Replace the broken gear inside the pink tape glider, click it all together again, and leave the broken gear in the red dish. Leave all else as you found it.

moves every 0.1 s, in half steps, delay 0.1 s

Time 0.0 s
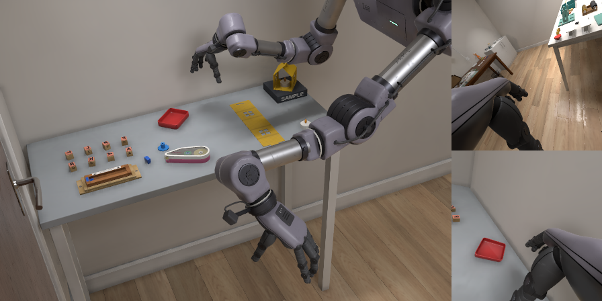C536 R468715660494600500429496570096t515488623i526605624m505606625r484606622l460602603e561700666 L512715442492600497409494542096t515512623i526395624m505394625r484394622l460398603e557667504

hold
Lm500502500
Lm500519499r501511501l500502501
Lm500544485r504542494l505524507
Lm500555462r505563467l511553495
Li500501500m500542456r504551447l512561467
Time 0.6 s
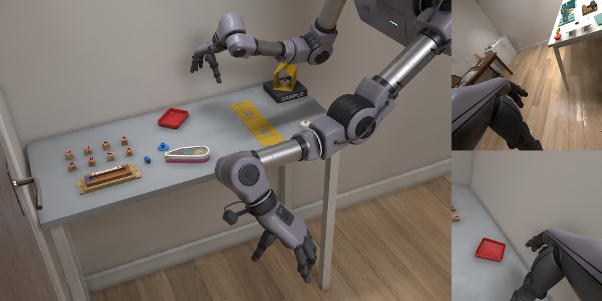C536 R468715660494600500429496570096t515488623i526605624m505606625r484606622l460602603e561700666 L512715442492600497409494542081t515512623i526395624m505438610r488437614l466424610e557667504

Lm500518468r501523457l507539453
Lr500504479l502511465
Li500499500m500501494r500501493l499498485
Lm500500496r500500495l500499494
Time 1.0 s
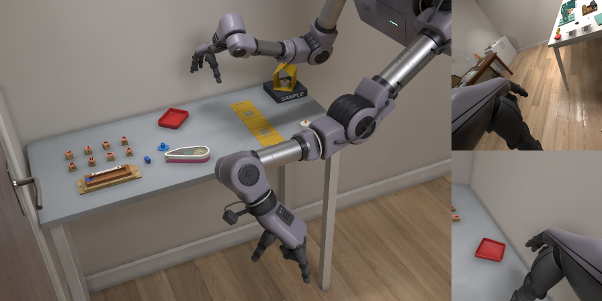C536 R468715660494600500429496570096t515488623i526605624m505606625r484606622l460602603e561700666 L512715442492600497409494542071t515512623i526395624m505456577r489461570l473462563e557667504

Rm500498500
Rm500481499r501490501l500498501
Rm500456485r504458494l505476507 Lr500500499
Rm500445462r505437467l511447495
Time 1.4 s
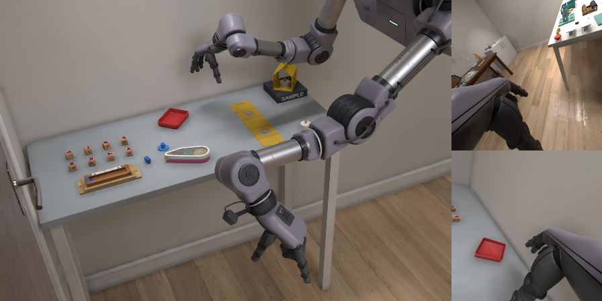C536 R468715660494600500429496570096t515488623i526605624m505594625r484600622l461600604e561700666 L512715442492600497409494542072t515512623i526395625m505456575r489460567l473463560e557667504

Ri500499500m500458456r504448447l512439467
Rm500482468r501477457l507461453
Rr500496478l502489465
Ri500501500m500499494r500499493l499502485
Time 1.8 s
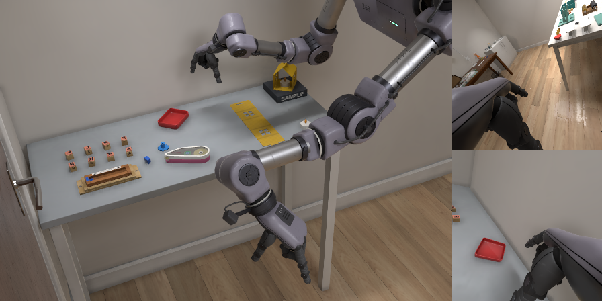C536 R468715660494600500429496570071t515488623i526604625m505544579r489540571l473536566e561700666 L512715442492600497409494542072t515512623i526395625m505456575r489460566l473463560e557667504

Rm500500496r500500495l500501494
B500501498
B500505493
B500511486
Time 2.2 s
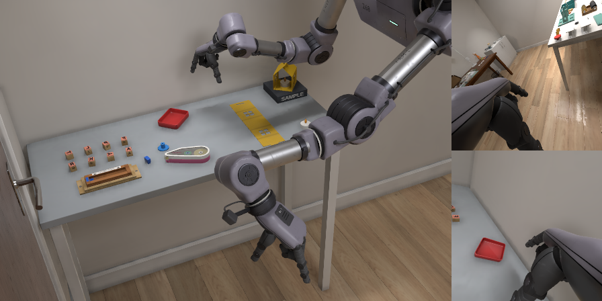C536 R469715661494600500429496571072t515488623i526605625m505544575r489540567l473537560e562700666 L511715442492600497410494543072t515512623i526395625m505456575r489460566l473463560e557667504

B500516479
B501522472
B501527466
B501531460
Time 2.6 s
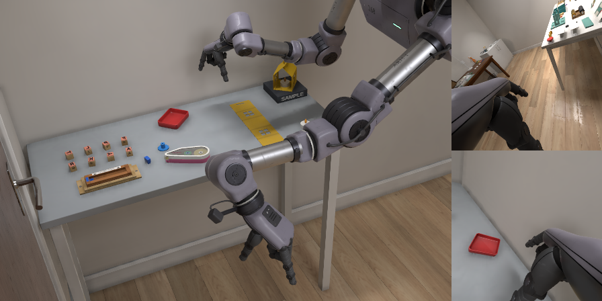C536 R478715663494600500435496576072t515488623i526605625m505544575r489540567l473537560e571700661 L502715442492600498413494550072t515512623i526395625m505456575r489460566l473463560e553667500

B501536453
B502541446
B503545441
B503549437
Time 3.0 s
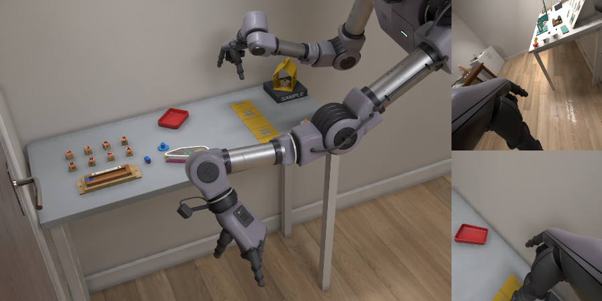C536 R495715666494600501447496585072t515488623i526605625m505544575r489540566l473537560e586700650 L485715444492600499422494562072t515512623i526395625m505456575r489460566l473463560e544667494

B503553432
B504555428
B505558423
B504560422
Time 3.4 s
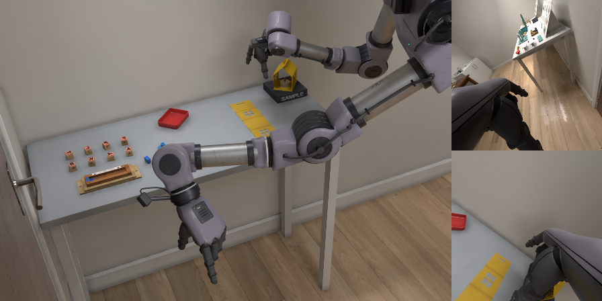C536 R519715666495600502466496594072t515488623i526605625m505544575r489540566l473537560e605700631 L463715451492600501437494577072t515512623i526395625m505456575r489460566l473463560e530667487

B504563419
B505565416
B506564417
B506565415
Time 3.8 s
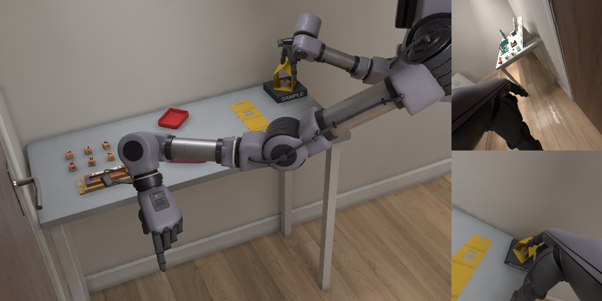C536 R546715660495600504490496599072t515488623i526605625m505544575r489540566l473537560e621700605 L439715464492600503457494590072t515512623i526395625m505456575r489460566l473463560e513667483

B505566412
B505565414
B505564417
B505564417
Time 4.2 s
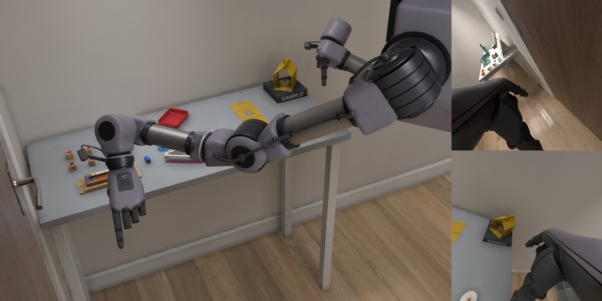C536 R572715646496600505516496599072t515488623i526605625m505544575r489540566l473537560e630700574 L418716485493600505482494598072t515512623i526395625m505456575r489460566l473463560e495667484

B505562419
B505561420
B504559423
B503555428
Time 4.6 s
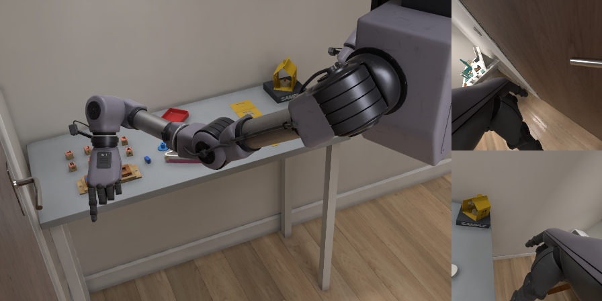C536 R591715628497600505539496592072t515488623i526605625m505544575r489540566l473537560e631700545 L404715507494600506505495600072t515512623i526395625m505456575r489460566l473463560e479667488

B503553431
B503550435
B503544442
B503541446
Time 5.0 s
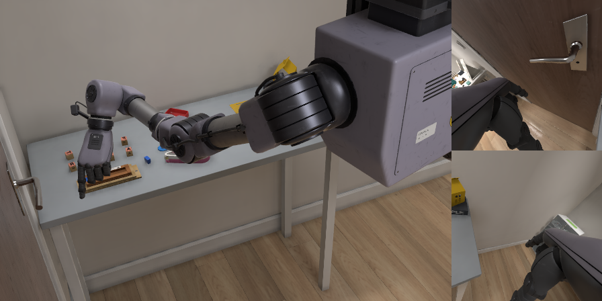C536 R604715611499600506556496583072t515488623i526605625m505544575r489540566l473537560e627700521 L397715528496600507525494597072t515512623i526395625m505456575r489460566l473463560e467667495

B502537452
B501532459
B501527464
B500522471
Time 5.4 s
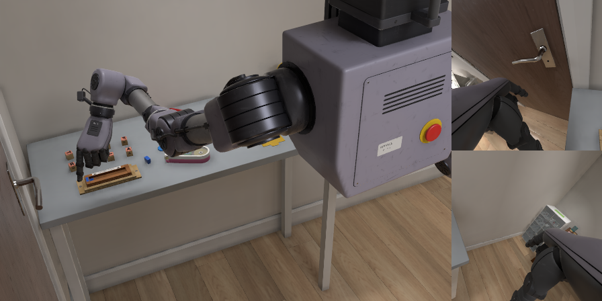C536 R610715598499600506566496575072t515488623i526605625m505544575r489540566l473537560e622700506 L395715542497600507537494593072t515512623i526395625m505456575r489460566l473463560e459667501

B500517478
B500511486
B500506492
hold
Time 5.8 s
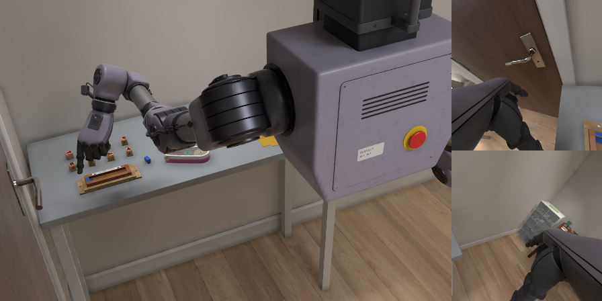C536 R612715593500600506570496572072t515488623i526605625m505544575r489540566l473537560e619700500 L394715548497600508541494591072t515512623i526395625m505456575r489460566l473463560e457667503

hold
hold
hold
hold
R474500511502494507500t500503501i500497501 L505480525505514497500t500497501i500503501
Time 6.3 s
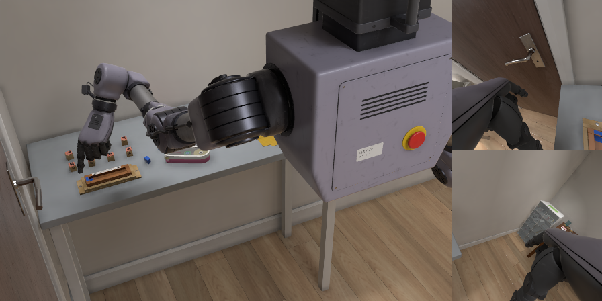C536 R613715593500600506570496572072t515488623i526605625m505544575r489540566l473537560e619700500 L395715548497600508541494591072t515512623i526395625m505456575r489460566l473463560e457667503

R445498523502488515500t500507501i499493501 L511458553512530495500t500493501i499507501
R419494534504484522500t500510501i499490501 L515436576516542495500t500491501i499510501
R409490537505480525500t500506500 L521428582519550493500t500489500i499510500
R403486535505478525500t500505500i500496500 L524424578518554495500t500495500i500504500
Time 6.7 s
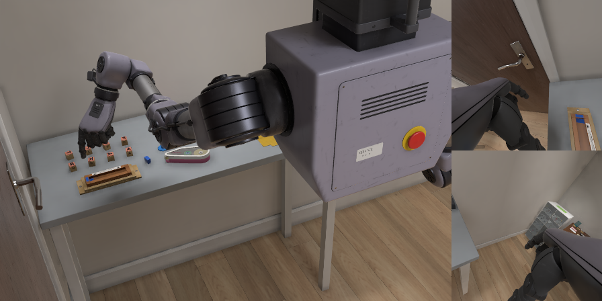C536 R599715598488599507563502578059t515496624i525596626m505544575r489540566l473537560e608701504 L397705560503599517561485578059t515504624i525404626m505456575r489460566l473463560e459664506

R402482535505478525500t500505501i500496501 L527424575518556497500t500495500i500504500
R403478535508480523500t500518501i499484501m500500497r500500498l500500498 L530428568515554498500t500495500i500505500m500500499
R402474535508480523500t500502500i500498500m500499500r500500499l500500499 L535430565515556500500t500486500i499514500m500500497r500500498l500500498
R402472533508478521500t500508500i500494500m500499499r500500499 L537436557514556502500t500499500i500501500m500501500r500499500l500500499
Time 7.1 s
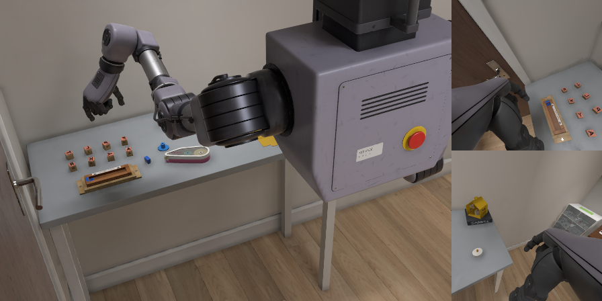C536 R578710606470595508549508587043t515507625i524585627m505544573r489540566l473537559e594700510 L404690576514596524586476544048t515497624i524411626m505456574r489460566l473463560e463661510

R402472533508478521500t500492499i501507499m500500501r500500501l500500501 L536444553512556502500m500500501r500500501l500500501
R403472531506478521500 L538456547510558501500r500500501l500500501
R403470529507478519500 L539464543508558502500
R401470529507478517500 L543474538508558502500
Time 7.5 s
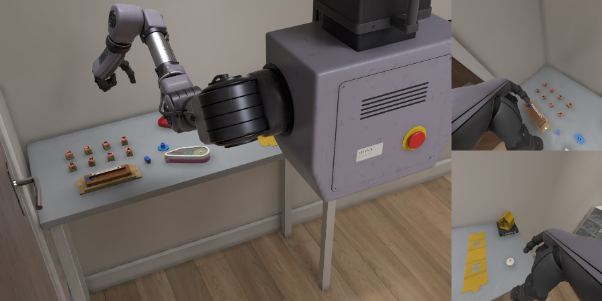C536 R556704613455589506532510594050t515502624i524590626m505544574r489540566l473537559e582697516 L412678587523594524597475503048t515496624i524411626m505456574r489460566l473463560e466659512

R400470526507478517500i500501500 L543484536508558502500
R401470524505478516500 L543496532508556500500
R399472524505476516500 L547504531508556500500
R399476522504476514500 L548512527506556500500
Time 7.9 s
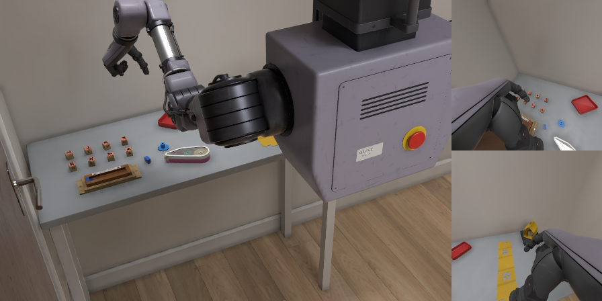C536 R534697618444583501515509599052t515501624i525592626m505544574r489540566l473537559e570691522 L422676594531594517589478461048t515497624i524411626m505456574r489460566l473463560e468660512

R398480519502476513500 L549520523506556500500
R393482515502476513500 L552528522509558499500
R394486512503474511500 L553534518509556497500
R391492507501474509500 L556540515512556495500
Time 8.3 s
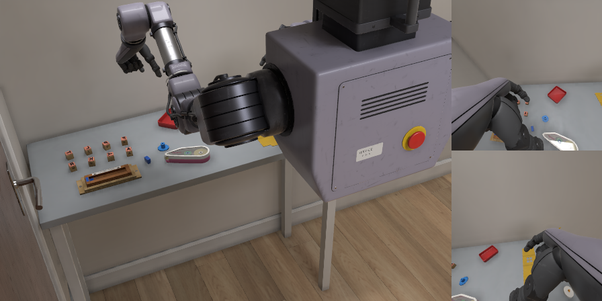C536 R511693621437577492496507600052t515501624i525592626m505544574r489540566l473537559e560683528 L433680599536593508565481426048t515497624i524411626m505456574r489460566l473463560e469662511

R392496505500474508500 L559542514514556494500
R390500496498474508500 L562546510517556493500
R396500491498474506500 L558544509519552493500
R416502489499480504500 L549538504516542495500
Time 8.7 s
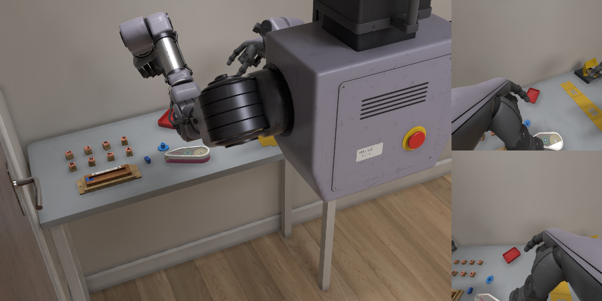C536 R487692621436573478475507597052t515501624i525592626m505544574r489540566l473537559e551672534 L446689601541591501528489405048t515497624i524411626m505456574r489460566l473463560e470666509

R447504490499488504500 L533524502512526495500
R473504494498494501500 L519514500507514496500
hold
R500500500500500500500
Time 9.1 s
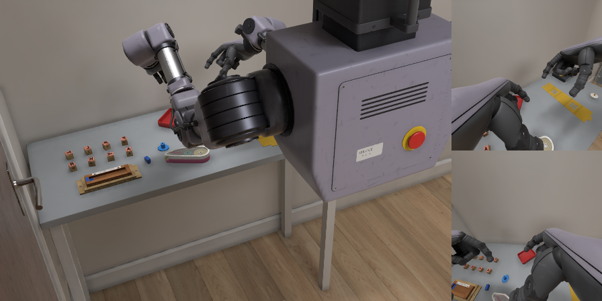C536 R477692619437572471467508594052t515501624i525592626m505544574r489540566l473537559e548667536 L453693602543590501511496401048t515497624i524411626m505456574r489460566l473463560e470668508

hold
hold
R502506501 L500506500
R500516500e500516500 L500516500e499514502
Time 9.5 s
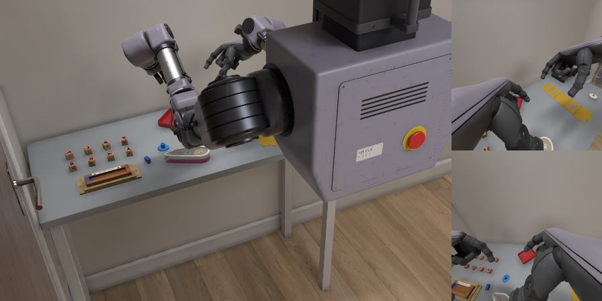C536 R477692619437572472467508594052t515501624i525592626m505544574r489540566l473537559e548667535 L452693602544590501511496401048t515497624i524411626m505456574r489460566l473463560e470668508

R500526500e500528500 L500526500e499526502
R500536500e500538500 L500536500e499536502
R500542500e500540500 L500542500e500540500
R500554500e502544499 L500552500e501544498
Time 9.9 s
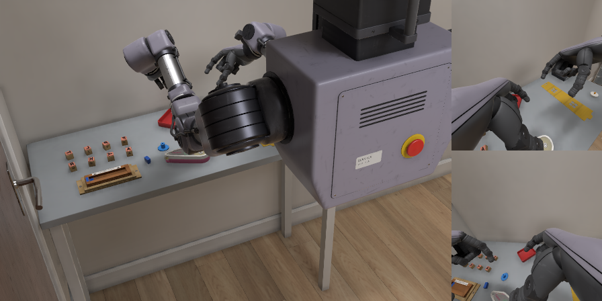C536 R477698619437572472467508594052t515501624i525592626m505544574r489540566l473537559e548672535 L452699602544590501511496401048t515497624i524411626m505456574r489460566l473463560e470673508

R500550500e502544501 L500550500e500542500
R500542500e500544500 L500542500e500542500
R500540500e500542500 L500542500e500542500
R500542500e500542500 L500540500e500540500
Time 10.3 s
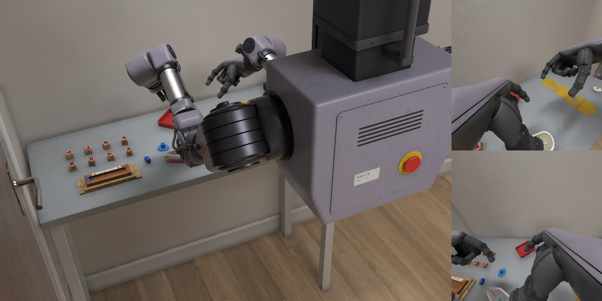C536 R477708619437572472467508594052t515501624i525592626m505544574r489540566l473537559e548682535 L452709602544590501511496401048t515497624i524411626m505456574r489460566l473463560e470683508

R500542500e500542500 L500542500e500540500
R499540502e500542500 L500540500e500542500
R500540500e500540500 L501540498e500540500
R500538500e500540500 L500538500e500538500
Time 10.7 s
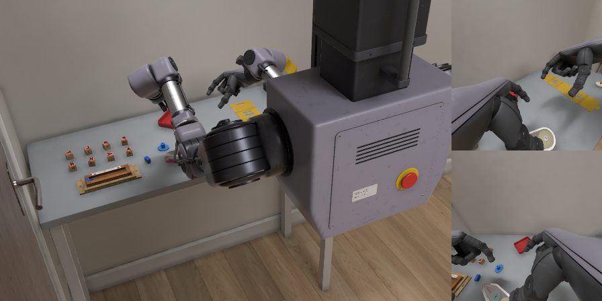C536 R477718619437572472467508594052t515501624i525592626m505544574r489540566l473537559e548692535 L452719602544590501511496401048t515497624i524411626m505456574r489460566l473463560e470694507

R500542500e500542500 L500542500e500540500
R500540500e500542500 L500540500e499540502
R500540500e500542500 L500540500e500540500
R500540500e500542500 L500538500e499540502
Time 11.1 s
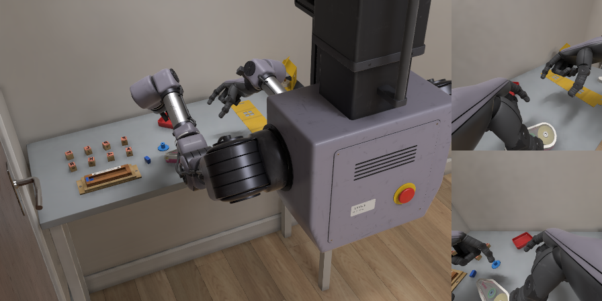C536 R477727619437572472467508594052t515501624i525592626m505544574r489540566l473537559e548701535 L452728602544590501511496401048t515497624i524411626m505456574r489460566l473463560e470702507

R500542500e500542500 L500542500e500540500
R500540500e500542500 L500540500e500540500
R500542500e500542500 L500542500e500542500
R500540500e500542500 L500540500e500540500
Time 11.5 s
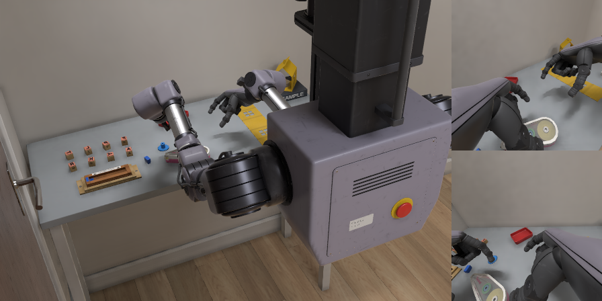C536 R477736619437572472467508594052t515501624i525592626m505544574r489540566l473537559e548710535 L452737602544590501511496401048t515497624i524411626m505456574r489460566l473463560e470711507

R500540500e500542500 L500542500e500540500
R500536500e500540500 L500536500e499538502
R500528500e500540500 L500528500e499536504
R500516500e500526500 L500516500e499524502
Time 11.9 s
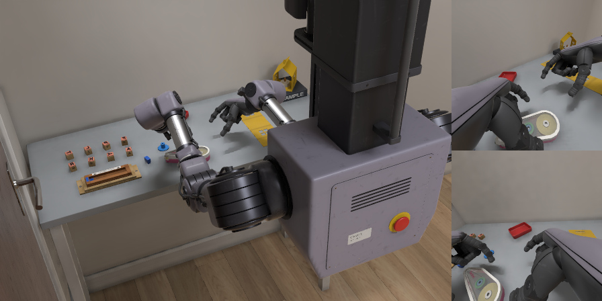C536 R477744619437572472467508594052t515501624i525592626m505544574r489540566l473537559e548719535 L452745602544590501511496401048t515497624i524411626m505456574r489460566l473463560e470720508

hold
hold
hold
hold
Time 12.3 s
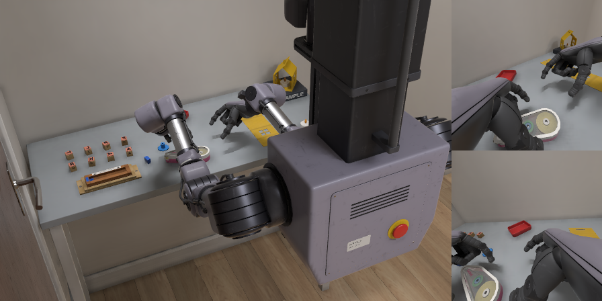C536 R477745619436572472467508594052t515501624i525592626m505544574r489540566l473537559e548720535 L452746602544590501511496401048t515497624i524411626m505456574r489460566l473463560e470721508

L499514496t500498500i500502500
L500526494t500494500i500505500
L500534494498500499500t500491500i499508500
L501534498t500489500i499510500
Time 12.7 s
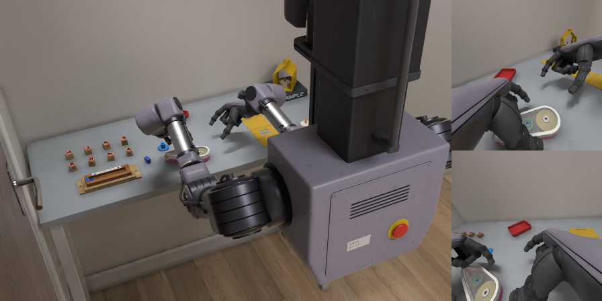C536 R477745619437572472467508594052t515501624i525592626m505544574r489540566l473537559e548720535 L452748601544590501511496401046t515495624i524413626m505456574r489460566l473463560e470722507

L500526500t500489500i499511500
L500516500t500490500i499511500
Lt500503500i500501500
Lt501484498i499519496m500500498r500500498l500500499
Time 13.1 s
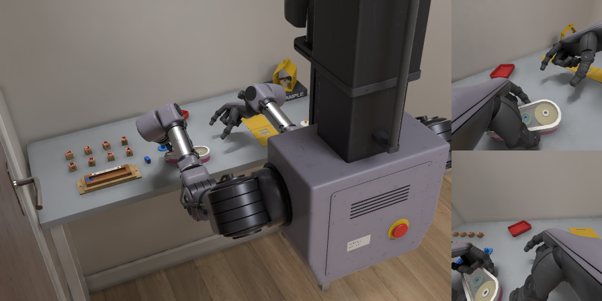C536 R477745619437572472467508594052t515501624i525592626m505544574r489540566l473537559e548720535 L452754601544590501511495401031t515486625i523422626m505456574r489460566l473463560e470723506

Lt503464490i497536487m500500497r500500497l500500497
Lt505450481i496547478m500500497r500500497
R498502499 Lm500500497r500500497
R487506496 L505500506500498500500t507449479i496549476m500500497r500500497l500500498
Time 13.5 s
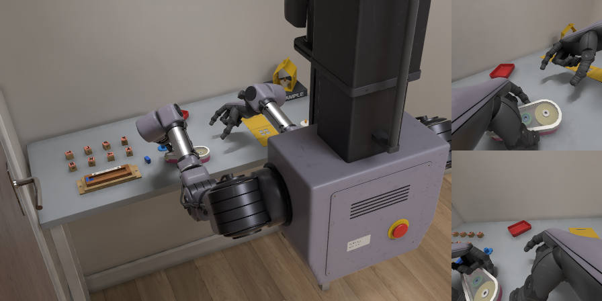C536 R477745619437572472467508594052t515501624i525592626m505544574r489540566l473537559e548720535 L452754601544590500511495401029t514484624i523424625m505456572r489460563l473463557e470723506

R475512492 L510498514500492500500t508451480m500500497r500500497l500500498
R477520493 L520498529502484501500t509453481i495552475m500500497r500500497l500500498
R487524496 L531498541502478501500t511455481i495553474m500500497r500499497l500500498
R494516498 L534498546500476500500
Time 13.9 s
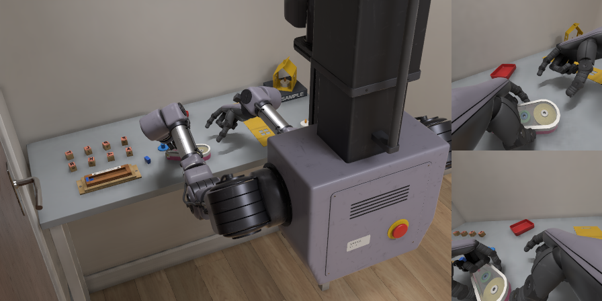C536 R473747618437572471467508594052t515501624i525592626m505544574r489540566l473537559e547719535 L454753604544590503518495402026t510480623i523421625m505456568r489460560l473463555e473722507

L534500546500476500500t512456481m500500497r500499498l500499498
R500500500 L525502535502480501500
L516504522502486501500
L508504509t511457482m500499498r500499499l500499499
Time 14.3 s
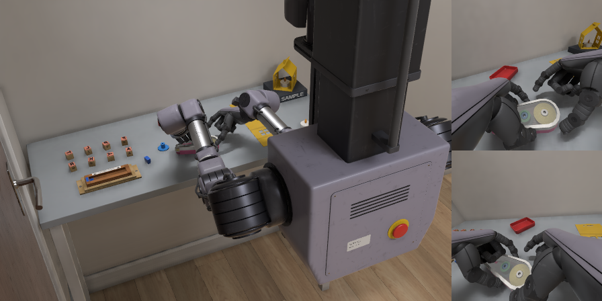C536 R473750618437572472467508594052t515501624i525592626m505544574r489540566l473537559e546719535 L461754614543590511534495406026t512479623i524419625m505456564r488459557l473462553e480719512

L503502503
L502502501
Li496555474r500499499l500499499
hold
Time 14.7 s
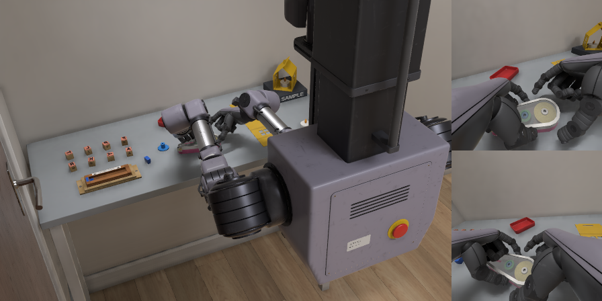C536 R473750618437572472467508594052t515501624i525592626m505544574r489540566l473537559e546719535 L462754615543590512536495407027t514479623i524419624m505455563r488457556l472460551e481719512

hold
L500502500
L500504500
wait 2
R499514502500502500500t500502500i500499500
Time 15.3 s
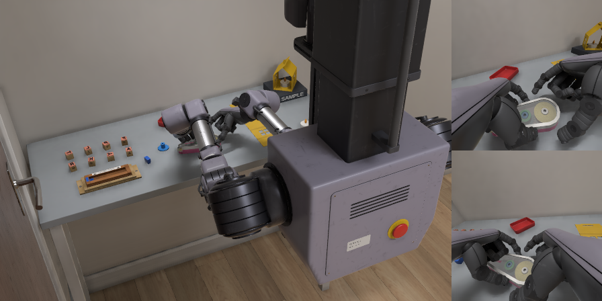C536 R473750618437572472467508594052t515501624i525592626m505544574r489540566l473537559e546719535 L462754615543590512536495407027t514479624i524419624m505455563r488457555l472460551e481719512

R497528503500506500500t500506500i500496500
R498536501500506500500t500509500i499493500
R498532499t500511500i499490500
R500524500t500511500i499489500 Lt510457482
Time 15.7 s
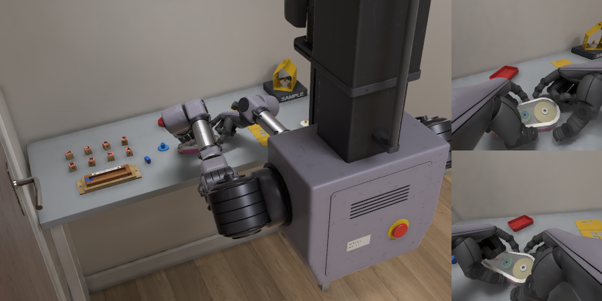C536 R472755618436572474470508595043t515507624i524586626m505544573r489540566l473537559e546719534 L462754615543590512536495407027t514479624i524419624m505455563r488457555l472460551e481719512

R501520498t500511500i499489500
R497514495t500498500i500493500
Rt501517498i499482497m500499500r500500499l500500499
Rt502537491i497465489m500500497r500500497l500500497
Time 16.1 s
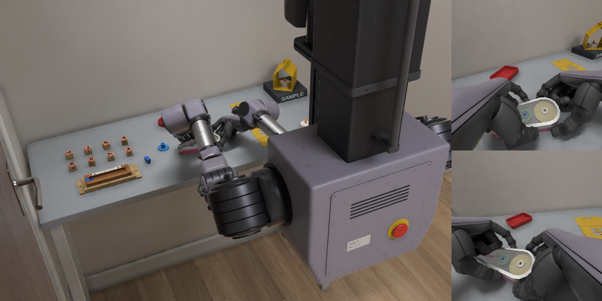C536 R472757619435572474470507595036t515511625i523580626m505544573r489540566l473537559e547719535 L462754615543590512536495407027t515479624i524419624m505455563r488457555l472460551e481719512

Rt505552481i496453479
Rm500500497r500500497
R499508496t506552479i496451477m500500497r500500497l500500498 L502500501500498500500
R499512498t506551480m500500497l500500498
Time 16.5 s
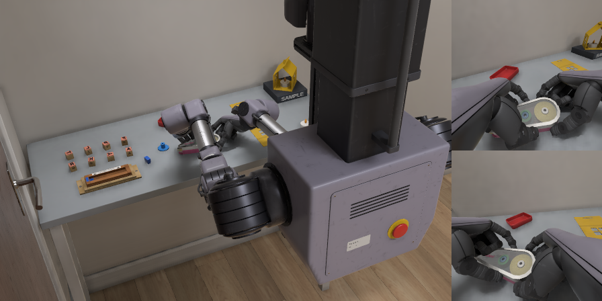C536 R472757619435572474470508595032t515514624i523579625m505544570r489540563l473537557e547719535 L462754615543590512536495407027t516479624i524419624m505455563r488457555l472460551e481719512

R499514498m500500497r500500497l500500498 L504498501
R499518498t505549480m500500497r500500497l500501498 L504494501
L504488499
R499520496t505549481i496451479m500500497r500501498l500501498 L502482499
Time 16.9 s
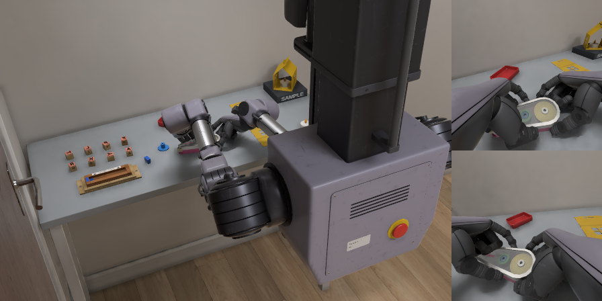C536 R472757619435572473470508595032t515515624i523580625m505544566r489540559l473538554e547719535 L462754615542590512537495407027t515479624i524419624m505455563r488457555l472460551e481719512

Rt505548482i496452480m500501498r500501498l500501498 L502478501
R499520496 L500480500
R500520494502502499500i496453481m500501499r500501499l500501499 L501480498
Rt504547483l500501499 L501480498
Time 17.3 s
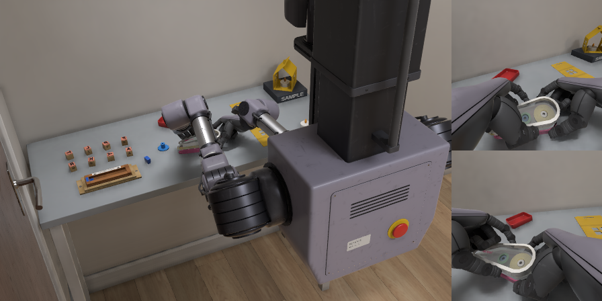C536 R472758619435571473470508595033t516514624i523579625m505545563r488541557l472539552e547719535 L462750615542590512536495407027t517479624i524418624m505455563r488457555l472460551e481718512

L499480498
Ri496454482r500502499 L498482499
R500516494 L499486498t505457481i495557475
R500512494 L501490498
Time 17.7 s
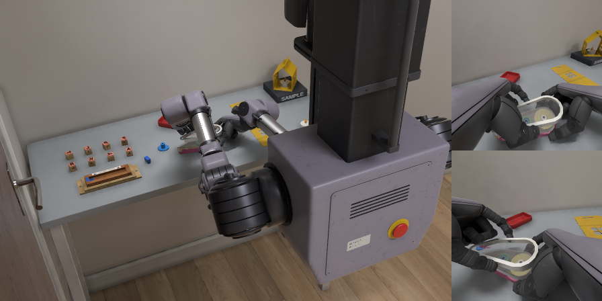C536 R472758619435572474470508595033t516515624i523579625m505545563r488542556l472540551e547719535 L462746615542590512537495407026t518478624i524419624m505455563r488457555l472460551e481717513

L501494498
hold
Ri496453481
hold
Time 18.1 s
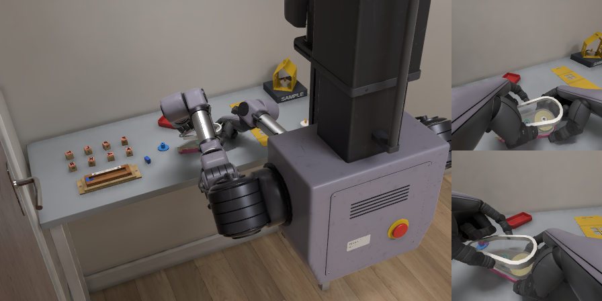C536 R472757619435572474470508595033t515515624i523580625m505545563r488543556l472540551e547719535 L462744615542590512537495407026t515478624i524419624m505455563r488457555l472460551e481717513

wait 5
R499512496t502525495i498474495 L492496477500506500500t507464486i496550482
R499510496t500499500i500499500 L484492455500514500500t506471490i496544487m500500499l500499499
R500508494i500501500 L475500438500520500500t506479494i497536492
R500506494 L470510426500524500500t504484496i497531494
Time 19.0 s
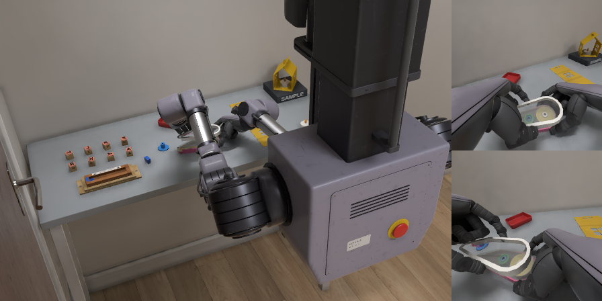C536 R472757619435572474470508595034t516514624i524580625m505545563r488543556l472540551e547719535 L460743611543590510532495406026t516478624i524419624m505455563r488457555l472460551e480720511

Rt499500500i500500499 L469520422500526500500t504482496i498525495
R499504496t499499500i500500499 L471524424498524499500t503481497i498520496
R499502498t499495499i500503500m500500501 L476528436498520499500t503482497i498518497l500500501
Rt499490500i501508501m500499505r500498504l500499504 L480534450498516499500t502483498i498517497m500500501
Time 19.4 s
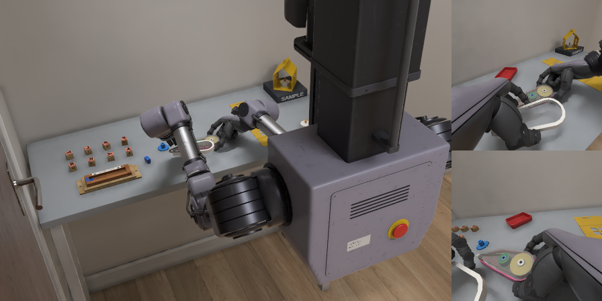C536 R472758619436572474470508595037t516513624i524583624m505545563r488543556l472540551e547719534 L453747593543590502514496401030t517485624i523425626m505455562r488457555l472459550e471731500

R501500498t499486500i501511501m500498507r500497506 L488540471500510500500t501484498i498516497
R501496498t499489500i501506501m500498508r500498507l500499504 L497542491i498515497
R500490500t499495500i500501500m500500506r500499506l500499504 L500534500t501484498
R499486502t500503500i500497500m500501504r500499504l500499504 L500522500t502485498i498514497
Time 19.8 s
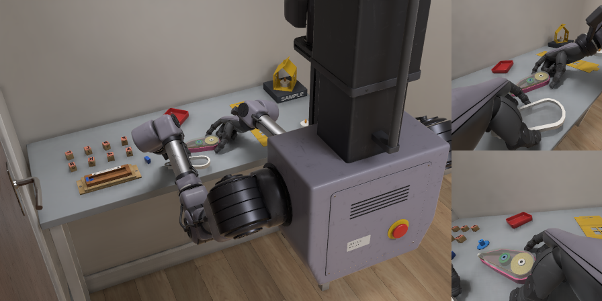C536 R472757618436572474470508595054t515499624i525593626m505543571r489541562l473539555e546720534 L452756588543590499508495400031t516486624i523425626m505455563r488457555l472459551e470734496

R496484501502500492500i500497500r500499503
R496488499504502487500t500504500i500497500l500499502 L500506500498500499500
R497494497503502490500t500502500m500500501r500500501 Lt501485498i498513498
hold
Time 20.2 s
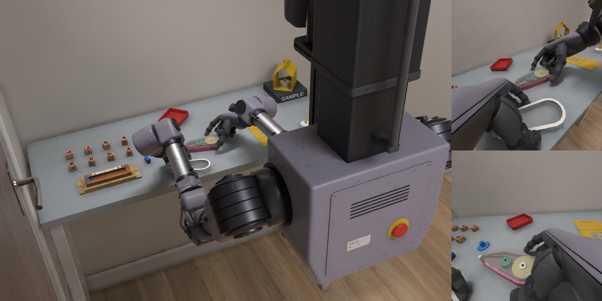C536 R472755618440576476472508596049t515503624i524589626m505544573r489540566l473538559e544718533 L451757588544590499508495400031t517486625i523425626m505455563r488457555l472459551e469734496

hold
R499500502t500503500i500498500 Lt501489499i499509499
R497500503t500506500i500494500 L501504498t500496500i499503500
Rt500509500i499491500 L501502498t500501500i500499500
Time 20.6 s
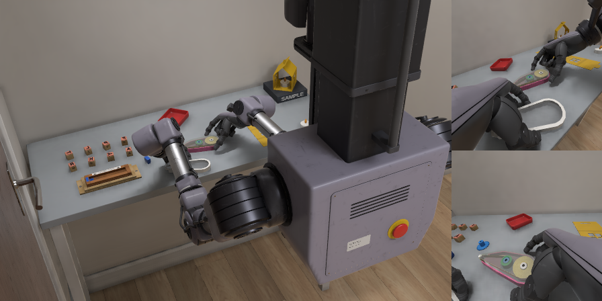C536 R472755618440576476472508596046t515505624i524587626m505544574r489540566l473537559e544718534 L451757588544590499508496400031t516486625i523425626m505455563r488457555l472459551e469734496

R499500502t500511500i499490500
Rt500511500i499489500 L502500501i500499500
R500500500t500509500i500495500 Lt501500500i500499500
Rt500503500i499494499 Lt500502500i500496500
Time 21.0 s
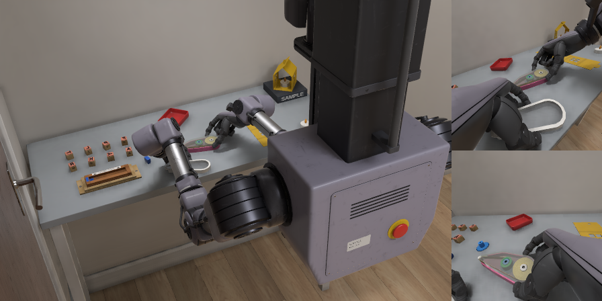C536 R471754619440576476472507596032t515514624i523578626m505544574r489540566l473537559e544717534 L451757588544590499508495400034t516488625i523424626m505455563r488457555l472459551e469734496

Rt501505500i500493499m500500498r500500498l500501498 Lt500506500i501491500m500501503r500501503l500501502
Rt501509499i499489498m500500497r500500497 Lt499508500i501487500m500501506r500503506l500501504
Rt501511498i499488498m500500497l500500498 Lt499505500i501489499r500502507l500501504
Rt501513498i499487498m500500497r500501498l500500498 Lt499501500i500496500m500500506r500502506l500501504
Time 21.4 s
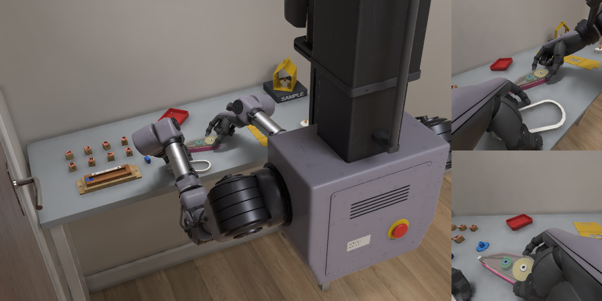C536 R471754619440576476472507596031t515514624i523576625m505544572r489540564l473538558e544717534 L451757588544590499508495400045t516495625i524413626m505456567r488459559l472460554e470734496

Rt501514498i499486498r500501498 Li500502500m500500506r500500505l500501504
Rt501515498i499485497m500500498r500501498l500501498 L500498500r500500503l500501503
R501502498t501516498i499484497 Lt500499500r500500502l500501503
Rt501517498i498482497m500500499r500500499
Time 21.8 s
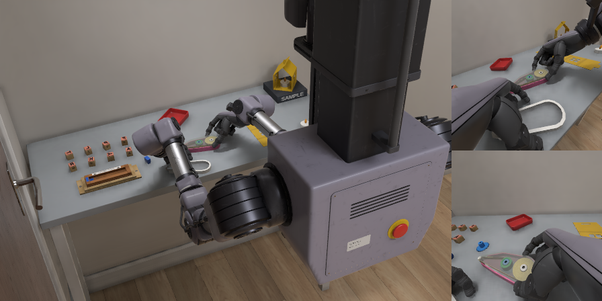C536 R471754619440576476472507596030t515515624i523576625m505544569r489541561l473538555e544717534 L451757588544590499508495400045t515494625i524413626m505456573r489460565l473461558e470733496

Rt502518497i499481496m500500499r500500499 L500500500l500501501
Rt502519497i498480496l500500499
Rt502521496i498479495m500500499r500500499
R501500498 L500492500t500499500i500503500
R501492498t502523496i498477494m500500498r500501499 L500474500t500495500i500506500
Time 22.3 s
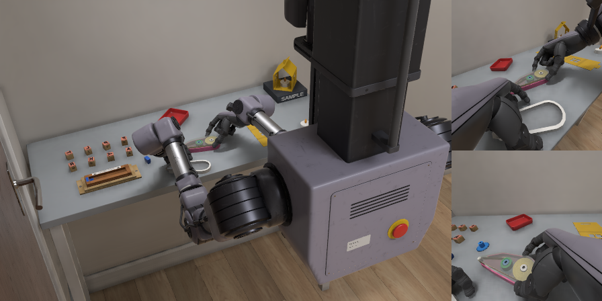C536 R471754619440576476472507596030t514515624i523576626m505544568r488541560l473539554e544718534 L451756588544590499508495400044t515494625i524414626m505456574r489460566l473462560e469733497

R500480500t503524495i498476493l500500499 L500464500t500492500i499509500
R499466502 L500468500t500490500i499510500
R499460502t505526495i498474493r500500499l500501499 L500480500t500491500i499511500
R500462500t506527494i498473492 Lt500492500i500505500
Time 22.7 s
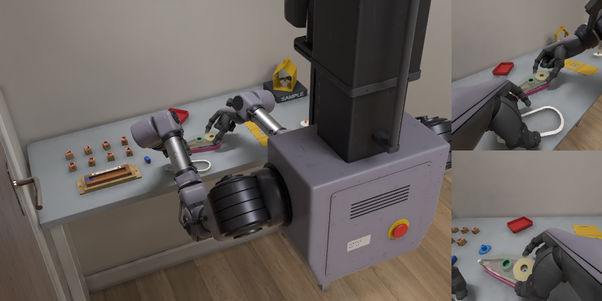C536 R471749619440576476472507596029t513515624i523575625m505544566r488542559l473539553e544717534 L451750588543590499508495400030t515485625i523424626m505456574r489460566l473462560e469732498

R506468494500494500500t506529494m500501499r500500499 Lt500503500
R517478484500484500500t506530493i498472491 L500498500t500493499i499511498m500500499r500500499l500500499
R530488476500474500500t505531492i497471490r500500499l500500499 Lt499500500i500502500m500500501r500500501l500501500
R538494472500468500500t505532492i497469490m500500499 Lt500495500r500500501l500500501
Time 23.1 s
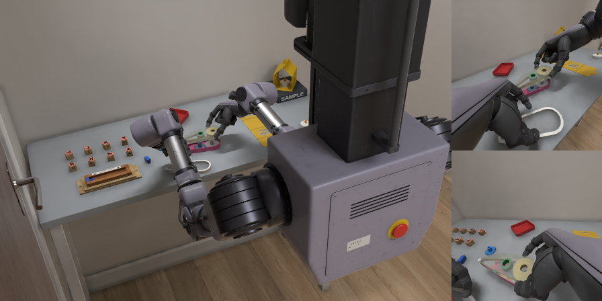C536 R474743616442577472465507593030t514515624i523575625m505545565r488542558l472540553e544718534 L451749588544590499508495400021t515480624i522433625m505456573r489460566l473462559e469732498

R538496470500466500500t505533491i497468489r500501499 L502496507500494500500r500500501l500500501
R539500468500466500500 L505488518501484498500t500498500
R538502465498464501500t505535490i497466488m500500499r500501499l500501499 L510486530499474496500
R539504468498464501500t506533491i497468489 L510490536499470498500
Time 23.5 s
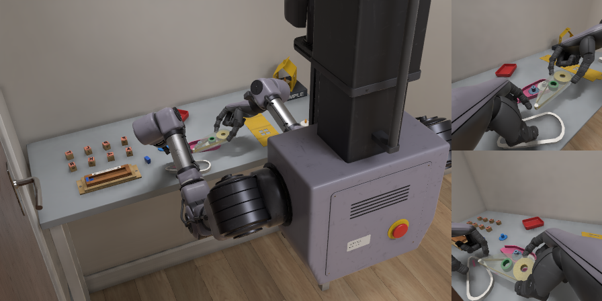C536 R483743608452577458441507580029t513516624i523575625m505545564r488543557l472540552e551722535 L452747591545589503519494402020t515478625i523430626m505456575r489460567l473463560e471731500

R533504473498470499500t507531492i497469490m500500498r500500499 L511494539499466498500
R525508480500478500500t507529493i498471491 L512498537499466496500
R515508486499486502500t507528494i498472492 L512500537499466496500
Rt506527494i498473492 L511500539499466498500
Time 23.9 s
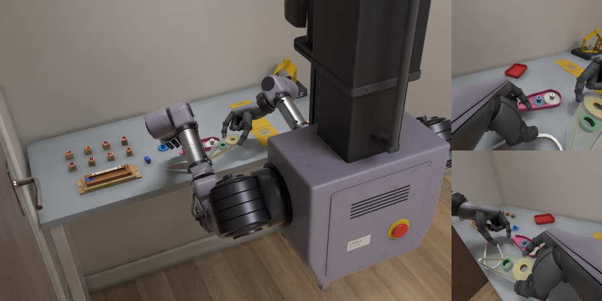C536 R489744603459576450428507569030t514515624i523575626m505545563r488543556l472540551e555724537 L455746600546588514542492409020t515478625i523430626m505456575r489460567l473463560e478729503

Rt505526494i498474492 L511500541499466498500
R499498502t504526494 L511502539499466498500
L512506537499466498500
Rt504528494i498473492 L513508540499464498500
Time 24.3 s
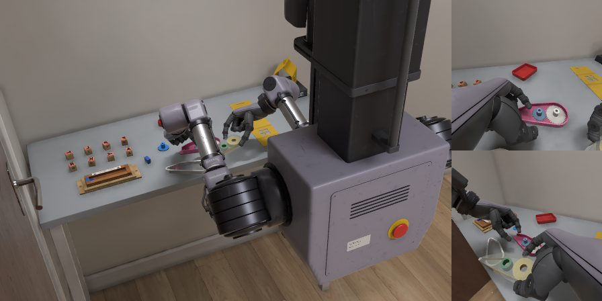C536 R489744603459576450428507569030t515515624i523575625m505545562r488543556l472540551e555724537 L457747609543587523563490423020t515478625i523430626m505456575r489460567l473463560e485725507

Rt504530493i497471491 L510510535499470498500
L507512525499478498500
L506510514501486498500
Rt506529493i498472491 L503506505
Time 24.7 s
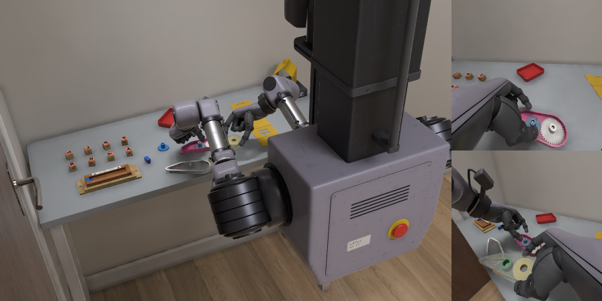C536 R489744603459576450428507569030t514515624i523575625m505545562r488543556l472540551e555724537 L458749615540586530575488435020t515478625i523430626m505456575r489460567l473463560e488722510

hold
hold
hold
hold
L501514498t500498500i500503500
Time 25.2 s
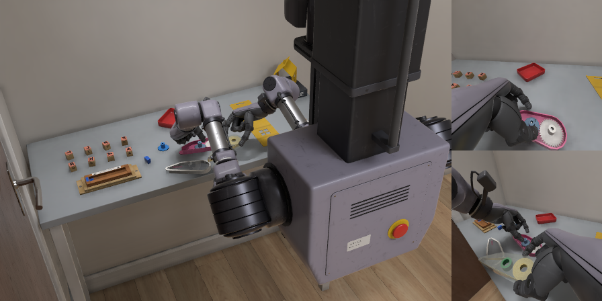C536 R489744603459576450428507569030t515515624i523575625m505545562r488543556l472540551e555724537 L459749615540586530575488435020t515478625i523430626m505456575r489460567l473463560e488722510

L503528497t500494500i499506500
L503534497t500491500i499509500
L502528499t500489500i499510500
L500516500t500495500i499506500
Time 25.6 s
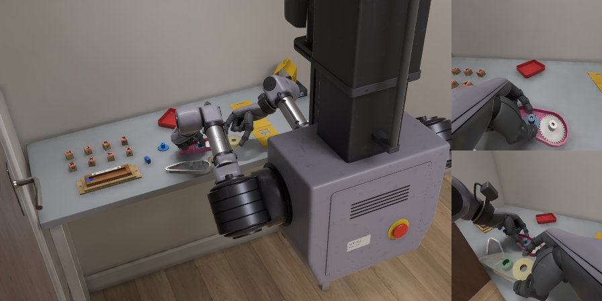C536 R490744603459576450428507569030t515515624i523575625m505545562r488543556l472540551e555724537 L459755614540586530575488435009t515471625i522437626m505456575r489460567l473463560e489724509

L500508500t500496500i500505500
L501508498t500497499i500503499m500500499r500500499l500500499
Lt500493498i499507498m500500497r500500497l500500498
Lt500492497i499506497l500500497
Lm500500497r500500497
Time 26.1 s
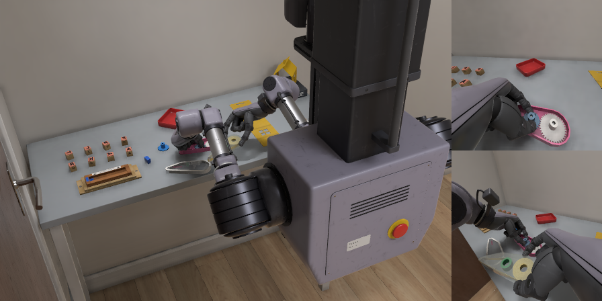C536 R489744603459576450428507569030t515515624i523575625m505545562r488543556l472540551e555724537 L459755615540586531575488435003t515468625i521443625m505456573r489460565l473463559e489724509

Lm500500497r500500497l500500497
Lm500500497r500500497
Lm500500497r500500497l500500498
L501498498m500500497r500500497l500500498
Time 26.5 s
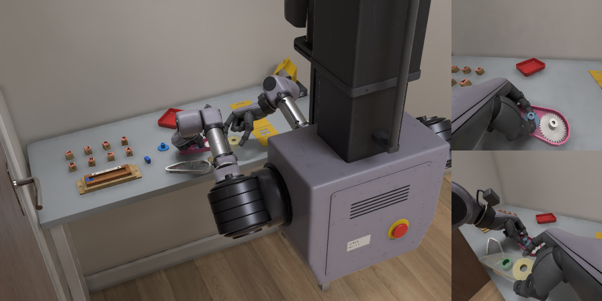C536 R489744603459576450428507569030t515515624i523575625m505545562r488543556l472540551e555724537 L459755615540586531575488435003t515468624i521443625m505456569r489460561l473463555e489724509

L501490498
L501478498499500502500t501495499i500504499m500500497r500499498l500499498
L500468500t502498500i500503500m500500499r500498500l500499499
Rt504530493 L499466502i500503499r500499501l500499500
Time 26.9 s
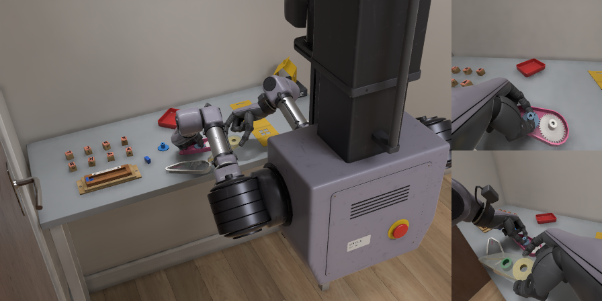C536 R489744603459576450428507569030t515515624i523575625m505545562r488543556l472540551e555724537 L459753614540587530575488435002t514466624i521443625m505456566r489460558l473462554e489724509

L498466501500502500500m500500502l500499501
L480468504500510500500t501496499i500504498r500500501
L460474509501520498500
L444484512501528498500
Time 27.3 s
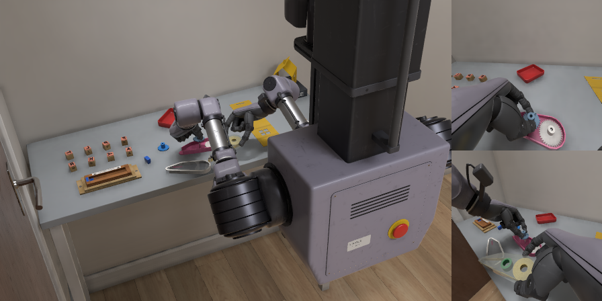C536 R490744603459576450428507569030t514515624i523575625m505545562r488543556l472540551e555724537 L458746615540587529573488433003t515467624i521443625m505456567r488459559l473461554e487721511

L440496511500530500500
L451508508500524500500
L467516505501516498500t500495499
L485512502t500494499i499505499
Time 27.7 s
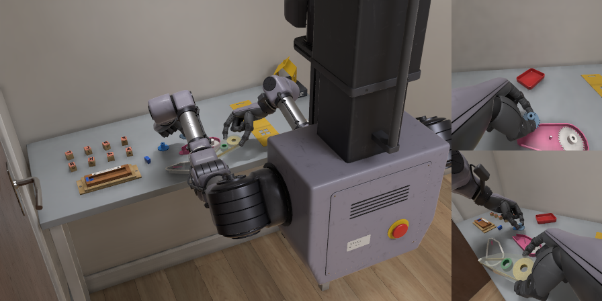C536 R489744603459576450428507569030t514515624i523575625m505545562r488543556l472540551e555724537 L446745617546587520559488420002t515467624i521443625m505456567r488458560l473461554e474713514

L494504500502502501500t501495499i500504499m500500499
Lt501496499
Lm500500501
Rt506529493i498472492 Lm500500501 B501500500
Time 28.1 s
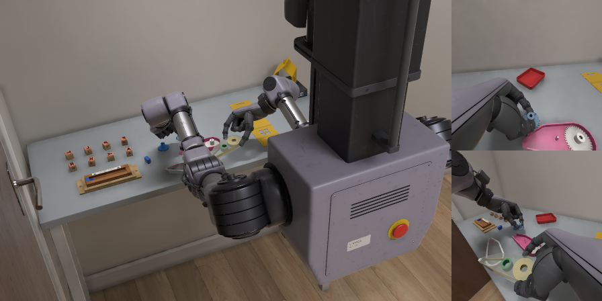C536 R489744603459576450428507569030t514515624i523575625m505545562r488543556l472540551e555724537 L444747617547586519556488418002t515467624i521443625m505456567r488458560l473461554e471711514

Lr500500501l500500501 B509499500
B522497500
B538494500
L500494508500500500500 B550493500
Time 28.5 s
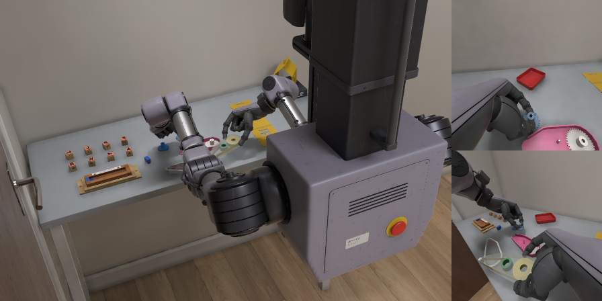C536 R489745606459576449428507569030t515515624i523575626m505545562r488543556l472540551e554724541 L444747620547586519556488418002t515467624i521443625m505456568r488458560l473461555e470711518

B557492500
B557492500
B551493500
B540495500
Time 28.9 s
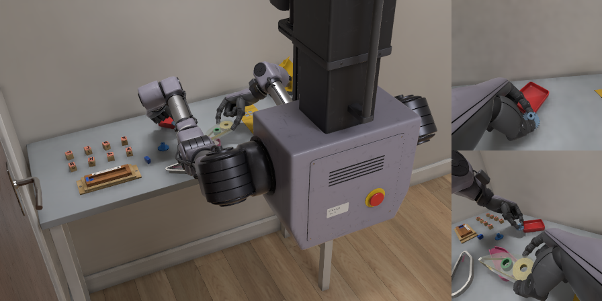C536 R483744629459576450428507569030t515515624i523575626m505545562r488543556l472540551e549724563 L438746643547586519556488418002t515467624i521443625m505456568r488458561l473461555e465711541

B526497500
Rt504528493i498473492 B511498500
L499504496
hold
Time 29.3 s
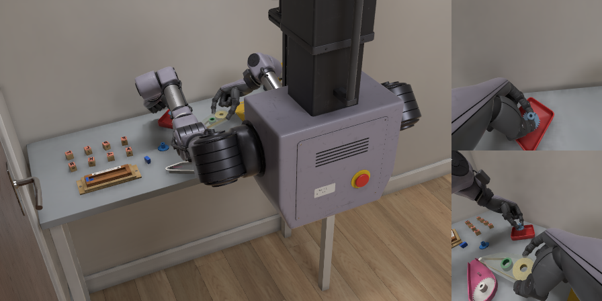C536 R480744642459576450428507569030t515515624i523575626m505545562r488543556l472540551e546724576 L435746656547586519556488418002t515467624i521443625m505456568r488458561l473461555e462711553

hold
hold
hold
hold
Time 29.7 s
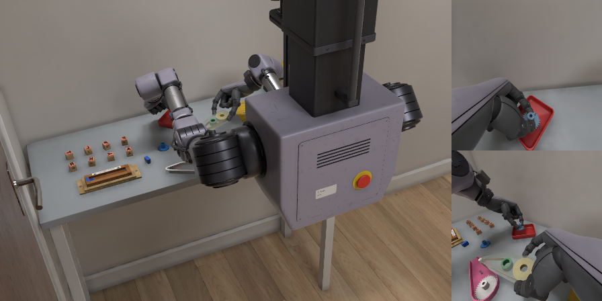C536 R480744641459576450428507569030t514516624i523575626m505545562r488543556l472540551e546724575 L435747655547586519556488418002t515467624i521443625m505456568r488458561l473461555e462711552

L499524504t502497499i500503499
L498546508t501499500i500501500
L498542506t500501500i500499500
L499522504
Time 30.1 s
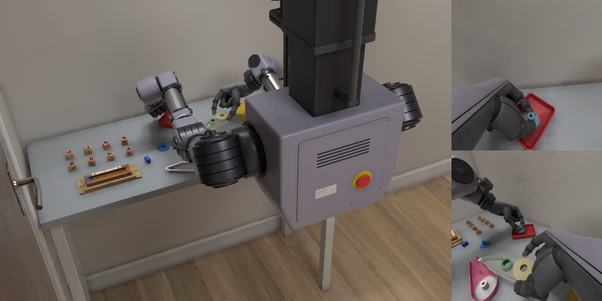C536 R480744641459576450428507569030t514516624i523575626m505545562r488543556l472540551e546724575 L435753656547586519556488418003t515467624i521443625m505456568r488458561l473461555e461710553

Lt499501500i500499500
L499502502t500501500i500499500
Lt500503500i500497500
Lt500506500i501493500m500500502r500501502l500501501
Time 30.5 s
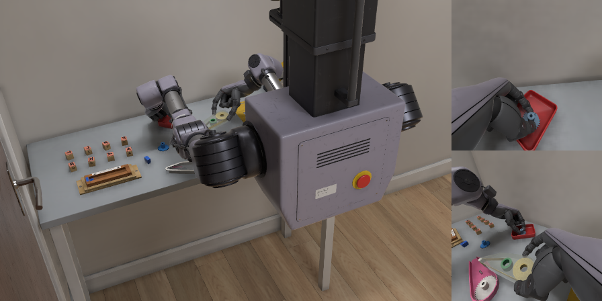C536 R480744641459576450428507569030t514516624i523575626m505545562r488543556l472540551e546724575 L435755656547586519556488418005t515469624i521441625m505456568r488458561l473461555e461709553

Lt500509500i501489500m500500504r500501503l500501503
Lt500507500m500501505r500501504l500501503
L500494500l500501503
L500488500i500498500m500500502r500500502
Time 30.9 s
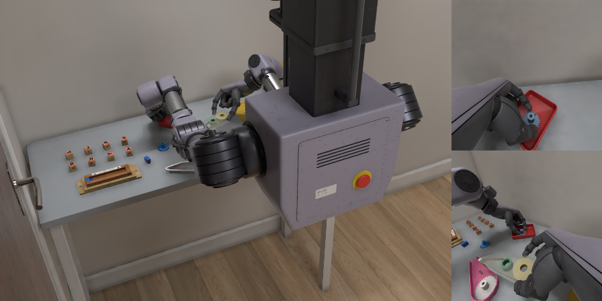C536 R480744641459576450428507569030t514516624i523575626m505545562r488543556l472540551e546724575 L435755656547586519556488418017t515477624i522432625m505456571r489460563l473462557e461709553

L500480500m500500501
L500476500m500500501r500500501
L500474500m500500501
L499474498
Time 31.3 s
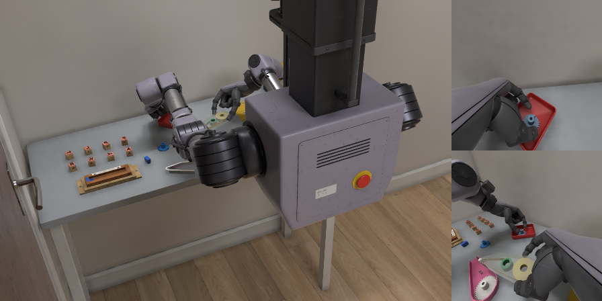C536 R480744641459576450428507569030t514516624i523575626m505545562r488543556l472540551e546724575 L435751656547586519556488418020t515478624i523430625m505457574r489460565l473463559e461709553

L496478478500504500500
L489480453500510500500
L486490429500514500500
L483496418500516500500
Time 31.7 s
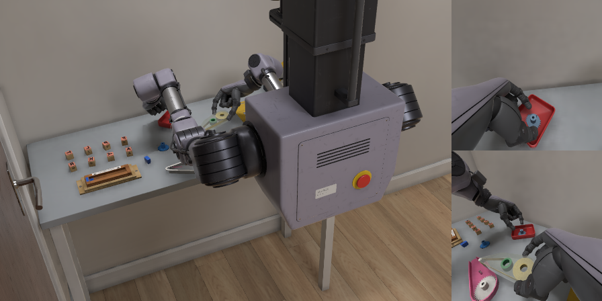C536 R480744641459576450428507569030t514516624i523575626m505545562r488543556l472540551e546724575 L433746650547586518552489415020t515478624i523430625m505457574r489460566l473463559e460718548

L484504414498518499500
L483506411498518499500
L483510411498518499500
L484514414498518499500
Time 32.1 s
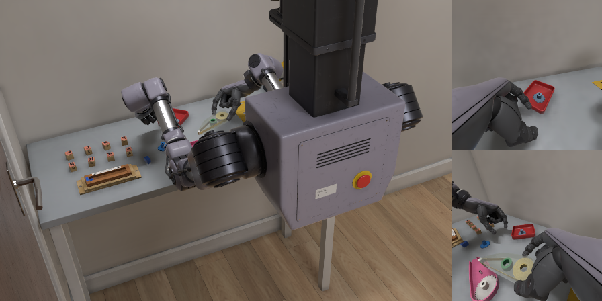C536 R480744641459576450428507569030t514516624i523575626m505545562r488543556l472540551e546724575 L430746631548587512542489410020t515478624i523430625m505457574r489460566l473463559e455730536

L487516431499516498500
L491518453499512498500
L494512477
hold
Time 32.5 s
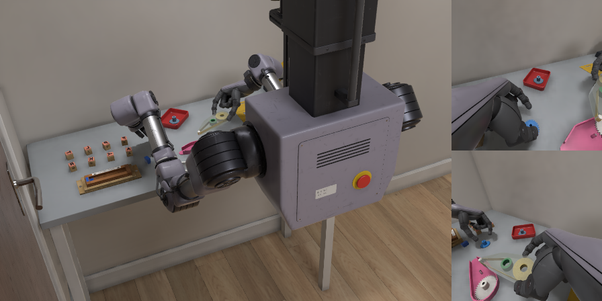C536 R480744641459576450428507569030t514516624i523575626m505545562r488543556l472540551e546724575 L428750618549587507533488406020t515478624i523430625m505457574r489460566l473463559e451736527

L501502498
hold
L500502500t500499500
L500512500t500495500i499504500
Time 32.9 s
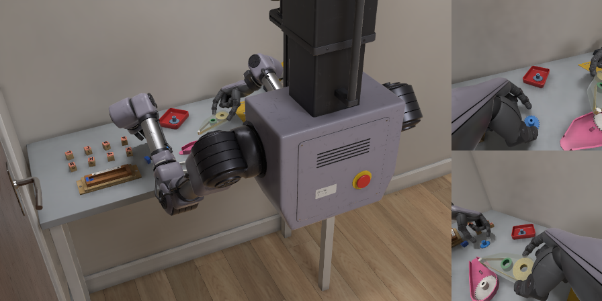C536 R480744641459576450428507569030t514516624i523575626m505545562r488543556l472540551e546724575 L428750617550587506533488406020t515478624i523430625m505457574r489460566l473463559e451736527

L500524500t500492500i499507500
L500532500t500489500i499510500
Rt506528494 L500528500t500489500i499511500
L500520500t501497499i500503499m500500499
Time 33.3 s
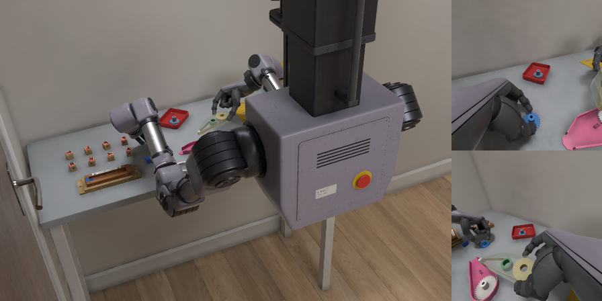C536 R480744641459576450428507569030t514516624i523575626m505545562r488543556l472540551e546724575 L428755617550586506533488406007t515469624i522438626m505457574r489460566l473463559e451737526

L500510500t500501500i500501500m500499500
L500506500t501497499i500503499
Lt501492498i500507498m500500497r500500497l500499498
Rt504530493i497472492 Ll500500497
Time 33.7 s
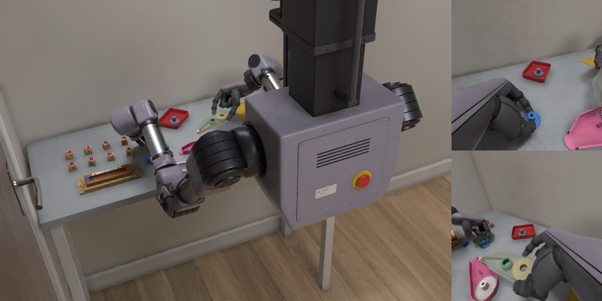C536 R480744641459576450428507569030t516515624i523575626m505545562r488543556l472540551e546724575 L428756618550586507533488406004t515468624i521443625m505456573r489460565l473462559e452737525

Lr500500497
Lm500500497r500500497l500500498
Lm500500497l500500498
Lm500500497r500500497l500500498
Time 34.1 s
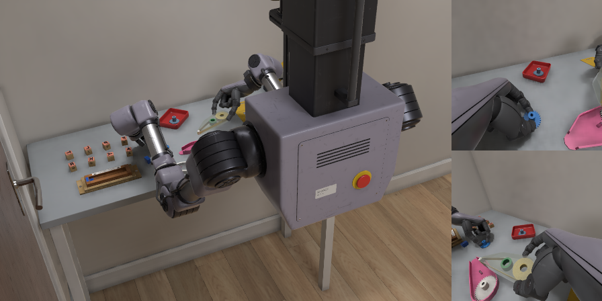C536 R480744641459576450428507569030t515515624i523575626m505545562r488543556l472540551e546724575 L428756618550586506533488406003t515467624i521443625m505456570r489460562l473462556e452737525

Rt505528493 L501498498m500500497r500499497l500499498
L501490498
L500482500t501494499i500505499m500500497l500499499
L499474502t501497499i500503499m500500499r500499500l500499499
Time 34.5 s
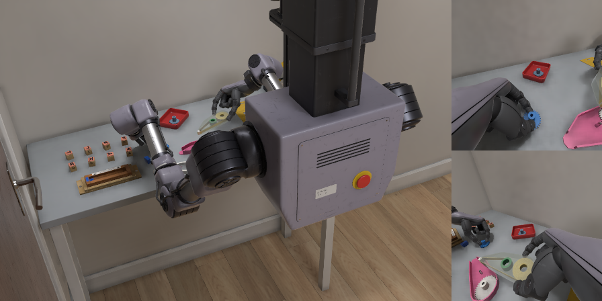C536 R480744641459576450428507569030t515515624i523575626m505545562r488543556l472540551e546724575 L428754617550586506533488406001t515466624i521443625m505456566r488459558l473461553e451737526

L500472500m500500501r500500501l500499500
L502472501l500500501
L514472521500492500500m500500502r500500501
L532474545500482500500
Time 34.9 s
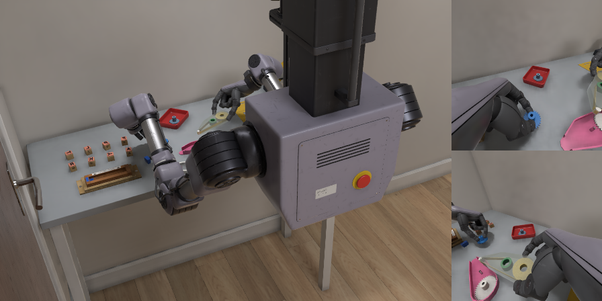C536 R480744641459576450428507569030t516515624i523575626m505545562r488543556l472540551e546724575 L428749619549587507535488407002t515467624i521443625m505456567r488459559l473461554e452735528

L549480567500474500500
L558486578500468500500
L560492583500464500500t501496499i500504499r500500501
L560494583500466500500t501495499i499505499
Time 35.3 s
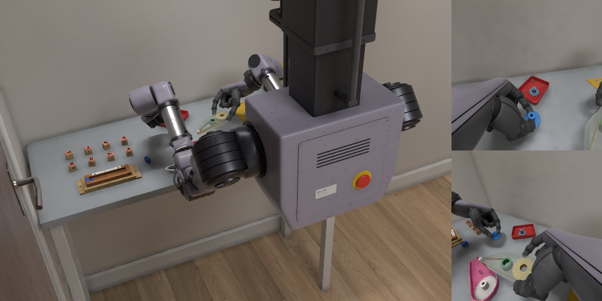C536 R480744641459576450428507569030t516515624i523575626m505545562r488543556l472540551e546724575 L438745632548586516551488415002t515467624i521443625m505456567r488458559l473461554e463732537

L560498583499466502500t501494499m500500499r500500499
Rt503528494 L560502583501466502500i499506498l500500499
L550508568501472502500t501493499i499507498m500499498r500500498
L536514547502480501500t502493498
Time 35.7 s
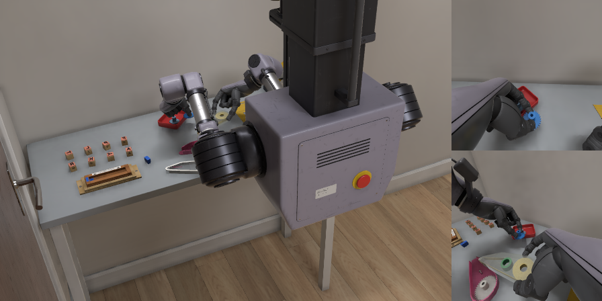C536 R480744641459576450428507569030t515516624i523575626m505545562r488543556l472540551e546724575 L450745650542586527570487430001t515466624i521443625m505456567r488458559l473461554e477724547

L518512524502488501500m500500498l500499499
Rt505527494i498474492 Lt502494499i500506498m500500499
L499500502t502497499i500504498m500501500
Ri498474493 Lm500500502r500500501l500501501
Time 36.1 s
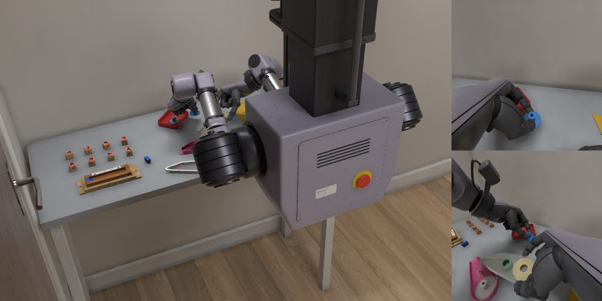C536 R480744641459576450428507569030t514515624i523575626m505545562r488543556l472540551e546724575 L453747655540586531575488435002t515466625i521443625m505456565r488458558l472460552e482721549

Rt505529493i497473492 Lt501496499 B499500500
Lm500500502r500500502l500501502 B493502500
B481505500
B467509500
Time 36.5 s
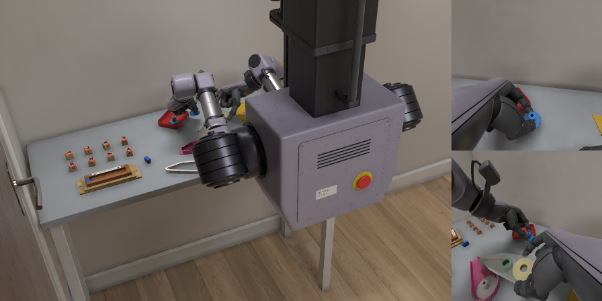C536 R481744639459576450428507569030t514515624i523575626m505545562r488543556l472540551e546724572 L454746652540586531575488435002t515467624i521443625m505456567r488458560l473461554e482721546

B454512500
B446514501
B443514501
B448513500
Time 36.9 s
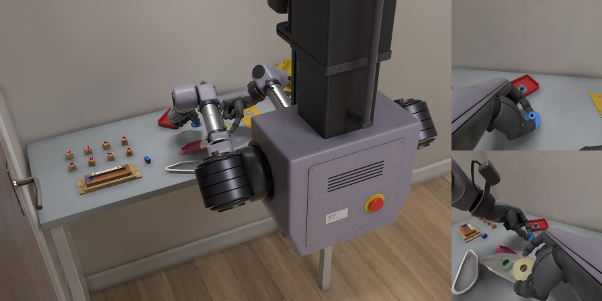C536 R483744619460576449428507569030t514515624i523575626m505545562r488543556l472540551e548724556 L456747632540586531575488435002t515467625i521443625m505456567r488458560l473461555e484721530

B455512500
B468509500
B482505500
hold
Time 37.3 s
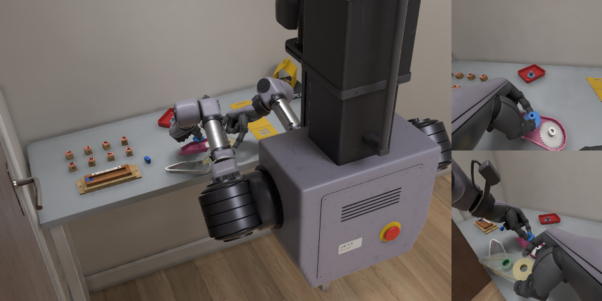C536 R485745599459576449428507569030t514515624i523575626m505545562r488543556l472540551e551724534 L458747613540586531575488435002t515467625i521443625m505456567r488458560l473461555e486721508

hold
hold
hold
Rt506528494
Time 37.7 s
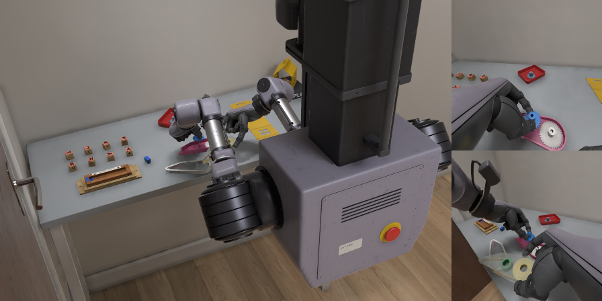C536 R485744601459576450428507569030t514515624i523575626m505545562r488543556l472540551e551724535 L458747614540586531575488435002t515467625i521443625m505456567r488458560l473461555e486721509

hold
hold
L502514499
Rt504529493 L503528497
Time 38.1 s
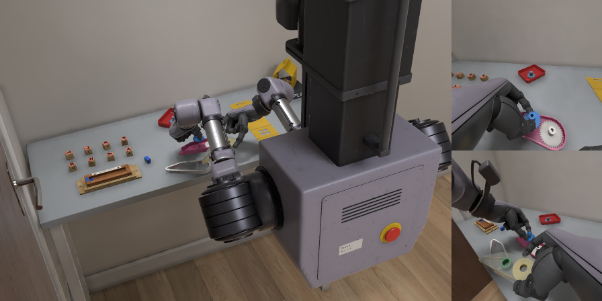C536 R485744601459576450428507569030t516515624i523575626m505545562r488543556l472540551e551724535 L458748614540586531575488435002t515467625i521443625m505456567r488458560l473461555e487721509

L503524497
L501514498
L500508500
L500508500
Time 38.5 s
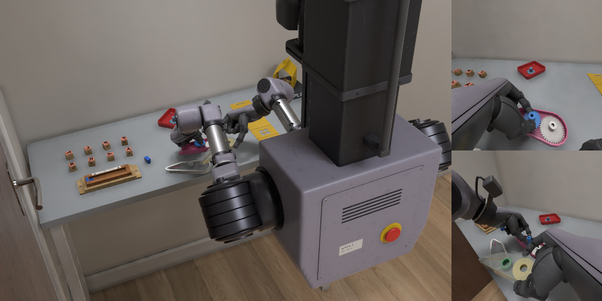C536 R485744600459576450428507569030t515515624i523575626m505545562r488543556l472540551e551724535 L459752614540586531575488435002t515467625i521443625m505456567r488458560l473461555e487722508

L500510500
L500514500
L500516500
L500514500
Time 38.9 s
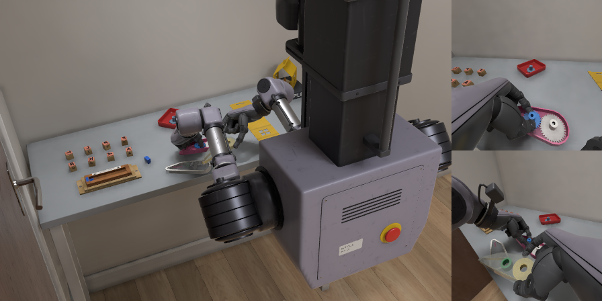C536 R485744600459576450428507569030t515515624i523575626m505545562r488543556l472540551e551724535 L459754614540586531575488435002t515467624i521443625m505456567r488458560l473461555e487723507

L500508500
L500504500
hold
hold
L500502500t501498499i500502499
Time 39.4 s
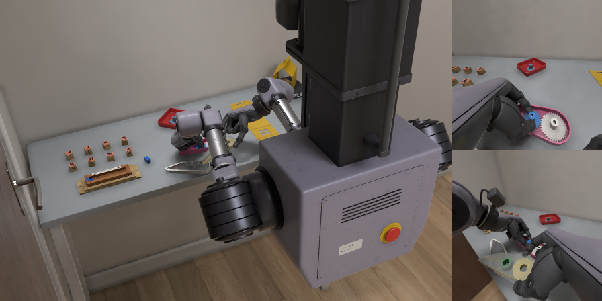C536 R485744600459576450428507569030t515515624i523575626m505545562r488543556l472540551e551724535 L459755614540586531575488435002t515467625i521443625m505456567r488458560l473461555e487723507

L500500500t499500500i500501500
Lt500501500i500499500
L500498500
L500496500t500501500i500499500
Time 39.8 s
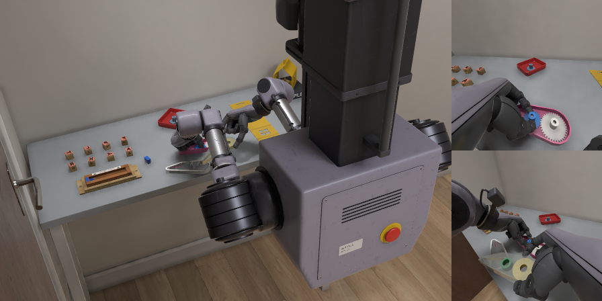C536 R485744600459576450428507569030t515515624i523575626m505545562r488543556l472540551e551724535 L459755614540586531575488435004t515468625i521442625m505456567r488458560l473461555e487723507

L500494500t500502500i500498500
L500490500t500505500i500495500
L500482500t500508500i501491500m500500503r500501503l500501502
L500470500t500510500i501488501m500500505r500501504l500501504
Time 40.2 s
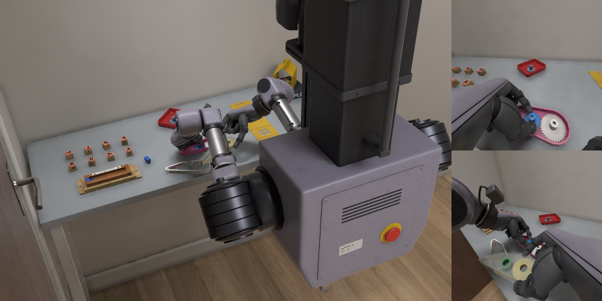C536 R485744600459576450428507569030t515515624i523575626m505545562r488543556l472540551e551724535 L459754614540586531575488435009t515471625i522438625m505456567r488458560l473461555e487723507

R501498502500502500500 L501462498500502500500t500511500i501488501m500500505r500501504
R504494514497508503500 L495468488501510498500t500511500i501488501m500500504r500501503l500500503
R506490527494516506500 L489480476503520497500t500511500i501489500
R511492539493526508500 L483490468503528497500t500511500i501489500
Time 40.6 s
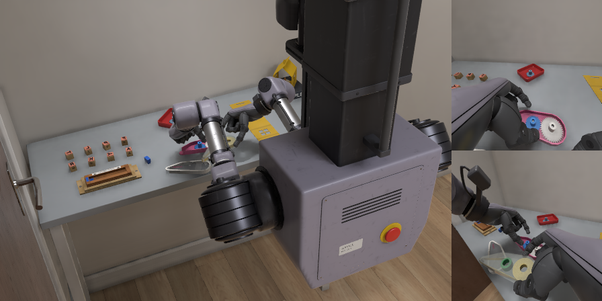C536 R486743603455574450432507573030t515515624i523575626m505545562r488543556l472540551e552724536 L458747611543586529570488430032t515486625i523422626m505456574r489460565l473462559e485723507

R515496546493532510500 L480496463503532497500t500511500i501489500r500500501
R515502548492532512500 L480500463504532495500t500509500i501491500
R515506548490532512500 L483502461506532495500
R514508550490534512500 L483502461506534495500
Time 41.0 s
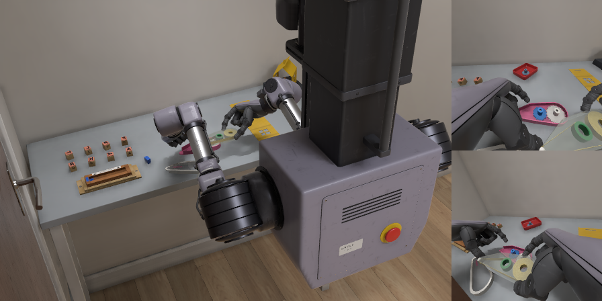C536 R488743614439567458450507586030t515515624i523575626m505545562r488543556l472540551e556725537 L454746603551584520552490415049t515497625i524410626m505456574r489460566l473462559e477728502

R511510545492532512500 L483504461504534495500
R509516538495528509500 L480504463504534495500
R507516525496518505500 L482506463504532495500
R505510512497510503500 L483510461504532495500
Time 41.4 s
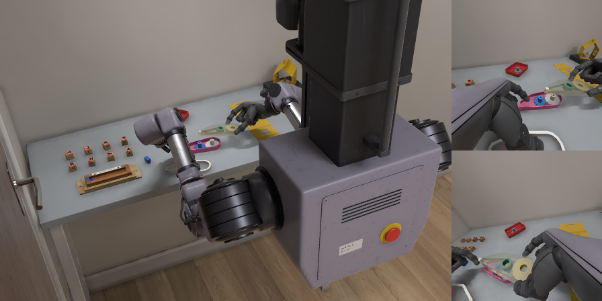C536 R490745622427561468466509594030t515515624i523575626m505545562r488543556l472540551e558726537 L451747594557582510529491405050t515498625i524409626m505456574r489460566l473462559e467730498

L482512463504530495500
R500500500 L485514473504524495500
L489514480503516497500
L495510490501510498500
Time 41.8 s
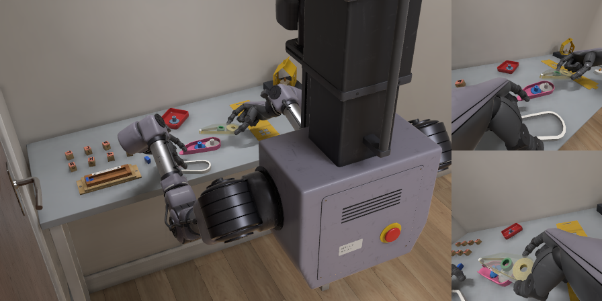C536 R490746623426560469468509594030t515515624i523575626m505545562r488543556l472540551e558726537 L448750588560580502511493401050t515498625i524409626m505456574r489460566l473462559e460731494

R500500500
L499500502500500500500
hold
hold
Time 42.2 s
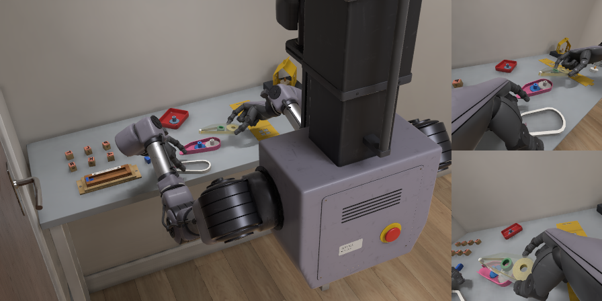C536 R490746623426560469468509594030t515515624i523575626m505545562r488543556l472540551e558726537 L448750587560580500510493401050t515498625i524409626m505456574r489460566l473462559e459730494

hold
R499498502
R498498501 L501502502
hold
L500500500
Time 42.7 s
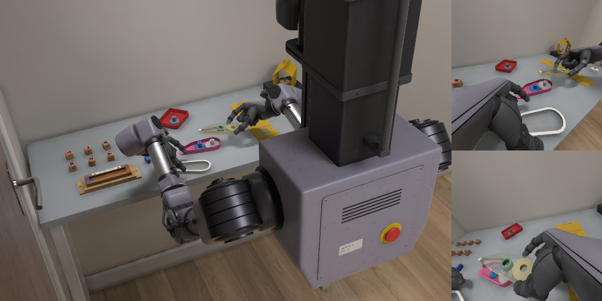C536 R490746623426560469468509594030t515515624i523575626m505545562r488543556l472540551e558726538 L448751587560580500510493401050t515498625i524409626m505456574r489460566l473462559e459730495

hold
hold
R482498497 L500512500t500498500i500502500
R461498490500498500500 L500522500t500495500i499505500
R440500484499498498500 L498528499t500492500i499508500
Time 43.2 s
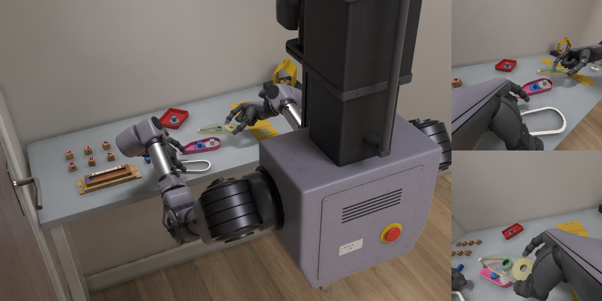C536 R486745622427560468467509594030t515515624i523575626m505545562r488543556l472540551e556725537 L448753587560580501510493401047t515496625i524411626m505456574r489460566l473462559e459731494

R434504482499498498500 L498526499t500490500i499510500
R442508484 L500520500t500490500i499510500
R455512489 L502514501t500491500i499510500
R477516493 Lt500492500i499505500
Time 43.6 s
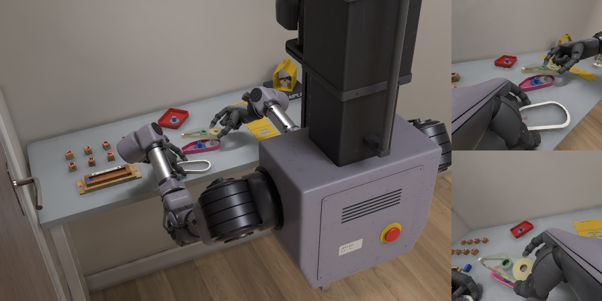C536 R474747619428561467466510594030t515515624i523575626m505545562r488543556l472540551e548720536 L448757587560580501510493401031t515486625i523423626m505456574r489460566l473462559e460731494

R492516498 Lt500492500i500505500
R500514500 Lt499500499i499505499
R498510499 Lt499497499i499509498m500500497r500500497l500500498
R496506499
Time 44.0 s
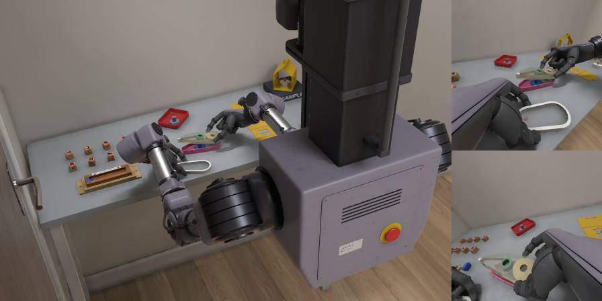C536 R472750619428561467467510594030t515515624i523575626m505545562r488543556l472540551e548720536 L448757588560580500510493401030t516487624i523426626m505456573r489460566l473462559e460731494

R492504498 Lt500493499i499509498m500500497r500500497l500500497
R496504499501500496500 Li499508499m500500497r500500497
R502506501500500492500 Lm500500497r500500497l500500498
R502506501500500492500
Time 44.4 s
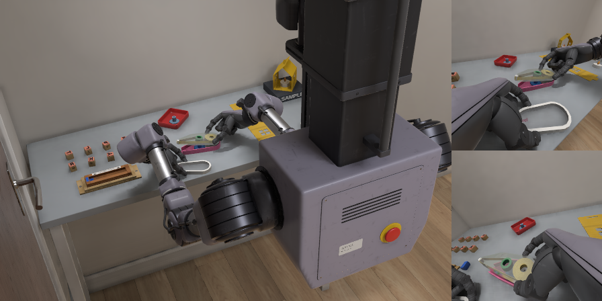C536 R472751618429563468467511594030t515515624i523575626m505545562r488543556l472540551e547719536 L448757587560580500510493401030t516486624i523427626m505456569r489460561l473462556e460731494

R496506499502500494500 Lm500500497r500500497l500500498
R499506498502500492500
R502506499502500492500
R502504501503500490500 Lm500499498r500499499l500499498
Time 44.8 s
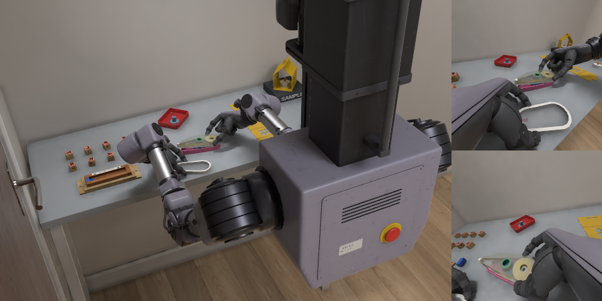C536 R472753618433567469467511594030t515515624i523575626m505545562r488543556l472540551e546719536 L448757587560580501510493401030t515487624i523427626m505456566r489460559l473462554e460731494

R500506500503500489500
R496504499503500489500
R497502497503500490500 Lr500498499l500499499
R498500499502500492500
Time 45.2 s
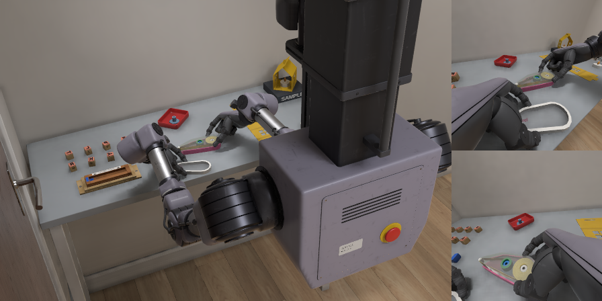C536 R472754618438573470468512594030t515515624i523575626m505545562r488543556l472540551e544717535 L448757587560580501510493401030t516487624i523427626m505455565r488459558l473461552e460731494

R500502500
hold
hold
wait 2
R500498500t502515498i499486497 L501488498t500486499i499513497
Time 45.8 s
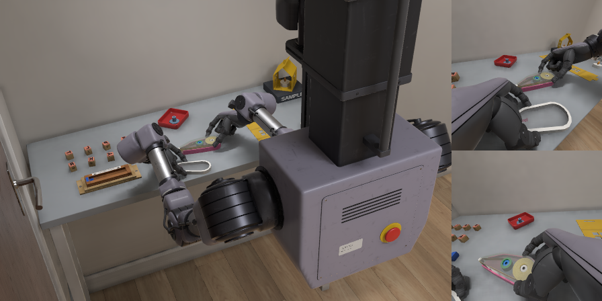C536 R472754618439574471468512594030t515515624i523575626m505545562r488543556l472540551e543717535 L448757587560580501510493401030t515487624i523427626m505455565r488457557l472460552e460731494

Rt499500500i500499500 L501476498t500479497i498520495
R500496500t500499500i500501500 L500470500t501478496i498521494m500500499
L499470502t503478496i498522494r500500499l500499499
R500498500t501500500i500501500 L499472502
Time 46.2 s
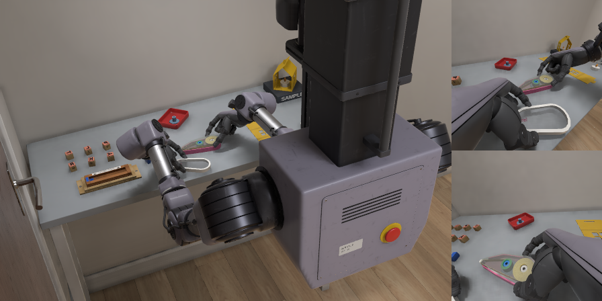C536 R472753618439574471468512594033t514513624i523577626m505545562r488543556l472540551e543717535 L448752587560580501510493401029t512485624i523428626m505455564r488457557l472460552e460731494

R500496500t501499500 L500476500t505479497m500500499
R500486500t500495500i500504500m500500501 L500486500
R502476501t501493500i501508500m500499505r500498504l500498504
R510468501500502500500t500495500i500507500m500498507r500499505l501497505 L500500500
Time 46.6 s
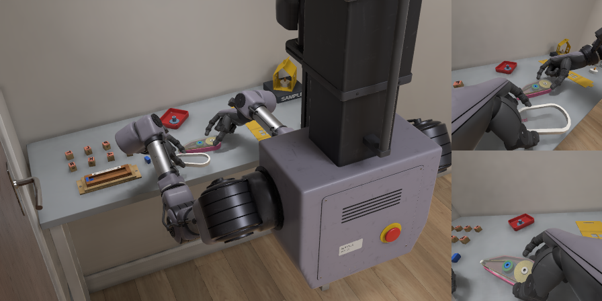C536 R472750618439574471469512594039t515509624i524581626m505544564r488542557l472540552e543716535 L448749587560580501510493401029t513486624i523428626m505455563r488457556l472460551e459730495

R520460504499504498500t500499500i500503500m500498508r500499505l501498506 L501498504
R527454506499504496500m500500506r500499506l500499504 L509488524498494506500
R531450509502506494500m500501504l500500503 L519476548498486512500
R529460509502506494500m500501503r500499504l500500502 L528474567500480515500
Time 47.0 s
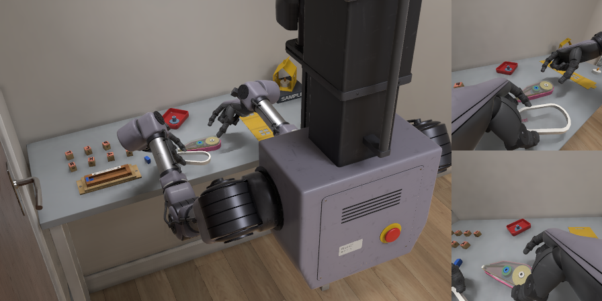C536 R476742619440575472472512595041t515508624i524585626m505543572r489541563l473538558e544717535 L449747591558582502513493401029t513486624i523428626m505455563r488457556l472460551e460729496

R520476504 L532482574497476516500t505478496
R510488501 L534488579497474518500
R503496503500500500500 L533492577499476518500
L528500561499482516500
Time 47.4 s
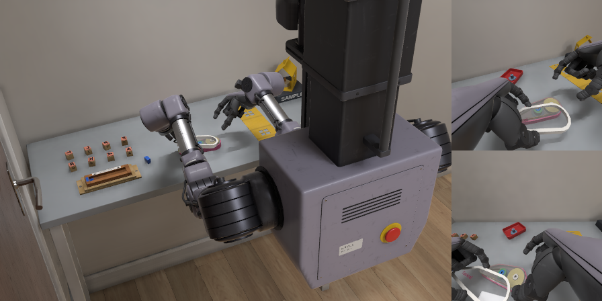C536 R480738620441577474474512596041t515508624i524584626m505543574r489540566l473538559e544718535 L456744609546588510532494406029t515486624i523428626m505455563r488457556l472460551e474718509

L519506541500488513500
L508508521
hold
L500500500
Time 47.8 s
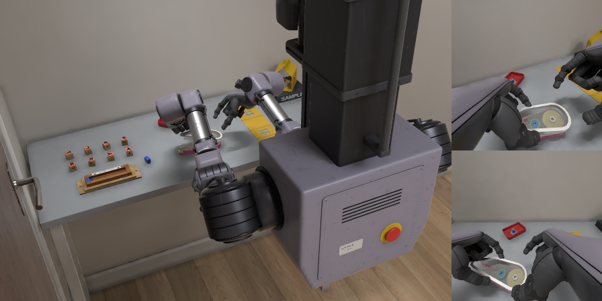C536 R480738620441577474474512596041t515508624i524584626m505543574r489540566l473538559e544717535 L458745614541591512537496407029t515486624i523428626m505455563r488457556l472460551e477715512

hold
Ri500499500 L500500500501498498500
Rt500504500i499495500 L497502503501498490500
Rt500507500i499492500 L494506505503500484500
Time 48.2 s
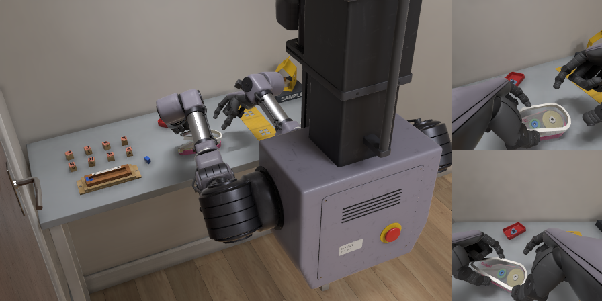C536 R480738620441577474474512596040t515509624i524583626m505543574r489540566l473538559e544717535 L458745615543589513538495408029t515486624i523428626m505455563r488457556l472460551e477715512

Rt500510500i499490500 L495510503502500488500
Rt500510500i499489500 L498514499
Rt500508500i499489500 L502514501
Rt500508500i499489500 L500512500
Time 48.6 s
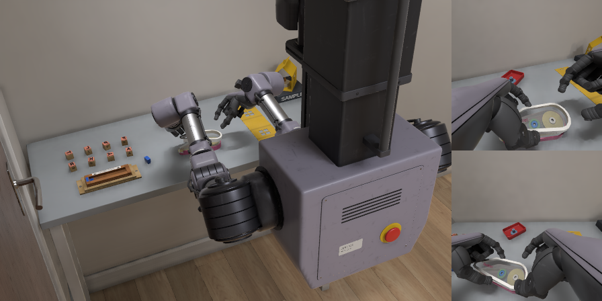C536 R480738620441577474474512596022t515520624i523570626m505543574r489540566l473538559e544717535 L458747615548587513538493408029t515486624i523428626m505455563r488457556l472460551e475715512

Rt500509500i499494500 L496506499
Rt500504500i500497499 L494502498
Rt500505499i499492498m500500499r500500499 L492500498
Rt500501500i500498500m500501500r500501500 L492502500501500498500
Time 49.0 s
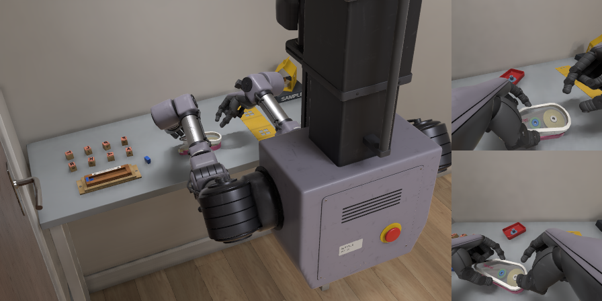C536 R480738620441577474474512596011t515527624i522562625m505543574r489540566l473538559e544717535 L456748615548587513538493408029t515486624i523428626m505455563r488457556l472460551e474715511

Rt500504500m500500501r500500501 L492508500502500492500
R498502499t500504499i500498499m500499500r500499500 L492514498504500487500
R485506495t501512497i499489496m500500497r500500497l500500498 L495516496505500485500
R469514491t500501500i500501500m500500499r500500499l500500501 L496514499505500485500
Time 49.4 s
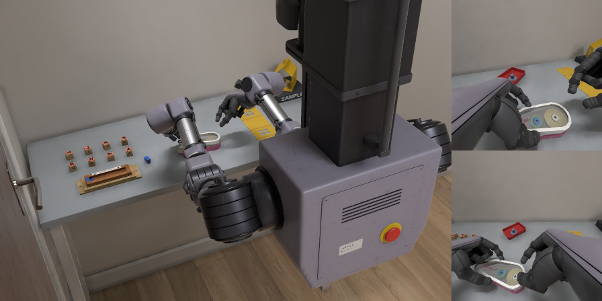C536 R479738620441576474474512596002t515533623i521557624m505543574r489540565l473538559e544717535 L455750614555582515537493407029t515486624i523428626m505455563r488457556l472460551e471716510

R460526488500502500500t500503500i500499500l500500499 L494512500505500485500
R456534487t500495502i501508503m500500502r500500502l500500501 L494512498504500487500
R464534489t500497501i500504501 L498510499503500489500
R478526496 L500510500501500490500
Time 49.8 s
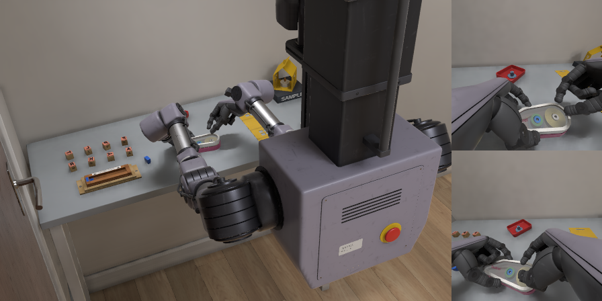C536 R470745618441576474475512596005t515532624i522561626m505544574r489540566l473538559e540716533 L455753614562576517536492407029t515486624i523428626m505455563r488457556l472460551e468716509

R490514499
hold
hold
hold
hold
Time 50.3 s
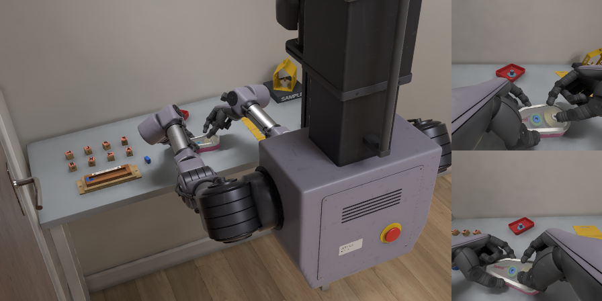C536 R469746617441576475475512596007t515531624i522562625m505544574r489540566l473538559e539715533 L455753615564575518536491407029t515486624i523428626m505455563r488457556l472460551e467715509

R499514498 L501504498
R495526496
R495530494 L501508498
R499526496 L500510500
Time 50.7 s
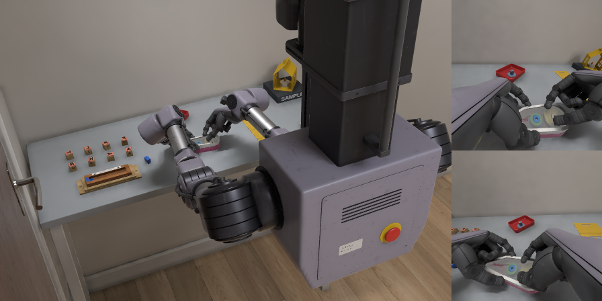C536 R468750617441576475475512596007t516531624i522562625m505544574r489540566l473538559e539716533 L455753615564575518536491407029t515486624i523428626m505455563r488457556l472460551e467716509

R502526492 L501512498500500500500
R501532490 L501512496
R502536488t497502500 L501512496
R502538486
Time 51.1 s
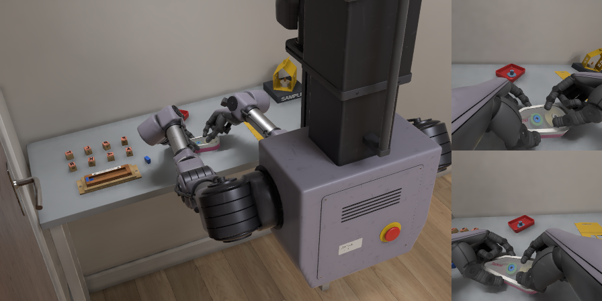C536 R468750618440576475475511596008t518529625i522560625m505544574r489540566l473538559e540716532 L455754615564574518536491407030t515488624i523430626m505455563r488457556l472460551e467715509

R503538484
R502536486t498507498i500497499m500500499r500500499l500500499
R502526488t498511497i499493498m500500497r500500497l500500497 L502508494
R500510492t498512496i499492497 L502504494
R502490494t498514496i499489497m500500497r500500497 L502502494
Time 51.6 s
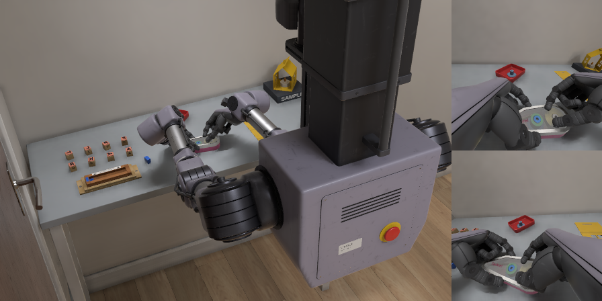C536 R468750618440576475474511596007t518530624i522560625m505544573r489540565l473538558e540717532 L455754615565574518536491407030t515488624i523430626m505455563r488457556l472460551e467715509

R506468500i499494498m500500497r500500497l500500498 L501498496
R520446508t498492502i501509503m500500503r500500503l500500503 L501490498
R536444511t499491503 L500482500
R548458513 L502478501
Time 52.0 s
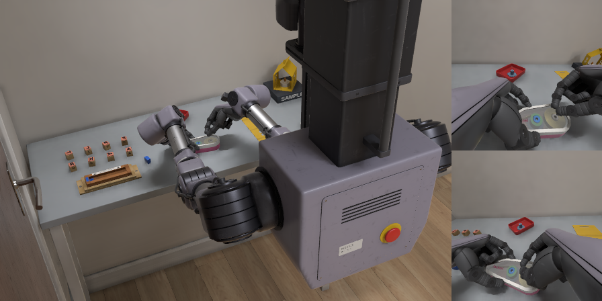C536 R471743618441576475475512596000t515537623i521556624m505543572r489540564l473537557e541716533 L455752614564575518536491407030t515487624i523429626m505455563r488457556l472460551e467716509

R548472513 L500480500
R533486510 L500488500
hold
hold
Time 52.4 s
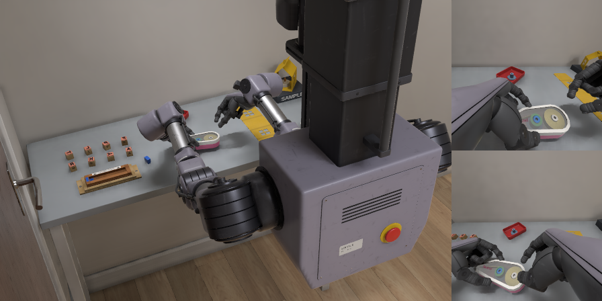C536 R479738620441577475475512596006t515532624i522561625m505544574r489540566l473538559e544718535 L455749614564575518536491407030t515487624i523429626m505455563r488457556l472460551e467716509

hold
R500500500
L500506500t503486499i499512497
L500518500t501498500i500502500
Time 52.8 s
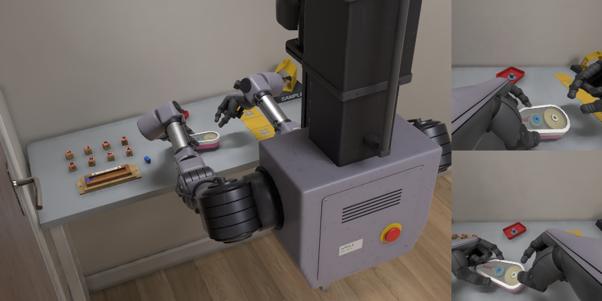C536 R479738620441576475475512596006t515531624i522561625m505544574r489540566l473538559e544718535 L455749614564575518536491407030t515487624i523429626m505455563r488457556l472460551e467716509

L500524500t500501500i500499500
L500520500
L499512502t500501500i500499500
hold
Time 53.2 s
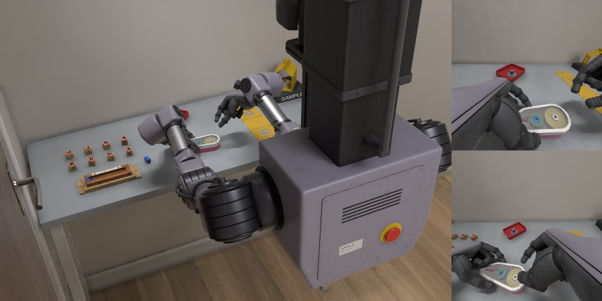C536 R479738620441576475475512596006t515531624i522561625m505544574r489540566l473538559e544718535 L455753614564575518536491407033t514489624i523427626m505455563r488457556l472460551e467716509

Lt500504500i500496500
Lt500507500i501490500m500501505r500501504l500502503
Lt500509500i501487500m500500506r500501505l500501504
R507498498t500498500i500502500 Lt500506500i501489500m500500506r500501505l500501504
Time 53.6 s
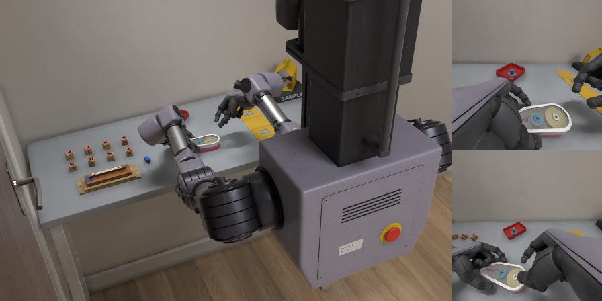C536 R479738620441576475475512596006t515531624i522561625m505544574r489540566l473538559e544718535 L455754614564575518536491407044t514496624i524418626m505456567r488458559l473461553e467716509

R528490492t500494500i500506500 L500498500t501502500m500500506r500501505l500501505
R553482483t500491500i501509500 L501492498t500498500m500501505r500501505
R577480475t500489500i501511500 L501480498m500501504r500501504l500501504
R587480470t500489500i501511501 L499468496t500497500
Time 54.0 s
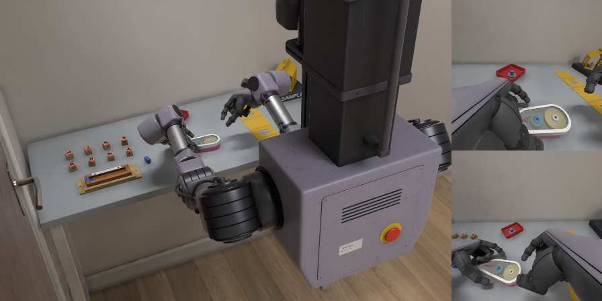C536 R487735617441577475475512596016t515525625i522568625m505544574r489540566l473538559e546721533 L455752614564575518536491407048t515497624i524413626m505456573r489459565l473462558e467716509

R572488476t500491500i501508500 L493456481
R549494484 L486448464
R524498491i500502500 L480442450
L479440446
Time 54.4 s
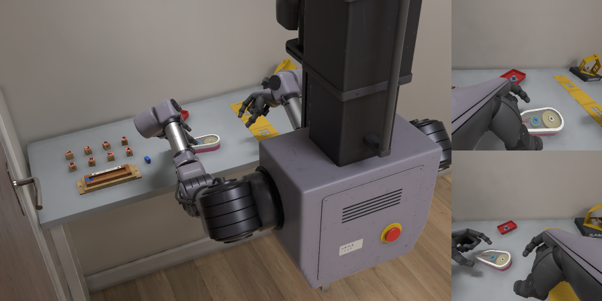C536 R500733613441577475475512596031t515515625i523578625m505544574r489540566l473538559e554730530 L452741608564575518536491407045t515495624i524412626m505457574r489460566l473462560e467721505

L483454453
L489472467
L495486484
hold
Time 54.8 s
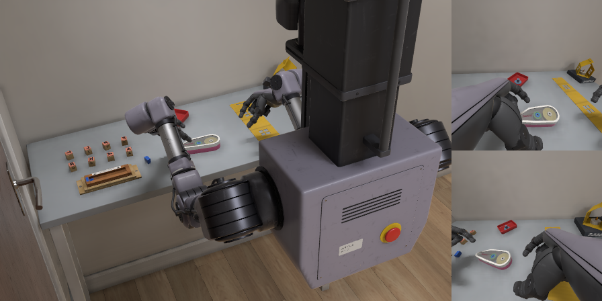C536 R500733613441576475475512596032t515514625i523579626m505544574r489540566l473538559e554730531 L450734600564575518536491407045t515495624i524412626m505457574r489460566l473462560e465725502

hold
hold
hold
hold
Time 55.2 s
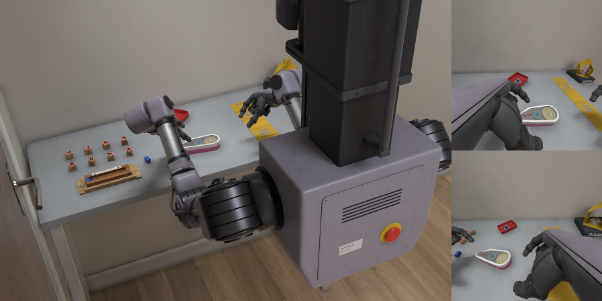C536 R500733613441577475475512596032t515514625i523579626m505544574r489540566l473538559e554730531 L450734600564575518536491407045t515495624i524412626m505457574r489460566l473462560e464725502

hold
hold
hold
hold
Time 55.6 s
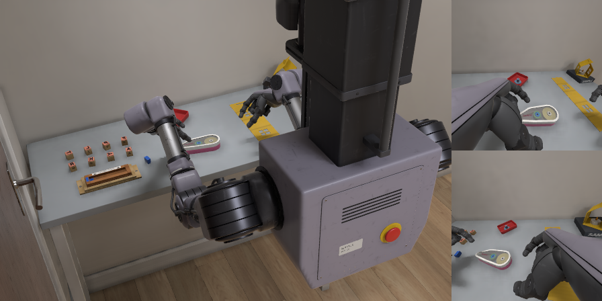C536 R500733613441577475475512596032t515514625i523579626m505544574r489540566l473538559e554730531 L450734600564575518536491407045t515495624i524412626m505457574r489460566l473462560e464725502

hold
hold
hold
hold
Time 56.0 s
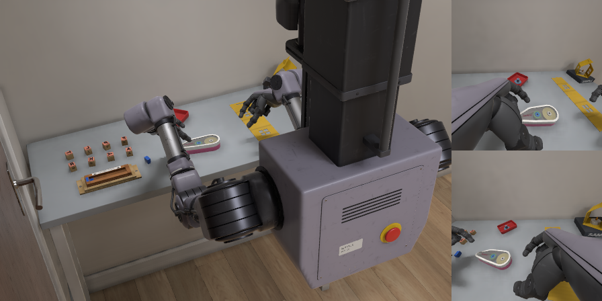C536 R500733613441577475475512596032t515514625i523579626m505544574r489540566l473538559e554730531 L450734600564575518536491407045t515495624i524412626m505457574r489460566l473462560e464725502

done
